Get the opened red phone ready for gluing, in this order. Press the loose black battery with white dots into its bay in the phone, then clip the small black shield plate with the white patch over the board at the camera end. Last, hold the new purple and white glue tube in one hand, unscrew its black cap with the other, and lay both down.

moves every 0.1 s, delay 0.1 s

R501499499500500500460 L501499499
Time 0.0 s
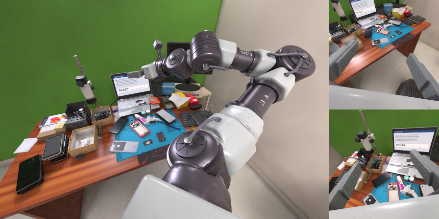C538 R470548383430534563566499575104e581528335 L424571250524534591589529465104e410556122

R502506500498502499460
R504517502496504497460
R507533505492507495461
R510547507489510493500
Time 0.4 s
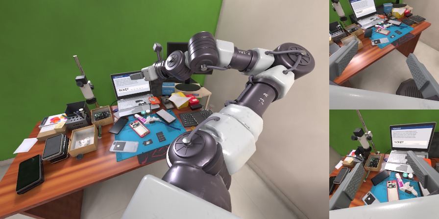C538 R471555384434540564570501572082e579526336 L424571250524534591589529465104e410555122

R512557506487512491500
R514561504487512491500
R516562500488511491500
R517561497489511492500
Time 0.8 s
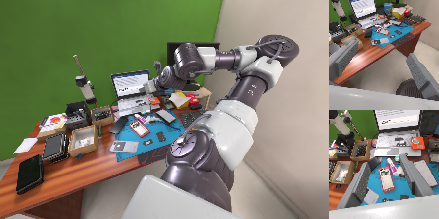C538 R476579386450558565581503559060e571523343 L424571250524534591589529465104e411555122

R517560494489510493500
R517559492490509494500
R518558489491508494500
R519557487492507494500
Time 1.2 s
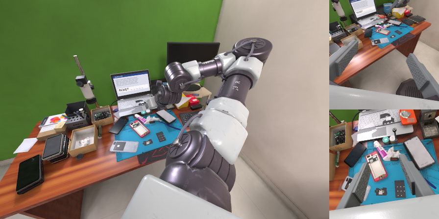C538 R481600384463569562587503549060e564525349 L424571250524534591589529465104e411555122

R519557484493506495500
R519556483494506496500
R517550483495505496500
R514541485496504497500
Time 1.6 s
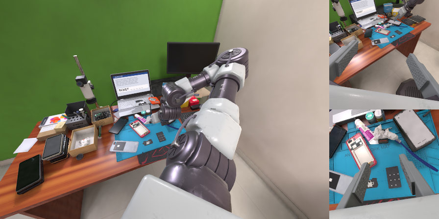C538 R489625377474578557591501541060e556535357 L424571250524534591589529465104e411555122

R511529489497502498500
R508520491498502499500
R505511495
R502504497
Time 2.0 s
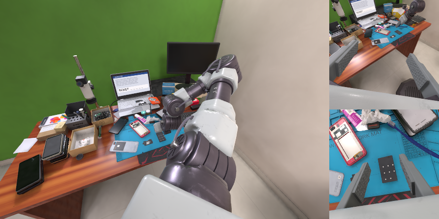C538 R492635374477580556593500538060e554540359 L424571250524534591589529465104e411555122

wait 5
R501499499
hold
hold
hold
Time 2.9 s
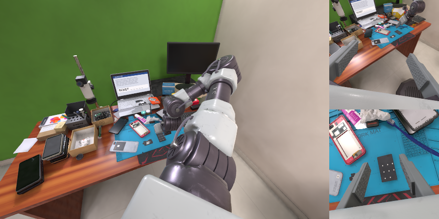C538 R492635374477580556593500538060e554540359 L424571250524534591589529465104e411555122

L501500499
hold
Re499499501 Le501494499
Re499497502 L500500499e501489499
R501500499e499495502 Le501488499
Re499494502 Le501490499
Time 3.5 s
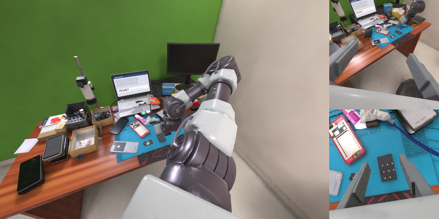C538 R493638374477580556593500538060e554541359 L424574250524534591589529465104e411555122

Re498494502 L501501499e501491500
Re498493502 Le500491500
Re498493502 Le501492501
Re498492503 Le501491500
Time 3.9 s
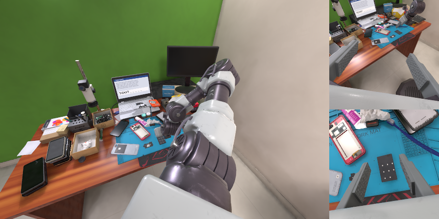C538 R493643374477580556593500538060e554544360 L424579250524534591589529465104e411557121

Re496491503 Le501488500
R500500499e495492503 Le500488501
Re495493503 Le500489501
Re494493503 Le500489501
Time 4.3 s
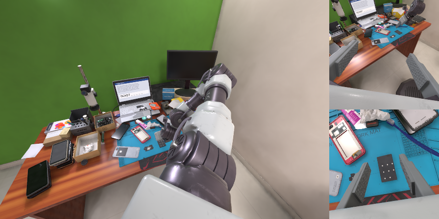C538 R492652374477580556593500538060e552549361 L424588250524534591589529465104e412561121

Re494494503 Le500489501
Re495496503 Le500491501
Re495496502 Le500491501
Re495496502 Le500491501
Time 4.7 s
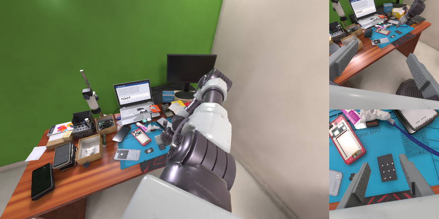C538 R492658374477580556593500538060e550554362 L424594250524534591589529465104e412564122

R501499499e495496502 Le500491501
Re495497502 Le500491502
Re494497501 Le500491502
Re493497501 L500499499e501489502
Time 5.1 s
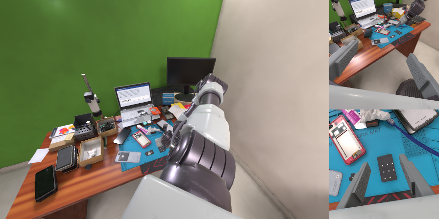C538 R493665374477580556593500538060e548559363 L424601250524534591589529465104e412567122

R501499499e492496501 Le501487502
Re493496501 Le500488502
Re495497500 Le500491502
R501499499 L501499499
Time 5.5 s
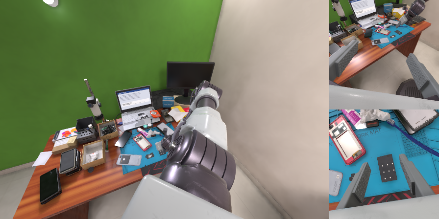C538 R493674374477580556593500538060e546566363 L424610250524534591589529465104e412572123

R501498499e498498500 Le500496501
hold
hold
hold
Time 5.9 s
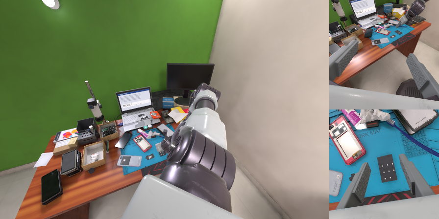C538 R493677374477580556593500538060e545569363 L424612250524534591589529465104e412572123

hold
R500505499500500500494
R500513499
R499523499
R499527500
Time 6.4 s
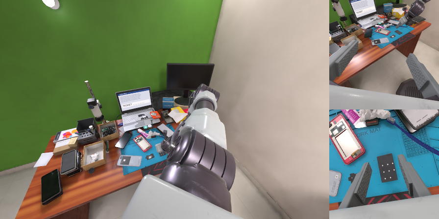C538 R492680374477580556593500538054e543573362 L424612250524534591589529465104e412572123

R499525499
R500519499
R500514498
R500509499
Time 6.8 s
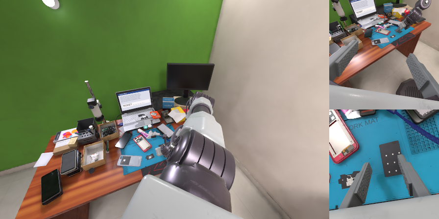C538 R492690374477580556593500538054e540580361 L424612250524534591589529465104e412572123

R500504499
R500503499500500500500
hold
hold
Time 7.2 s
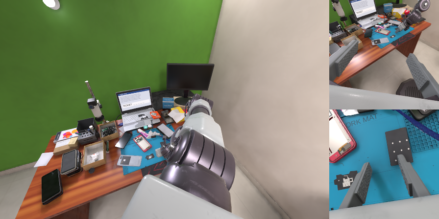C538 R492691374478579556593499538053e540581362 L424612250524534591589529465104e412572124

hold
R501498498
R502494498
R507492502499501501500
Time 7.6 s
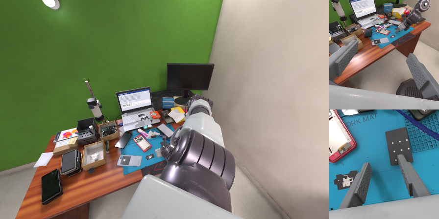C538 R492690373478580556593499538054e540580361 L424612250524534591589529465104e412572123

R512492507500502501500
R516496511500503500500
R517499513500503500500
R513503510
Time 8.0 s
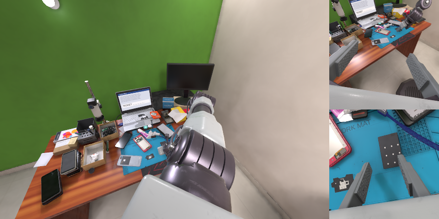C538 R497689378479580557594500535054e542577362 L424612250524534591589529465104e412572123

R507505504
R503506500
R501504500
hold
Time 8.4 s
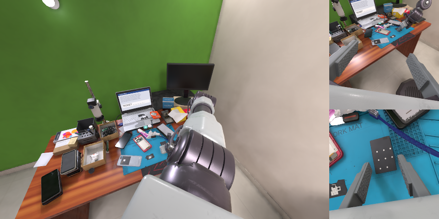C538 R499691379479580557594500534054e542577361 L424612250524534591589529465104e412572123

hold
hold
R501501499500500500488
R501502499
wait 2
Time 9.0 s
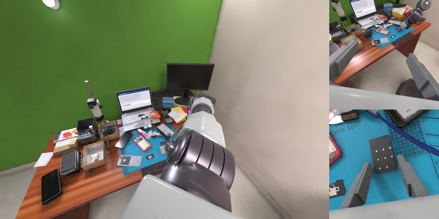C538 R499692379479580557594500534048e542578361 L424612250524534591589529465104e412572123

hold
R500499499
R497498496
R494496491
R491497487
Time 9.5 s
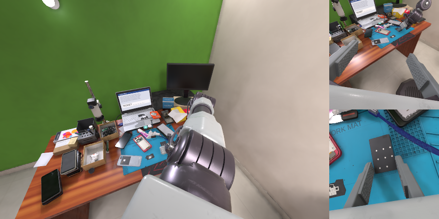C538 R499692378480580556594500534044e542578361 L424612250524534591589529465104e412572123

R490499486500500500509
R492501490
hold
hold
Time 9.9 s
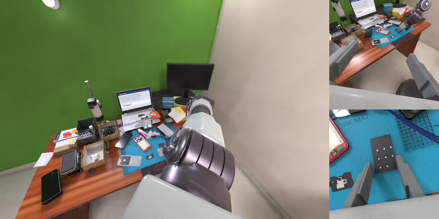C538 R495691374480580556594500534049e541580361 L424612250524534591589529465104e412572123

R501499500
R500498504
R498497508
R496497513
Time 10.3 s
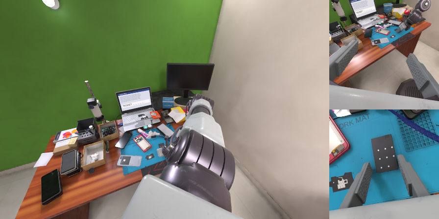C538 R494691375480580556594500534053e541580361 L424612250524534591589529465104e412572123

R495499515
R496501512
R498502505
R500502500
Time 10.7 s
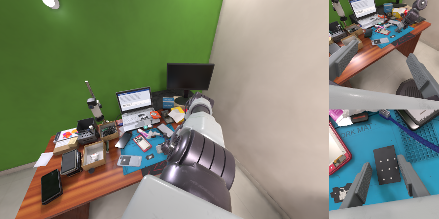C538 R493691380480580556594500534053e540579361 L424612250524534591589529465104e412572123

hold
hold
hold
R501501500500500500490
R501501501
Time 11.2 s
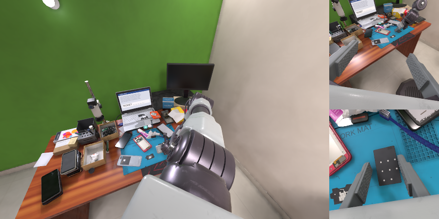C538 R493692380480580557594500534053e540579362 L424612250524534591589529465104e412572123

hold
R501501501
R501500500500500500497
hold
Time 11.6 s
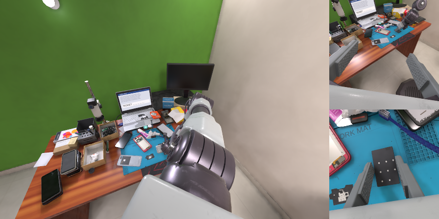C538 R493692381480580557594500534044e540579362 L424612250524534591589529465104e412572123

hold
R500499500
R500497500
R500495500
R499493499
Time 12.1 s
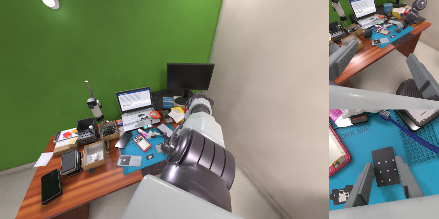C538 R493691381480580556594500534044e540579361 L424612250524534591589529465104e412572123

R491490498503500501500
R481487496507499503500
R465486493512498505500
R456488491515498506500e474537492
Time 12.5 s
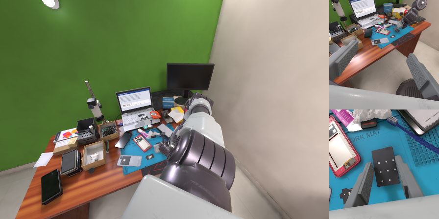C538 R485687380476574563593500536044e538582361 L424612250524534591589529465104e412572123

R458492492514498505500
R465495493513498504500
R475498495510499503500
R483499496507499503500
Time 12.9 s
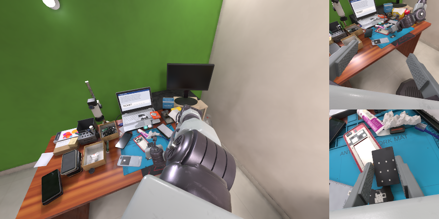C538 R472686377471563572593500538044e530594358 L424613250524534591589529465104e413573123

R492498499
hold
R500499500
hold
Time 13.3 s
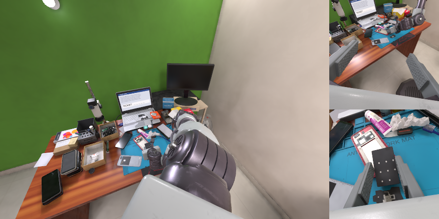C538 R469685376469559575592500538044e524600356 L424613250524534591589529465104e413573123

hold
R501504498500499500500
R501508497501498500500
R501508497503498500500
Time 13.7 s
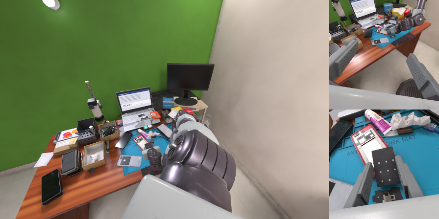C538 R469687376468559575592500539044e524601355 L424613250524534591589529465104e413573123

R501504498504499501500
R502501497504500501500
R502500495503500501500
R504500493501497501500
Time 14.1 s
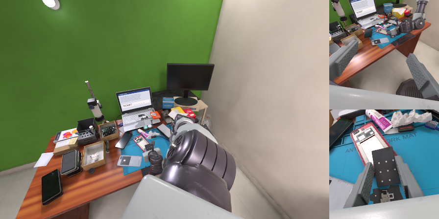C538 R469688375467555577592499540044e522604353 L424613250524534591589529465104e413573123

R505500491500495500500
R508500492500496500500
R508501493500499500500
R510501495500505500500e504509493
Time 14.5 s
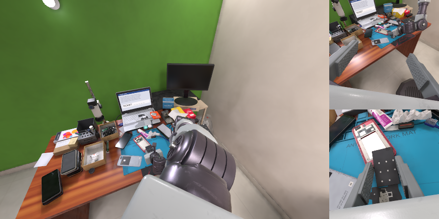C538 R471689373463555575590499544044e523606352 L424613250524534591589529465104e412573123

R511501495499511500500e508516486
R509501495499512500500e519524478
R508501495500510500500e528527471
R509500497500509500500e532529465
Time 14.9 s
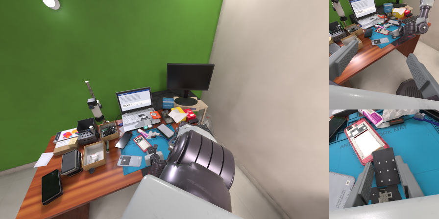C538 R475689371474556579595499531044e530614344 L424613250524534591589529465104e413573123

R509499498500510500500e529531457
R508499497500512500500e523535447
R510500498499511500500e516529451
R508502499496507499500e512514473
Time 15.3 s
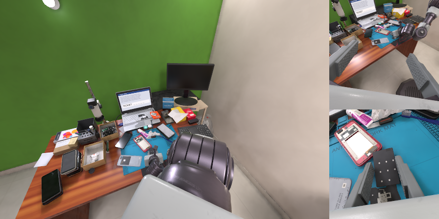C538 R477690370485557581598499518044e538623331 L424613250524534591589529465104e412573123

R503503500494502499500e509500495
R500503499493500500500
R501503498494500500500
R502502497
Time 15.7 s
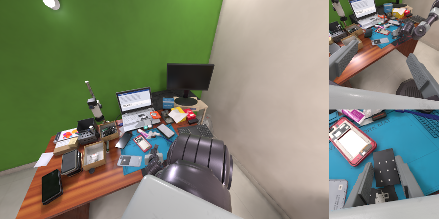C538 R479691369489563576599499515044e543626325 L424613250524534591589529465104e412573123

R502500496
hold
hold
R501499497499500502500
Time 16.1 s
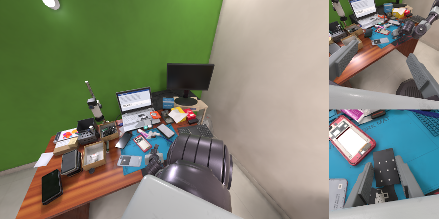C538 R479692369489565576599499515044e544625326 L424613250524534591589529465104e413573123

R501499497499500505500
R501498498499499506500
R499497497499497506500
R497498496499493504500
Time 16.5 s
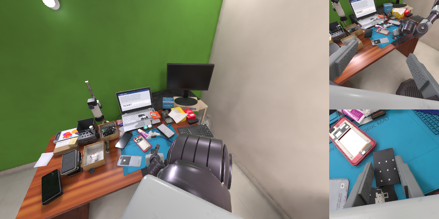C538 R479691369485565575599505516044e546623326 L424613250524534591589529465104e412573123

R494499495499490502500
R492499493500487501500
R491499492500485500500
R491499491500484500500
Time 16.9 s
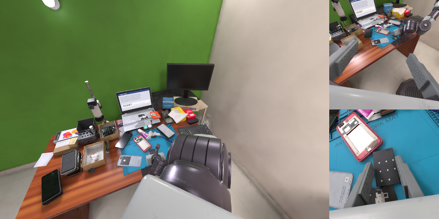C538 R476691368473564572595508529044e551619330 L424613250524534591589529465104e412573123

R492499490499485500500
R493500490499486500500
R495500490499489500500
R497499494499493500500
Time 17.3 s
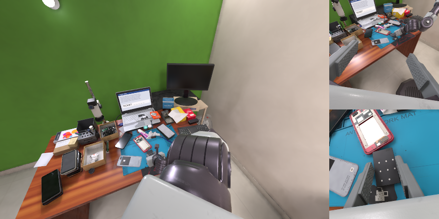C538 R473691365459564565588508547044e554613335 L424613250524534591589529465104e412573123

hold
hold
hold
hold
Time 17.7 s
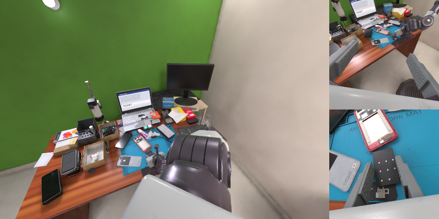C538 R472691364457565563586508551044e554611337 L424613250524534591589529465104e412573123

R499496502505506501500
R499494504510513501500
R502495504512517500500
R504496505510519498500e474542457
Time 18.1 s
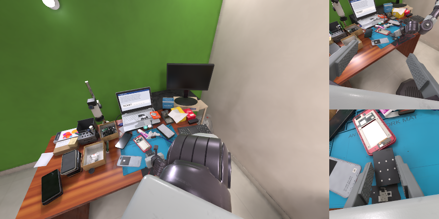C538 R472690365463559572591506542044e552617331 L424613250524534591589529465104e412573123

R507499505506519497500e473537457
R508503504502519497500e473531459
R507504502498514497500e481520472
R505503500496507498500e491509485
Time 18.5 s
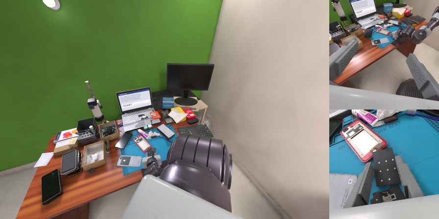C538 R474690367485555582598500519044e543631316 L424613250524534591589529465104e412573124

R503502499495503499500
R503502499495501499500
R504502500496501499500
R507502501497502500500
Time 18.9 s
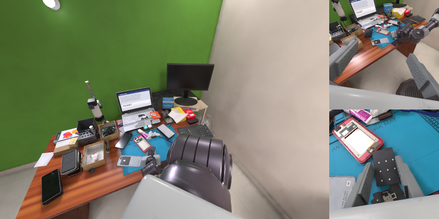C538 R475691367489561579599499514044e541633313 L424613250524534591589529465104e412573124

R508502501497502500500
R507502501497501500500
R505501500
hold
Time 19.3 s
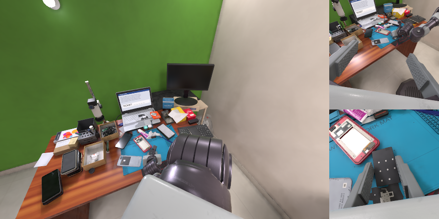C538 R477691368490563577599500513044e543632314 L424613250524534591589529465104e412573123

hold
hold
R500499499500499500500
R500499499500499501500
R501498499501499503500
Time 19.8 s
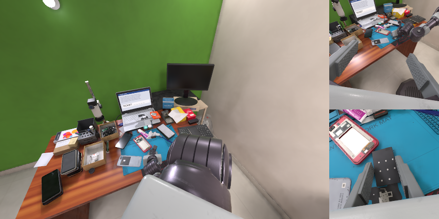C538 R477691368490564577599500513044e544631314 L424613250524534591589529465104e413573123

R501498499501499505500
R500497498501497506500
R498497498500495506500
R495498497500491504500
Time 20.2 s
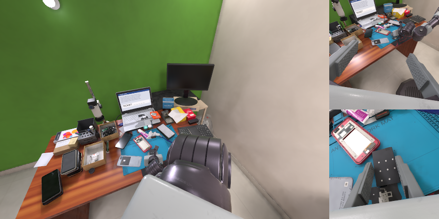C538 R477691367484562577598506516044e547630315 L424613250524534591589529465104e412573123

R493499496500488502500
R491499494500486501500
R491499494500485500500
R492500494500485500500
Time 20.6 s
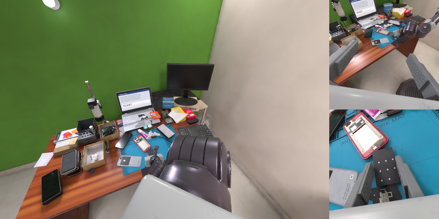C538 R473691366469561573594509532044e553625319 L424613250524534591589529465104e412573123

R493500494499487500500
R494499495499489500500
R496499495500491500500
hold
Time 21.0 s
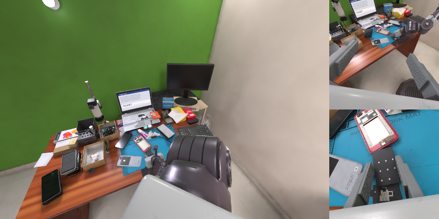C538 R471691364458562566587508548044e556619325 L424613250524534591589529465104e412573123

hold
hold
hold
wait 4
R502497503504505500500
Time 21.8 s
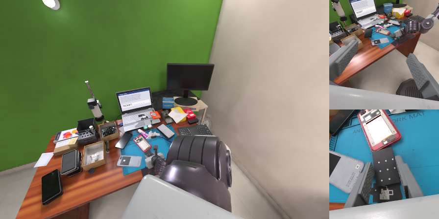C538 R470691364456561566586508550044e557617327 L424613250524534591589529465104e412573123

R504494505508511500500
R506495505509516499500
R507497505508518498500
R507500505506519497500
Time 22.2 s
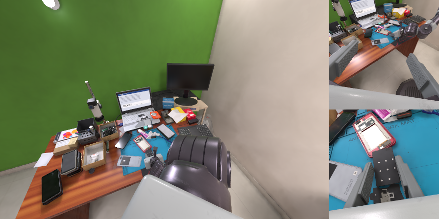C538 R472689366470554578594503534044e550628316 L424613250524534591589529465104e412573124

R507502504503519496500e465528467
R506503502499515497500e473520473
R505503500497509498500e485511482
R504502499495504499500
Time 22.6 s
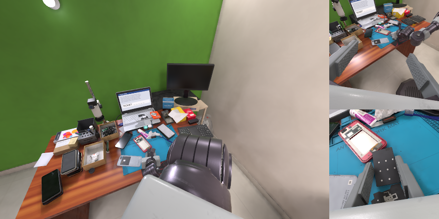C538 R474690367487554583599499516044e542635307 L424613250524534591589529465104e413573124

R504502499494502499500
R504502500495501499500
R506502500496500499500
R507502500
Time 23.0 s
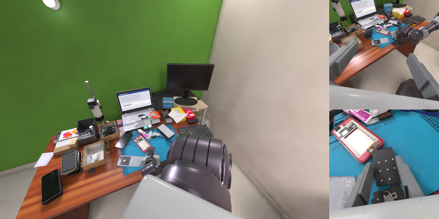C538 R475691367490560579599499514044e541635307 L424613250524534591589529465104e413573124

R507501500497500500500
R505500500497500503500
R503499499496499505500e515490512
R502498498496498507500
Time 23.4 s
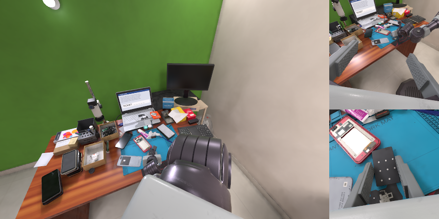C538 R477691367488563577599502514044e546633309 L424613250524534591589529465104e413573123

R501498498497498507500
R500499498498498505500
R500499498499499502500
hold
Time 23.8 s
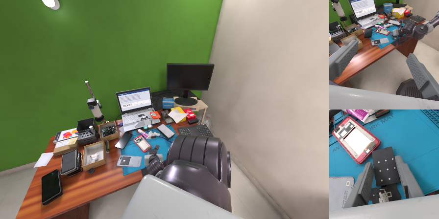C538 R477691367482564574598509516044e550630312 L424613250524534591589529465104e412573123

hold
R500499498500499496500
R500499497501499492500
R500499497501498490500
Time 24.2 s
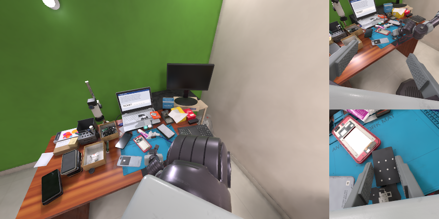C538 R476691367484565575598504517044e548630312 L424613250524534591589529465104e412573123

R500500497501497491500
R499500497501495494500
R499500497501494498500
R499499497499495503500
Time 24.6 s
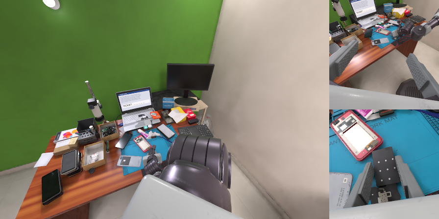C538 R476691367486565575597496522044e546631312 L424613250524534591589529465104e413573123

R499498497498496506500
R499498497498496507500
R500499497498496507500
R500499497
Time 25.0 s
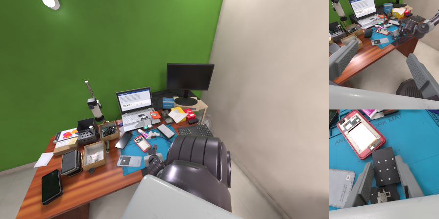C538 R475691366477565573596503528044e551628315 L424613250524534591589529465104e412573123

hold
hold
hold
R501499497499499502500
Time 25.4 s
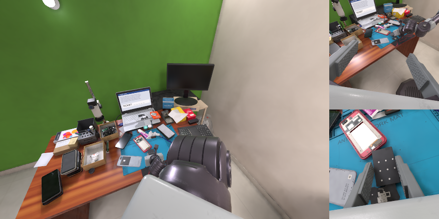C538 R475691366474565572596506529044e554626316 L424613250524534591589529465104e412573123

R501499497498499504500
R502499497498499505500
R501499497498499505500
hold
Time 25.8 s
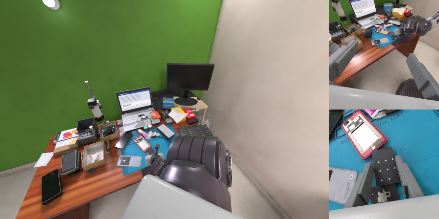C538 R475690366470564571595511530044e556624317 L424613250524534591589529465104e412573123

hold
hold
R502499498500502498500
R502500498501504496500
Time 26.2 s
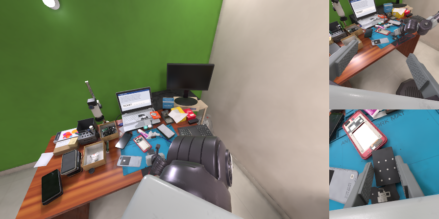C538 R475690366469564570594513530044e558623317 L424613250524534591589529465104e412573123

R502500498502504494500
R501501498502502492500
R501501497501500492500
R500500497501498493500
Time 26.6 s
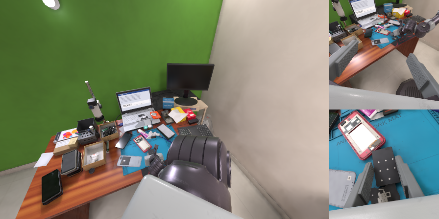C538 R475691366478565573596503527044e552627315 L424613250524534591589529465104e413573123

R500500497501497496500
R500500497500497498500
hold
R501499497500499500500
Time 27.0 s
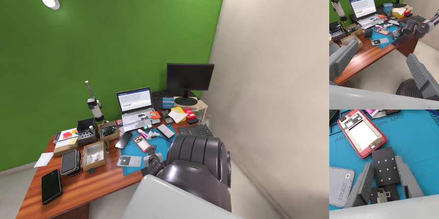C538 R475691366478565573595499530044e552627315 L424613250524534591589529465104e412573123

hold
hold
R502500498
R503500498499500501500
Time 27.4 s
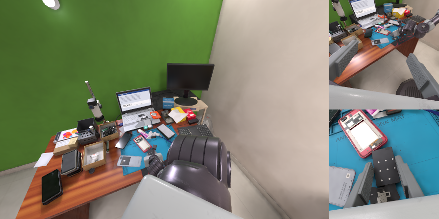C538 R475691366477565573595499531044e552627315 L424613250524534591589529465104e412573123

R503499498499499503500
R503499498498499505500
R503499498497499507500
R503499498497499507500
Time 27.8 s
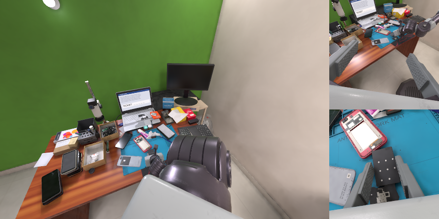C538 R475691366472565571595506531044e556624317 L424613250524534591589529465104e413573123

hold
R502499497
hold
hold
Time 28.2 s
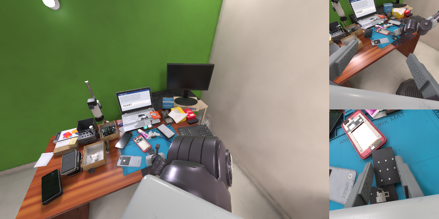C538 R475690366470564570594510532044e557623318 L424613250524534591589529465104e412573123

hold
hold
R505501498499504500500
R507501500498509500500
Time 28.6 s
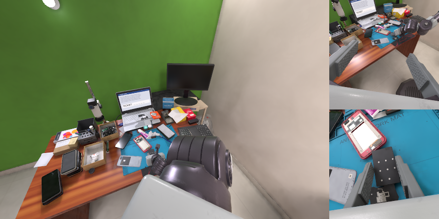C538 R476690366470564570594510531044e558623318 L424613250524534591589529465104e412573123

R508499500500510501500
R505495501504508502500
R504493500509504503500
R502490499513502505500
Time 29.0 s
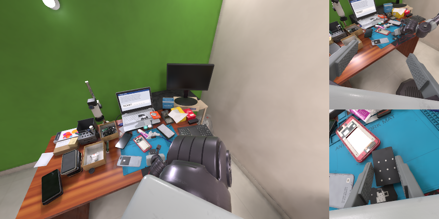C538 R478689367477561576597512520044e554628312 L424613250524534591589529465104e412573124

R502489498515500505500
R500489497514497505500
R497493497510492504500
R494496497505488502500
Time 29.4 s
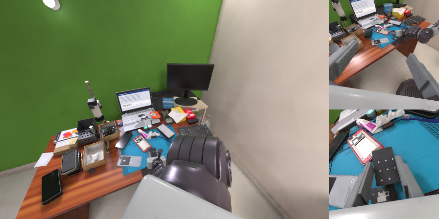C538 R478686366470545584595514527044e554629308 L424613250524534591589529465104e412573124

R495499498501491501500
hold
R500500499500499500500
hold
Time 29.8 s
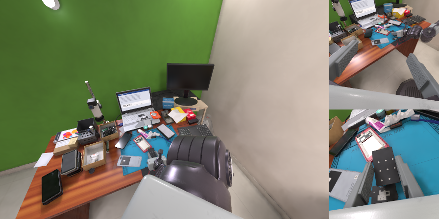C538 R476686365463544582593515535044e556627311 L424613250524534591589529465104e412573123

hold
hold
R494504502498502495500
R488508503495504489500
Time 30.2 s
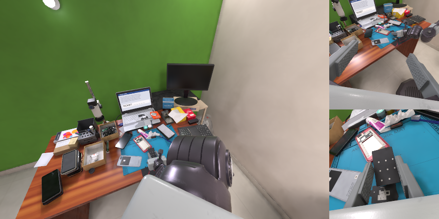C538 R476686365463544582593514535044e556627311 L424613250524534591589529465104e412573124

R490510503495506488500
R497509502496506489500
R502507500497504493500
R503504499498502496500
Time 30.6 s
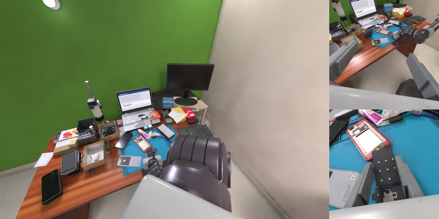C538 R473690366477554581596500527044e547632309 L424613250524534591589529465104e413573124

R503503497497501498500
R502502496496500499500
R502501495496498499500
R502501494497496499500
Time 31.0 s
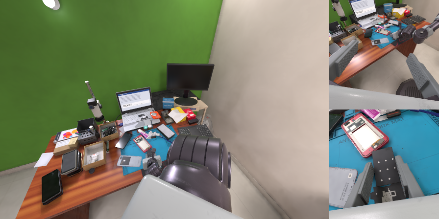C538 R474691365479558578596499527044e548632309 L424613250524534591589529465104e412573124

R501500493497494500500
R500501493498492500500
R499500495499493500500
R500500497499496500500
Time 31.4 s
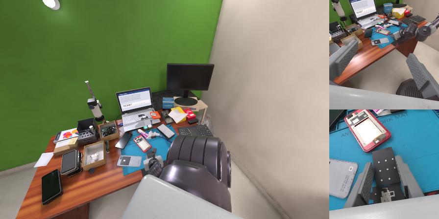C538 R473691363472561574593499536044e552629312 L424613250524534591589529465104e412573124

R500497500499498499500
R499494502498499499500
R498490504497498499500
R497488505496497499500
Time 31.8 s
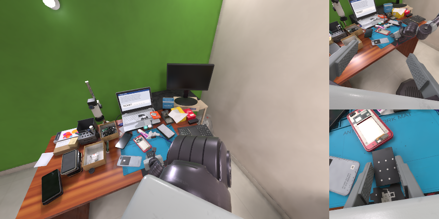C538 R473690363471563573593499538044e553627314 L424613250524534591589529465104e412573124

R498491504497497499500
hold
hold
hold
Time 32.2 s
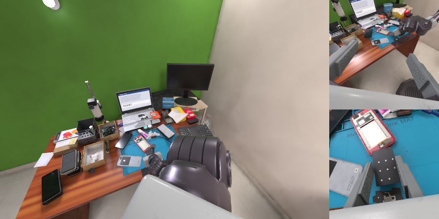C538 R472687364470565569591499540044e555624318 L424613250524534591589529465104e412573123

R494496509501496500500
R487493520501491500500
R477491534502485500500
R472492541502482500500
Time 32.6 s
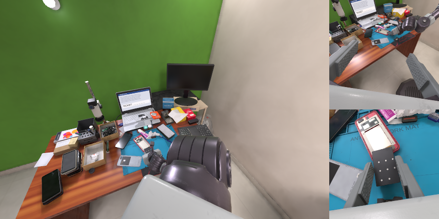C538 R467685371462564567586498550044e555618327 L424613250524534591589529465104e412573124

R474495539501483500500
R479497531500486500500
R485498521500489500500
R489498513500493500500
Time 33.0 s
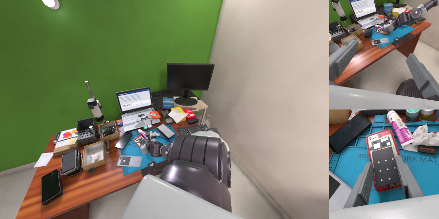C538 R458685383451563560576497565044e553611337 L424613250524534591589529465104e412573123

R495498506500496500500
hold
R501499500
hold
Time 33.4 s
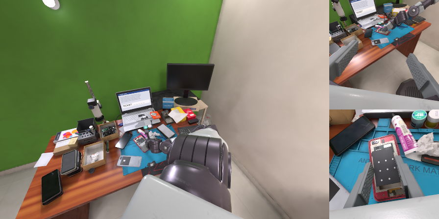C538 R456684386448563557573497569044e551609340 L424613250524534591589529465104e412573123

hold
hold
hold
R500498498
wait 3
R503505499499500500500
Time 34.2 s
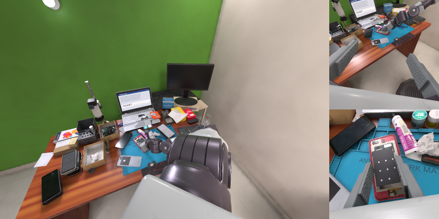C538 R456684386448563557573497569044e551609340 L424613250524534591589529465104e412573123

R505511498498500499500
R504512497498500499500
R501508498
R501504499
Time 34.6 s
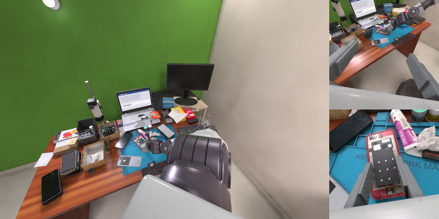C538 R457688385449565556573498569044e551610339 L424613250524534591589529465104e412573123

R501502499
hold
hold
hold
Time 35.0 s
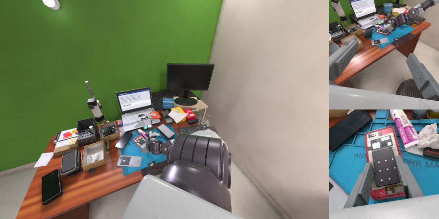C538 R457689385449565556573498569044e550611339 L424613250524534591589529465104e412573123

R500499500500500501505
hold
hold
R501499499
hold
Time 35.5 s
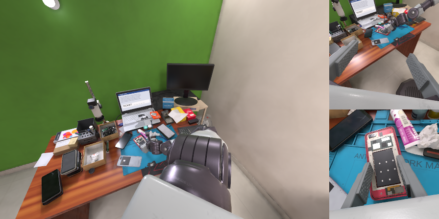C538 R457689385448565556573499569049e550611339 L424613250524534591589529465104e412573123

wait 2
R501498499
R501497500499500499500
R500496500
R498496501498500498471
R498498500496500497500
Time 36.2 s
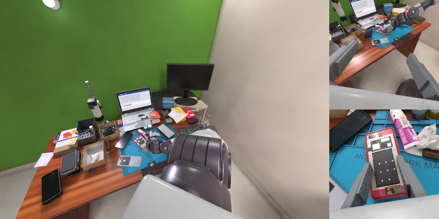C538 R457688386449566555573499569049e551610340 L424613250524534591589529465104e412573123

R498500502496500496500
R498502501496500497500
R499503501497500497500
R500503500
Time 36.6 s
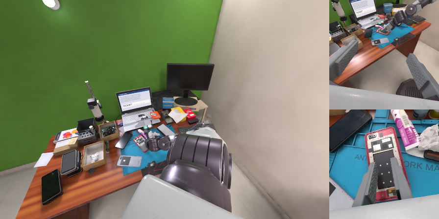C538 R456689386452571552573499569022e549609342 L424613250524534591589529465104e412573123

R500504499
R501506498
R501505499
R501505500
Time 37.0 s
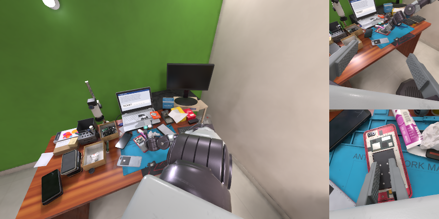C538 R456691386453572551573499569020e548609342 L424613250524534591589529465104e412573123

R501506500500500500500
R501507500
hold
hold
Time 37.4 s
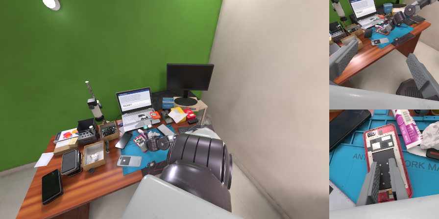C538 R455691387452571552573499569020e547610342 L424613250524534591589529465104e412573124

R501501500
R502495498499500499540
R505488492499502500540
R509483484500504500540
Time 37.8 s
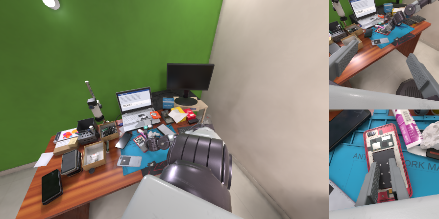C538 R457689385453572551573499568027e549608342 L424613250524534591589529465104e413573123

R516483470501508500538
R521485461501511501500
R524492454501512501500
R525498453501513501500
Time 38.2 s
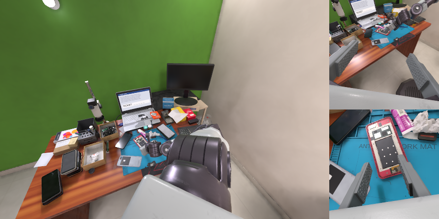C538 R464684372460571557581499558063e555609338 L424613250524534591589529465104e412573123

R526501452500513501500
R526502453500513501500e499539450
R523502459501512500500e495540447
R519502466501510500500e492534450
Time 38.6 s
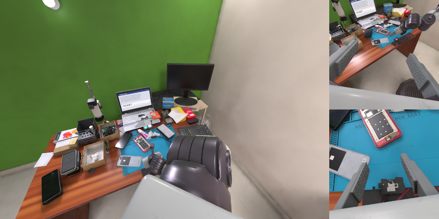C538 R472684356468571562589501545065e557618326 L424613250524534591589529465104e412573123

R513501476501507500500e494524460
R510501484501505499500e497517467
Re498509480
R503500498
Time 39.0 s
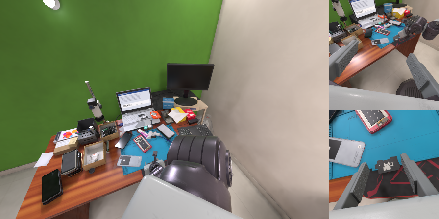C538 R477684347474571565593500538065e556628310 L424613250524534591589529465104e412573124

hold
hold
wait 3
R501500501
hold
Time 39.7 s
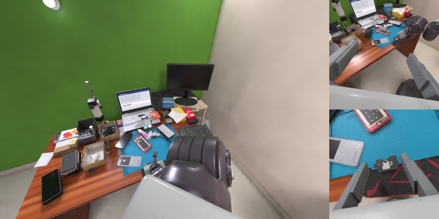C538 R477685347474571566593499537065e555629308 L424613250524534591589529465104e412573124

hold
hold
R501507500500500501496e502501497
R500514499e502501497
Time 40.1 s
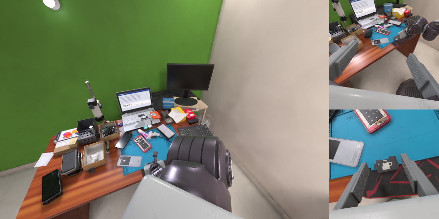C538 R477685347474571566593500537065e556629308 L424613250524534591589529465104e412573124

R501516499
R500511500
R501508500
R500505500
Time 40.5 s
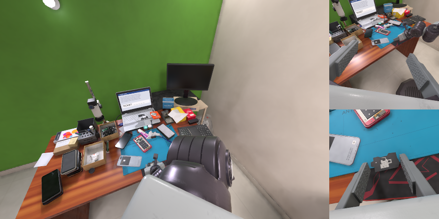C538 R477691347474570566593500537061e556628308 L424613250524534591589529465104e412573124

R501502500
hold
hold
R500500500500500500492
hold
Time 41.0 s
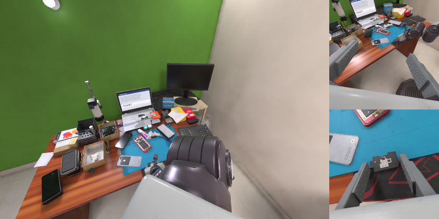C538 R477691347474571566593500537061e556628308 L424613250524534591589529465104e412573124

hold
R501500500
hold
hold
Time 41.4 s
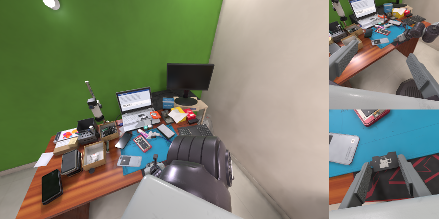C538 R477691347474570566593500537055e556629308 L424613250524534591589529465104e412573124

hold
R501501500
hold
hold
hold
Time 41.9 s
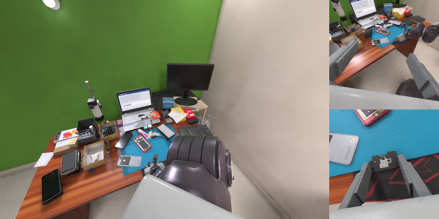C538 R477692347474570566593500537055e556629308 L424613250524534591589529465104e412573124

R501499500
R501497500
R501495500
R500493502
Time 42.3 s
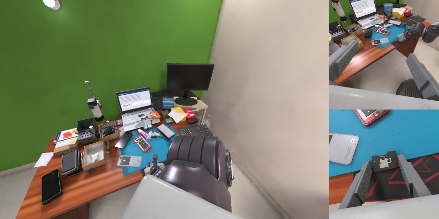C538 R477691347474571566593500537054e556629308 L424613250524534591589529465104e412573124

R496490508500498500500
R491487516500496500500
R484485528500494500500
R478484538500492500500
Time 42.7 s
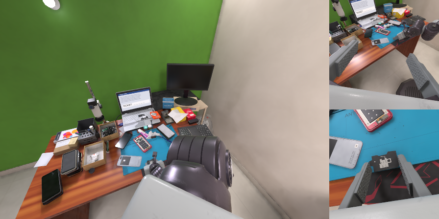C538 R475687351472571565591500540054e556625315 L424613250524534591589529465104e412573124

R475488543500490500500
R474494545500489500500
R475498545500489500500e494477534
R475499543499489500500
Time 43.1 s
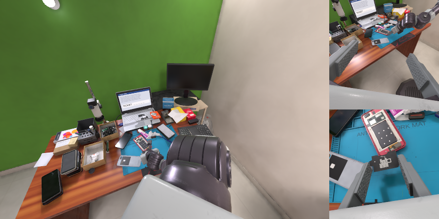C538 R465683366464570562586499551054e555617329 L424613250524534591589529465104e412573123

R475500543499489500500
R476500543499490500500
R479500537499491500500
R483499529500493500500
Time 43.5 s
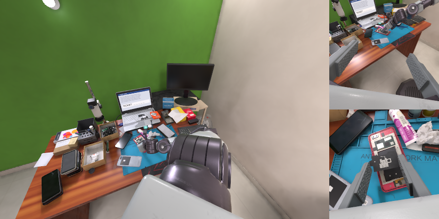C538 R455684384456570556578499562054e549611339 L424613250524534591589529465104e412573123

R488499520500495500500
R492499512500496500500
R496498506
hold
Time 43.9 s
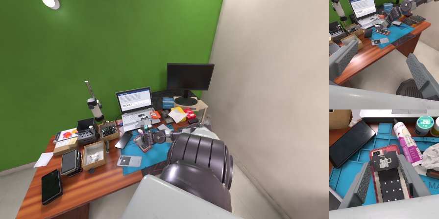C538 R449684393452571552573499568054e544610343 L424613250524534591589529465104e413573123

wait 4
R500499499
hold
hold
hold
R501505500498500499500
R501511500497499498500
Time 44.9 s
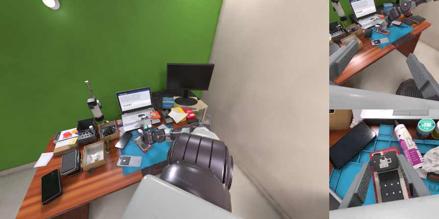C538 R449684394452571552573499569054e543610343 L424613250524534591589529465104e412573123

R501512500497499499500
R501509499
R501504500
R501501499
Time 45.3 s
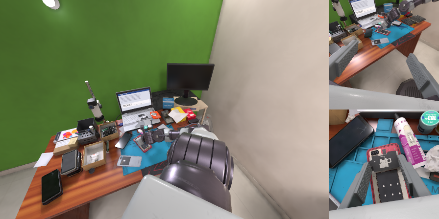C538 R449688394453573549572500569054e542611343 L424613250524534591589529465104e413573123

R501500500
hold
hold
hold
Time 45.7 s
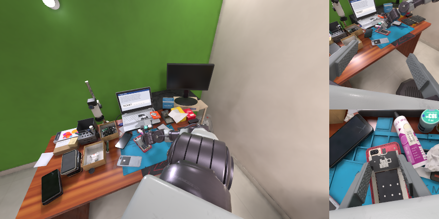C538 R449689394452573549572500569054e541611343 L424613250524534591589529465104e412573123

R501499499500500500505
hold
hold
hold
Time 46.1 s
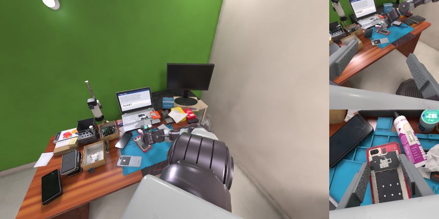C538 R449689394453573549572500569059e541611343 L424613250524534591589529465104e413573123

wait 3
R500498499
R500497500
R499496500
R499495501501500500470
R497496503502501501500
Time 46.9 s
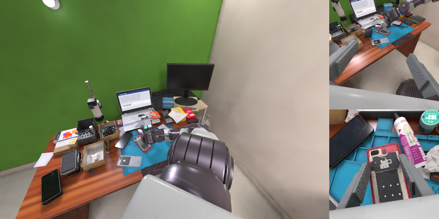C538 R449688394453573549572500569059e541611343 L424613250524534591589529465104e412573123

R495497504
R495500504501501501500
R496501503501500501500
R498503501
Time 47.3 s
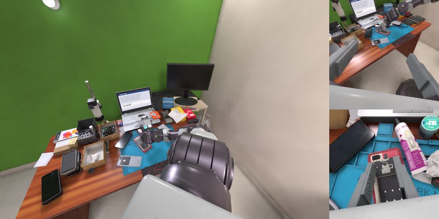C538 R447688396452572551573500569032e540612343 L424613250524534591589529465104e413573123

R500503500
R501504499
R501505499
R501505499
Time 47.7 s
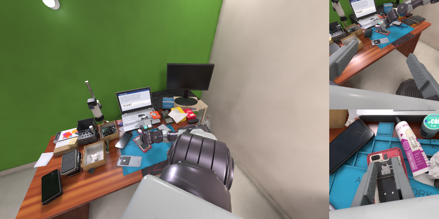C538 R446689396452571551573500569030e539613342 L424613250524534591589529465104e412573123

R501507499
hold
hold
hold
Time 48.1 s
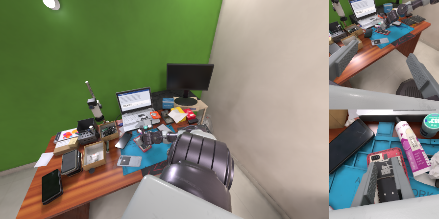C538 R446690397451570552573500569029e538614343 L424613250524534591589529465104e412573124

R501500499
R501494500499500499516
R501486503e503495504
R501479510500499500500
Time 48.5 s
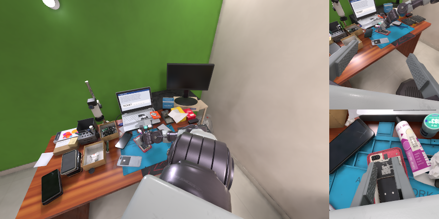C538 R446687397452571551573500569037e539612343 L424613250524534591589529465104e413573123

R502477521500496500500
R503478533499494500500
R504487535499494499500
R504495530499495499500
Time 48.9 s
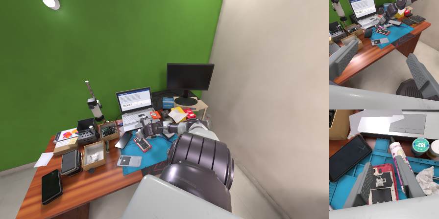C538 R447680407449572548569500573045e539607347 L424612250524534591589529465104e412573123

R503500521
R503499514500498500500
R502499506
R501498502500499500500
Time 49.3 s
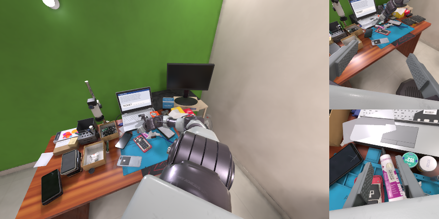C538 R448680415448572545565500576045e535604350 L424613250524534591589529465104e413573123

hold
R501499499
hold
R499503500500499500494
R495512502500496500500
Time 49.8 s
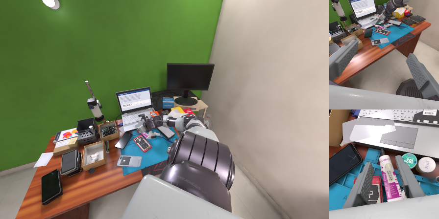C538 R448681415448573545565500576045e534604351 L424613250524534591589529465104e413573123

R491519503500494500500
R490522504500494500500
R493518503500495500500
R497512500
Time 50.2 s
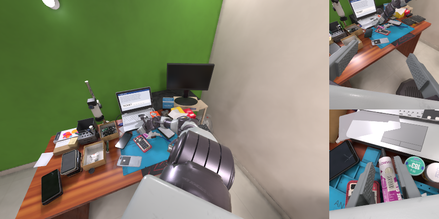C538 R444689417444573540558500581039e525608350 L424613250524534591589529465104e413573123

R500505499501499500500
hold
hold
hold
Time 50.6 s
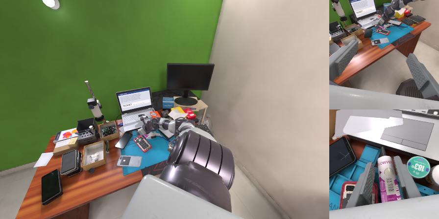C538 R444691417444573540558500582039e524608349 L424613250524534591589529465104e413573123

R500498499500500500485
hold
hold
R501499499
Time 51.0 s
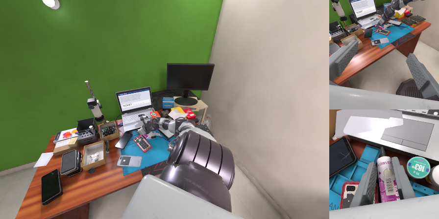C538 R444691417444573540558500582029e524608349 L424613250524534591589529465104e413573123

hold
hold
hold
R501499499500500500496
hold
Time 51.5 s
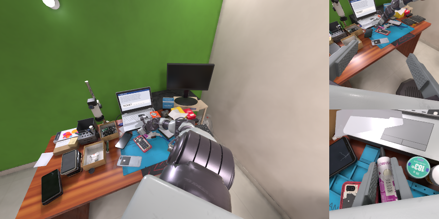C538 R444691417444573540558500582027e524608349 L424613250524534591589529465104e413573123

hold
hold
hold
R501497499 L501499499500500500460
R501495499 L501499499500500500460
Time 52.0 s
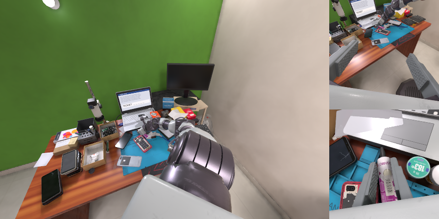C538 R444691417444573540558500582026e524608349 L424613250524534591589529465104e413573123

R500492499 L501499499500500500460
R500490499 L501500498500500500460
R500482498 L501500498500500500460
R499473495500499501500 L501500498500500500460
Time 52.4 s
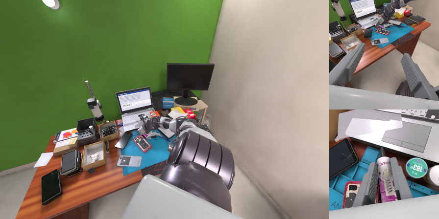C538 R444688417444573540558500582026e526607350 L425613249524534591589528465073e413572123

R494463484499496502500e519486506 L501499499501500500466
R487460470498492504500
R480464456497489505500
R476475447496487506500
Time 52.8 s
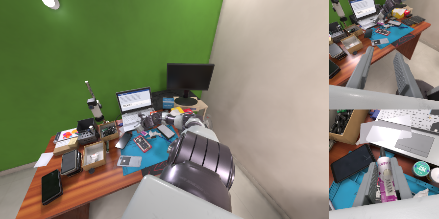C538 R441675409439571535552503585026e533602352 L425613250524534591589529465037e413573123

R474483442495485507500
R474487441495484508500
R474488441495484508500e502508494
R474488441495484509500 L500500500500500501500
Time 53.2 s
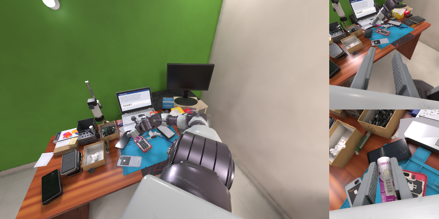C538 R431668387428567517534512593026e538600352 L424613250524534591589529465034e413573123

R476489442495483509500 L496504507499503502500
R478490444495482509500 L491509517499507504500
R479491449495481509500 L485515530499511506500
R481492454494482509500 L481520539499514508500
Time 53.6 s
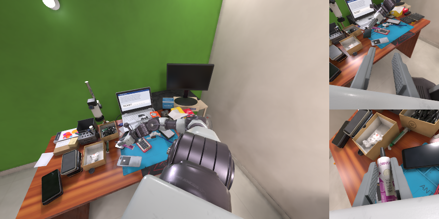C538 R421664364419558495509521597026e537604351 L422615254529536589586532460034e409574128

R484492458494482509500 L478521543499516508500
R486493458494481509500 L478522543498517509500
R488492461495481509500 L478522542498517509500
R489492463495482509500 L479522542498516509500
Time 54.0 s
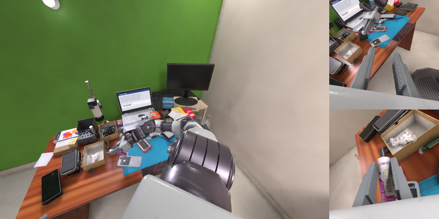C538 R414661345417545467478529593026e530607349 L412625273545542579568540439034e395578156

R489493463495482509500 L478522542499516509500
R490494464495482509500 L478523541498515509500e488486580
R490494464495481509500 L477524542498515509500e495479586
R491493465495482509500 L477524541498515509500e504478591
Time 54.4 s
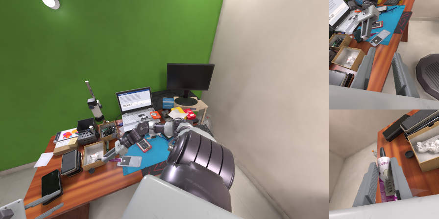C538 R411659333422533447455531584026e523609349 L404634288555548568551545427034e390576179

R491493466495482508500 L481524540499514509500e515488589
R493494468495483508500 L487524538499512508500e527504584
R494494471496485507500 L499523533500509507500e531516566
R495495475497488506500 L509521526500505504500e527521546
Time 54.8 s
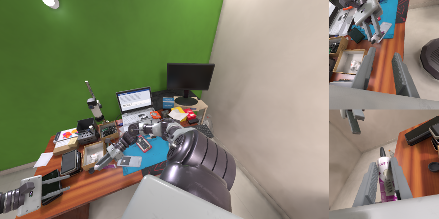C539 R407657319435520427433530568026e508608348 L398643304562556555530548418034e394570213

R496495481498491504500 L513517516500502502500e520519527
R498496486498493503500 L511512509e513514516
L507506503e508509509
hold
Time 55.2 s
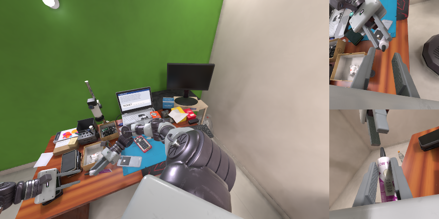C539 R406656313443514419424528558026e495606347 L402650311563557553526549417034e402576226

L502499499
hold
hold
hold
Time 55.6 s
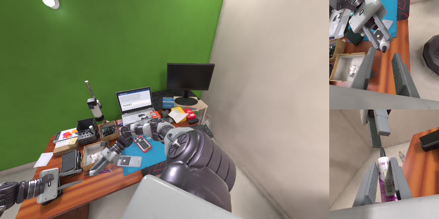C539 R406656313443514419424528558026e495606347 L402650311562557553526549417034e403577226

hold
R501498497 L502498496
L503497495
R501498497
hold
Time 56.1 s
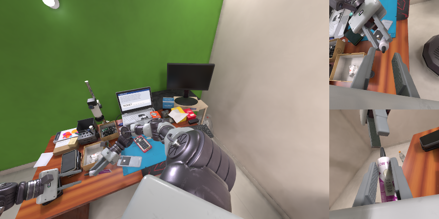C539 R406656313443514419424528558026e496607347 L402650311562557553526549417034e402576225

hold
L505504502501501500486
L508509505502502500500
L512512508502502501500
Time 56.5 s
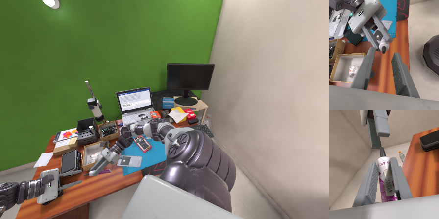C539 R406656313443514419424528558026e496607347 L403651312563557553526549417032e402577226

L512509508502502502500
L512508506502502502500
L509505504503502502487
L507503502503501502500
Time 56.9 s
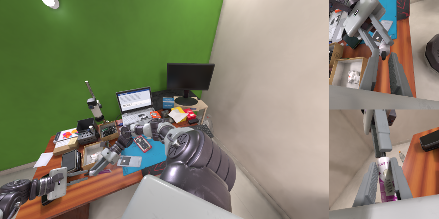C539 R405656313443514419424528558026e496607347 L407655316563556553522553418016e408582231

L504501500502501502500
hold
L502499498501501500497
L503499498
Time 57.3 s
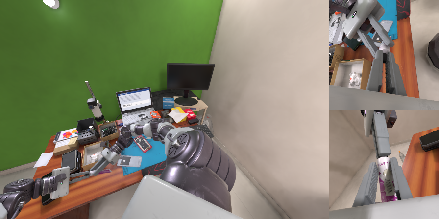C539 R406656313443514419424528558026e496607347 L407656316563556553520554419008e408583231

hold
hold
hold
R501498497502502502500 L502499498494494496500
R500498498504504504500 L502499498486488489500
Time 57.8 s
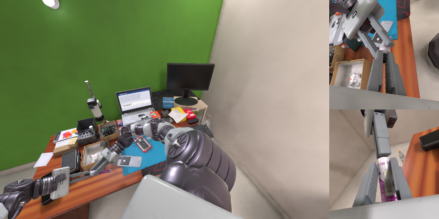C539 R406656313443514419424528558026e496607347 L408656316564556553520555419008e408583231

R501498498505505505500 L503499498476479481500
R501498498505504505500 L503499498469473475500
R501498497505504505500 L503499498466469472500
R500498497506504505500 L502499498464468471500
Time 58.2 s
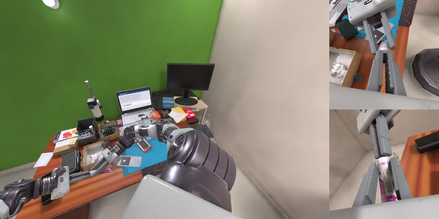C539 R405656313438516424426520565026e503609347 L407656316563556553550523416008e409583233

R500498497505504505500 L502499498464468471500e510505509
R501498497505504505500 L502498498464468471500e506503505
R501498497505504505500 L502499498464468471500e502502501
R501498496505504506500 L502499498464467471500e504503503
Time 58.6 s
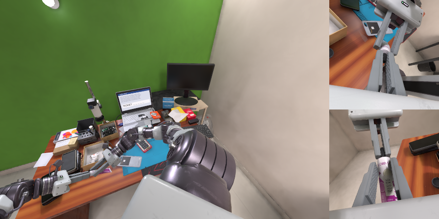C539 R405656313431518430430509571026e511612346 L407656316564556553577454456008e412584236

R501499496505504506500 L502499498464467471500e504503503
R501498497505504505500 L502498499465468471500e504503503
R501498497505504505500 L502498499465468471500e503503502
R501499496505504505500 L502499499465468471500e501502500
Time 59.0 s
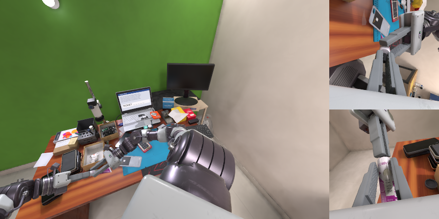C539 R405656314425518436435499576026e516614344 L408656316564556553556419518008e412584236

R501499496505504505500e509508492 L501499499464467471500e501502500
R501498496505504505500 L501499498464467471500e502502501
R500498496505504505500 L501499498464467471500e503501503
R500498497505504505500 L501499499464467471500e503503502
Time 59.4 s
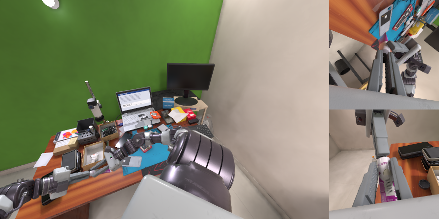C539 R405656314421518442440491579026e520616342 L408656316564556553511425566008e412584236

R501499497505504505500 L501499499464468471500e503503502
R501498497506505505500 L501499499464468471500e503503502
R501498497506505505500 L501499498464467471500e504502503
R501498497505504505500 L502499498464467471500e503502502
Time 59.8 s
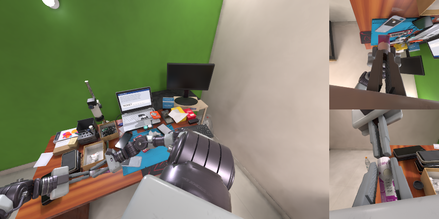C539 R404656314416517449446481582026e524618340 L407655316564556553455472585008e412584236

R501499497505504505500 L502500499464467471500e503502502
R500499498505504505500 L501500499464468471500e503503502
R500498498505504505500 L501499499465468471500e503503502
R500498498505505505500 L502499498464468471500e502501502
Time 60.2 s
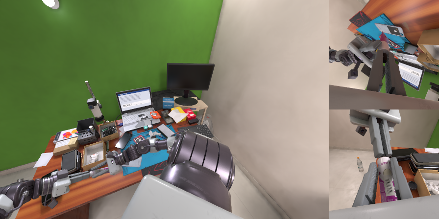C539 R404656314412515456453471584026e527620338 L407656316564556553424534555007e412584236

R500498498506505505500 L502499498464468471500e501501500
R500498498506505505500e503503495 L502499498464468471500e501502500
R500498498506504505500 L502499498465468471500e502502501
R500499498505505505500e501502497 L502499499465468471500e503503503
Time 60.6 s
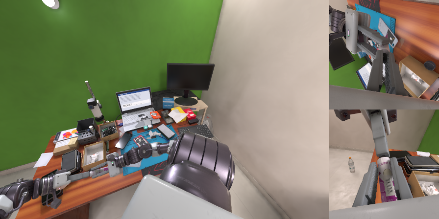C539 R404656314408513463461462584026e530622335 L407656316564557553436577495007e412584236

R500499498505505505500e499500501 L502499499465468471500
R500499498505504505500e497497505 L502499498467470473500e507503506
R501499498504502503500 L501497497479480482500
L499495496491492493500
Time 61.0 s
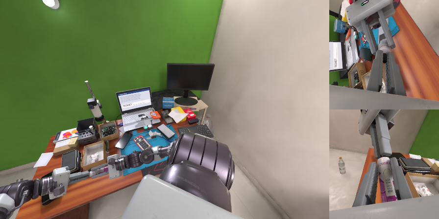C539 R404656315405509470470454583026e531621335 L407656316563556553484577438007e413585238

hold
R500500497500500500500
R501500498
hold
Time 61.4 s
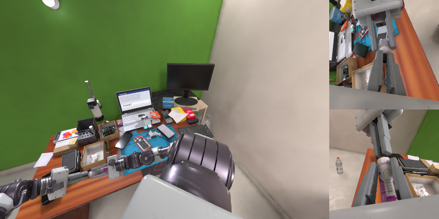C539 R404656314405508471471452583026e530621335 L406655315563557553493572431007e413584238

hold
L503499499
L505500500501500500509
L505500500
hold
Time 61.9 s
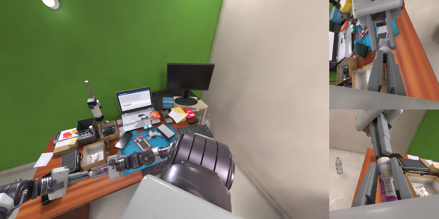C539 R404656315405508471471452583026e530621335 L407656316563557553493572431009e414584238

hold
L502499497
hold
L502499497502502502500
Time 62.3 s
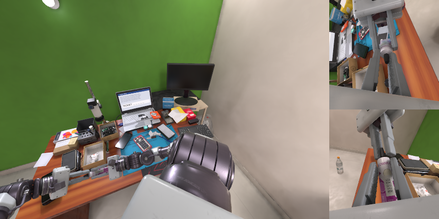C539 R404656314405508471471452583026e530621335 L407656316563556553493573432017e414585238

R501499499498498498500 L502498497514512512500
R501499499496496496500 L502498497527523522500
R501499498495495495500 L502498497535531528500
R501499498495495496500 L502498497537533530500
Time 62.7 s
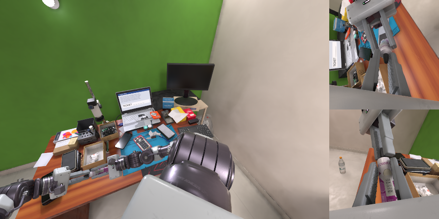C539 R404656314406510468467455583026e530620337 L407656316563557553472580447017e411584236

R501499498495495496500 L502498498537532530500
R501499499494495496500 L502498498537532530500
R501499499494495495500 L502498497537532530500
R501499498495495495500 L501498498536532530500
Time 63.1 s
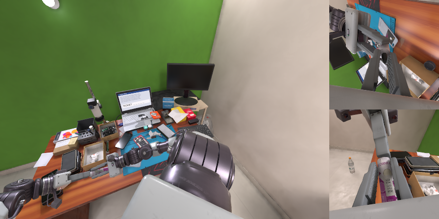C539 R404656314409513460458465584026e527617340 L407656316563556553426565520017e408583231

R501498498495495495500 L501498498536531530500
R501499498495495496500 L501499498537532530500
R501499499495495496500 L501498498537532529500e505506502
R501499498495495495500 L502499498537533530500
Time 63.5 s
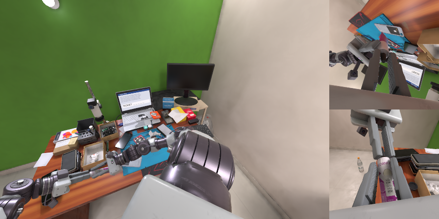C539 R404656314413515454451473583026e525616342 L407656316563557553428517567017e407584230

R501498498495495495500 L502498498536532530500e502502502
R501499498495495496500 L502499497536532530500
R501499498494495496500 L501498498537532530500e502502501
R501500498495495495500 L502498498537532530500
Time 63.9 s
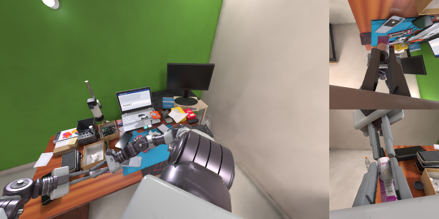C539 R405656313418517446444484581026e521613345 L407656316563557553477448582017e408584231

R501499498495495495500 L502497498537532530500e501501502
R501498498495495496500 L502499497536532530500
R501498498494495496500 L502498498537533530500e504503503
R501499498495495495500 L502499497537533530500
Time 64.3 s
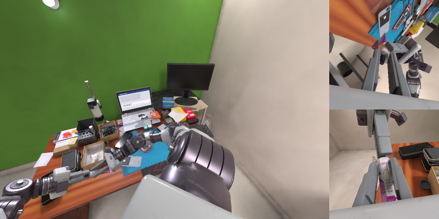C539 R405656313423518439437494578026e517612346 L407656316563557553536418544017e408584231

R501499498495495495500 L501497498537532530500e502502502
R501498499495495496500 L502499497536532530500
R501498499495496496500 L502498498537532530500e503502502
R501499498495495495500 L502499497537533531500
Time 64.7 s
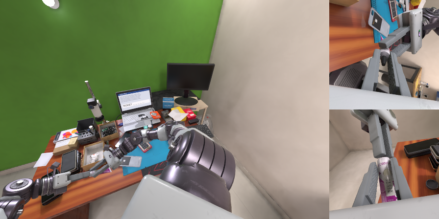C539 R405656313427518434433502574026e514611347 L407656316563556553571431488017e408584231

R501499498495495495500 L502497498537532530500e502501501
R501499498495495495500 L502498497537532530500
R502499498494495495500 L502498498537532530500e503503502
R501498498494495496500 L502499497537533531500e503503503
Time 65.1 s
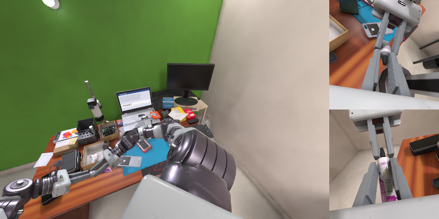C539 R405656313433517428429512569026e508609348 L407656316563556553572484432017e408584230

R501498498495495496500 L502498498537533531500
R501499498495495496500 L502499497534530528490
R501499498495495495500 L502498497523520519500
R501498498495496495500 Le504505502
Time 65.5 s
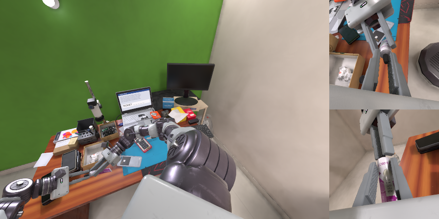C539 R405656313440515421425523562026e500606348 L407656316563556553525551417012e409586231

R501498498497497497500 L502497498
L503498498500500500500
L503498498500500500497
hold
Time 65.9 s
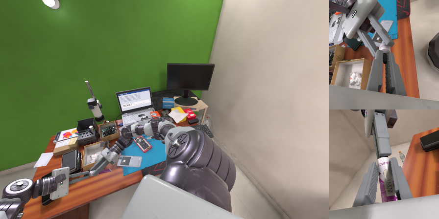C539 R406656313443514419424528558026e497605348 L407656316563556553520555419008e409586231

R501499498
hold
hold
hold
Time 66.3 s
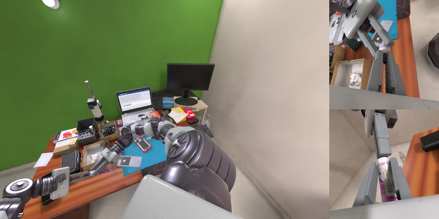C539 R406656313443514419424528558026e497605348 L407656316563556553520555419008e409586231

hold
hold
L503497498
hold
hold
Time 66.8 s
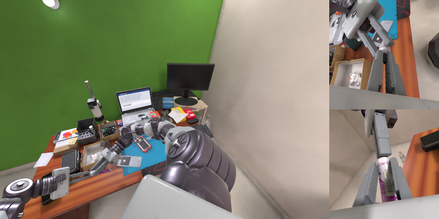C539 R406656313443514419424528558026e497605348 L407656316563557553520554419008e409586231

hold
R500499498503502501500 L502498497494495495500
R500499498505504503500 L502498497487488489500
R500499498505505505500 L503498498477479481500e497494500
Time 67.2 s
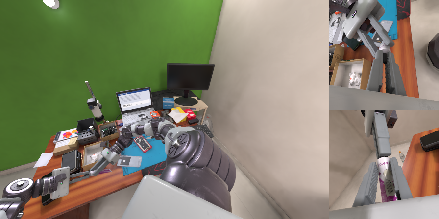C539 R406656313442515420424526560026e500606349 L408656316563557553526549417008e409585231

R501499499505505505500 L503498498470473475500
R500499498506505505500 L502497498466470472500
R500499498506505504500 L501498498465469471500
R500499498505505504500 L501498498465469471500
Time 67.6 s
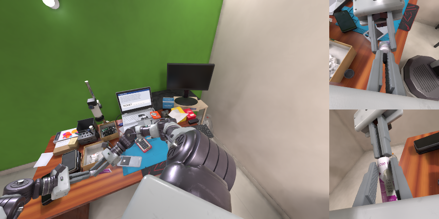C539 R405656313435517426427516567026e507609348 L408656316563557553565499424008e407583231

R501500498505504505500 L501498498465468471500
R501499498506504505500 L501498498465467471500
R501499497506504505500 L501498499465468472500
R501499497505504504500 L500498499465468471500
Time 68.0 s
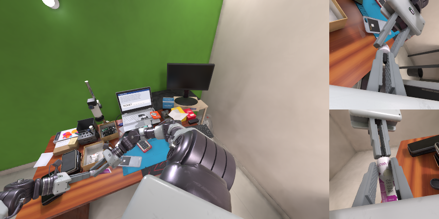C539 R405656313429518432432506573027e513610347 L408656316564556553576442471008e409583233

R501499497505504505500 L501498499465468471500e513505513
R502500497505503505500 L501499499465468472500e507504506
R501499496505503505500 L500498498465468472500e503501503
R501499496506504505500 L499498498465468472504e503502502
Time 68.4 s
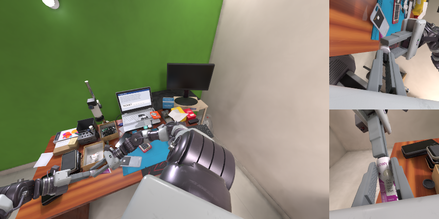C539 R405656314424518438437497577028e517612346 L408656316564556553545417534008e412584236

R501498497506504505500 L499498498465468471500e503502502
R502499498506504505500 L501499498464468471500e503503502
R501499498506504505500 L501499498464468471500e503502503
R501500498506505504500 L501498498465468471500e502502502
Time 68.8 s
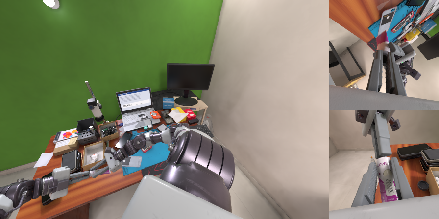C539 R405656314419517443441488580028e520613345 L408656316564556553495434575008e412584236

R500500498506505504500 L501498498464468471500e502502501
R501500498506505505500 L502497498464468471500e502500502
R501500497506504505500 L502497497465468471500e503501502
R501500497506504504500 L501497498466468471500e503502502
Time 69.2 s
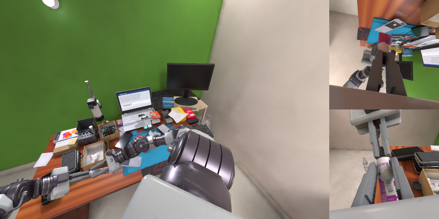C539 R404656314414516452450477583028e525615343 L408656316563557553438496579008e412583236

R501500497505504504500 L501498498465468471500e503503502
R501500497506504505500 L500498498464468471500e502502502
R502500497506504505500 L500498499465468471500e502502502
R502499497506504505500 L500497498465468471500e502502501
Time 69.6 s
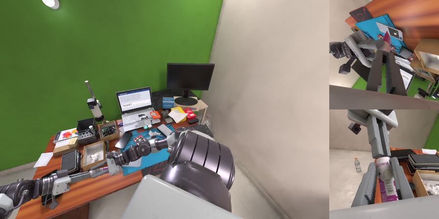C539 R404656314410514459457467584028e527617341 L408655316564556553423554535008e412584237

R502499497505504504500 L500498498465468471500e502502501
R501499497506504505500 L499498498465468472500e502501501
R501499498506504505500 L500499498464468471500e502502501
R501499499506504505500 L500499497464468471500
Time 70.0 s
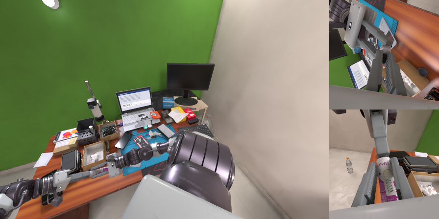C539 R404656314407512465463460584028e529619338 L408655316564556553446581479009e412584237

R501499499505504504500 L501498497466470473500e506503505
R501499499504503503500 L499496496478480482500
L498494495491491492500
L498495494
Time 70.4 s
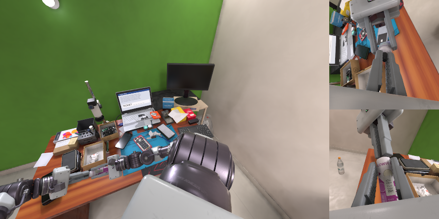C539 R404655314405508471471453583028e530621335 L407655316563556553492573432009e413584238

hold
L499496496
hold
hold
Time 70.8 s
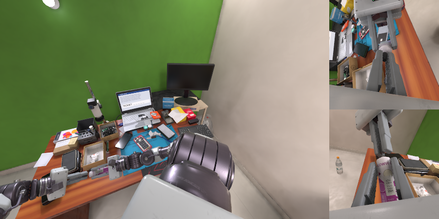C539 R404656314405508471471452583028e531621336 L406655315563556553493572431008e413584237

L499495495
R501500499 L494490490
R505504502 L484482483
R508506506500500500500 L478478477502502502500
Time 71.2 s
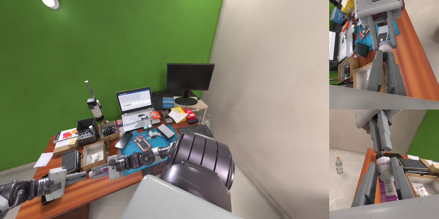C539 R404656314405508471471452583028e531621335 L404653313563556553493573431008e409581234

R509505510498502498500 L483483482514513512500
R507503514495504495500 L495492491528525523500
R507502521492506492500 L503498497536532529500
R508501526489508490500 L502498498538533531500
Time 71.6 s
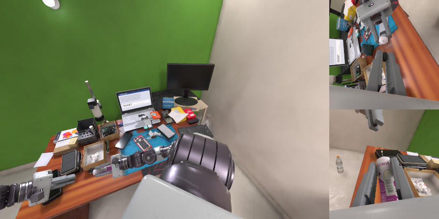C538 R407659319404511474471457586028e534619337 L399648309563556553464582456008e403577228

R509501529488510488500 L501498498538533531500
R510502529488510488500 L501500498535530529500
R509502529489510488500 L505506501523519523500
R510502529489510488500 L507513506509505516500
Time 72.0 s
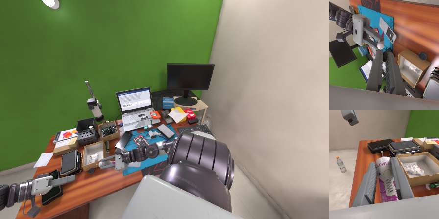C539 R410659330404522482477474594028e537616340 L398648308563557553428569512008e401576225

R510503528488510488500 L510521512501496514500
R510502528488509488500 L512528516499492516500
R511503530489509488500 L513532517499491518500
R511502531489510488500 L512532517499491518500
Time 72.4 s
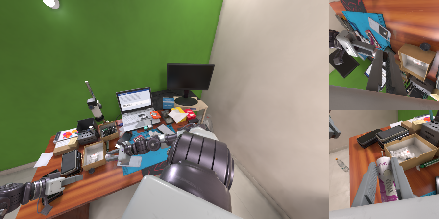C539 R414661342407535490487493599028e539610344 L402656313550566556415550517008e400574223

R513504533489511488500 L512532517499491518500
R514504535490512488500 L512531517499491518500
R516505539491513488500 L512531517499491519500e516518516
R517505541492513489500 L512532516499491519500e520524517
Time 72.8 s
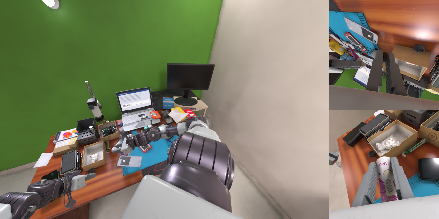C539 R419663357414551498504510599028e539602350 L407670322523577560403525505008e404578228

R520506547494514489500 L511537515500491518500e526535517
R523507550497515490500 L509541513500492516500e533542516
R524508552500516491500 L506538508500495510500e533539513
R524509552502515492500 L503531502500497505500e528531509
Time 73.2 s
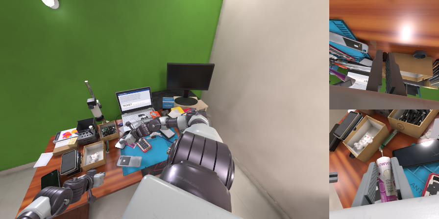C539 R426666374422562508523516596028e539598353 L410684327500580561400504495008e411589232

R525509553504515492500 L500520499e519521505
R525509552504515493500 L500511498500500500515e512514503
R525512551504515493500 L500503498500500500500
R524517550504514494500
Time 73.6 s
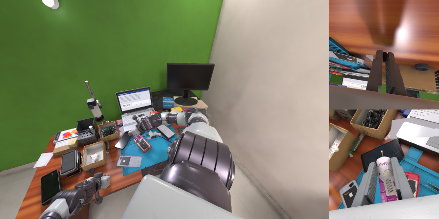C539 R436670398434569528546508588028e537596354 L411694328496580560400500493011e419598234

R521527543504512494500 L500498499
R518535533503510495500 L500496499
R510534518502506497500 L500493499
R505529507 L500486497500500500540
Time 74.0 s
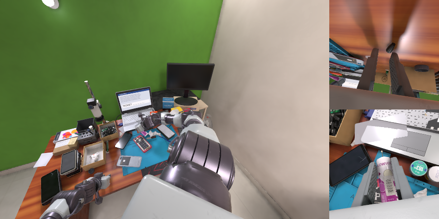C539 R443680414443572539558501581028e531600353 L411693328495580560400500492024e419598234

R501519499 L502470492500500500540
R501511498 L502455487500500500540
R501505498 L501451484500500500540e469468482
R501503498500500500510 L501458484500500500533e476471486
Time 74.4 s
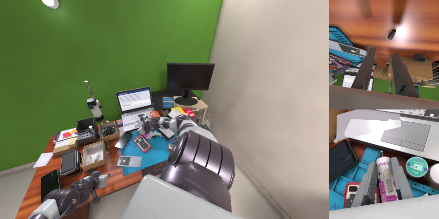C539 R444689416445573541560500580028e526605350 L411683326495580560400500492037e411592229

L501474489
hold
hold
hold
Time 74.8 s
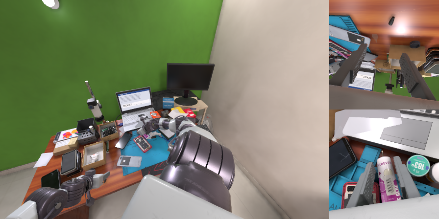C539 R444691416445573541560500580038e525606350 L411672322495580560400499492070e404584225

hold
hold
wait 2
L500500500
L499500500
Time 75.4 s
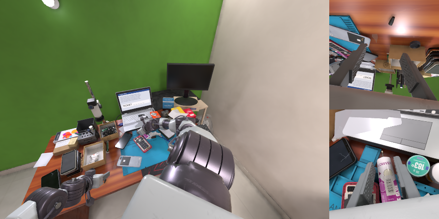C539 R444691416445573541560500580038e525606350 L411672322495580560400500492070e404584225

hold
hold
hold
R501497499
R501493499
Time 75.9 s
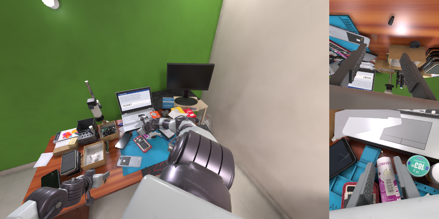C539 R444691416445573541560500580038e525606350 L411672322495580560400500492070e404584225

R501488499
R500477498
R501467497500500500532
R506456494e523478510
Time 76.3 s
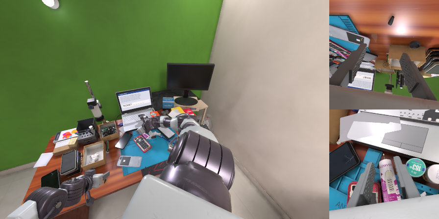C539 R444685416445573541560500580038e528604351 L411672322495580560400500492070e404584225

R511454491
R514458489
R513468488500500500500
R509482492
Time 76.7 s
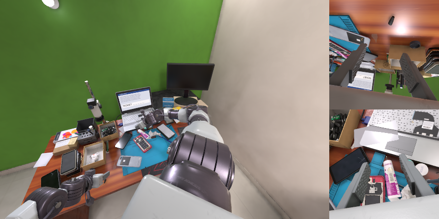C539 R449667412445573542560500580069e541590356 L411672322495580560400500492070e404584225

R503492496
hold
R500499499
hold
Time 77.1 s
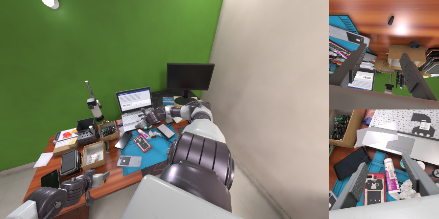C539 R449665412445573541560500580070e542588357 L411672322495580560400500492070e404584225

hold
hold
R502498499
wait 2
R501499499
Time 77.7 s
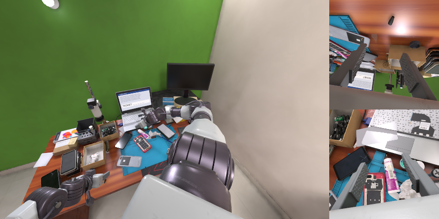C539 R450665412445573541560500580070e542588357 L411672322495580560400500492070e404584225

hold
hold
hold
hold
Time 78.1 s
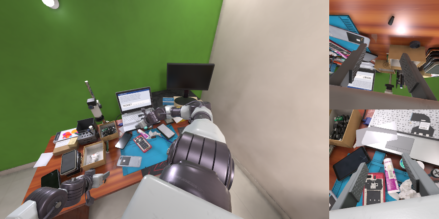C539 R450666412445573541560500580070e542588357 L411672322495580560400500492070e404584225

hold
hold
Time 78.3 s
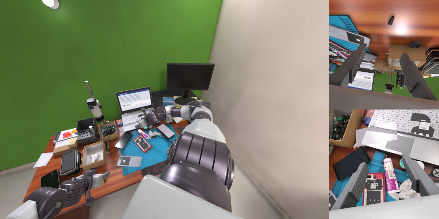C539 R450666412445573541560500580070e542588357 L411672322495580560400500492070e404584225

hold
hold
hold
hold
R501498499
done
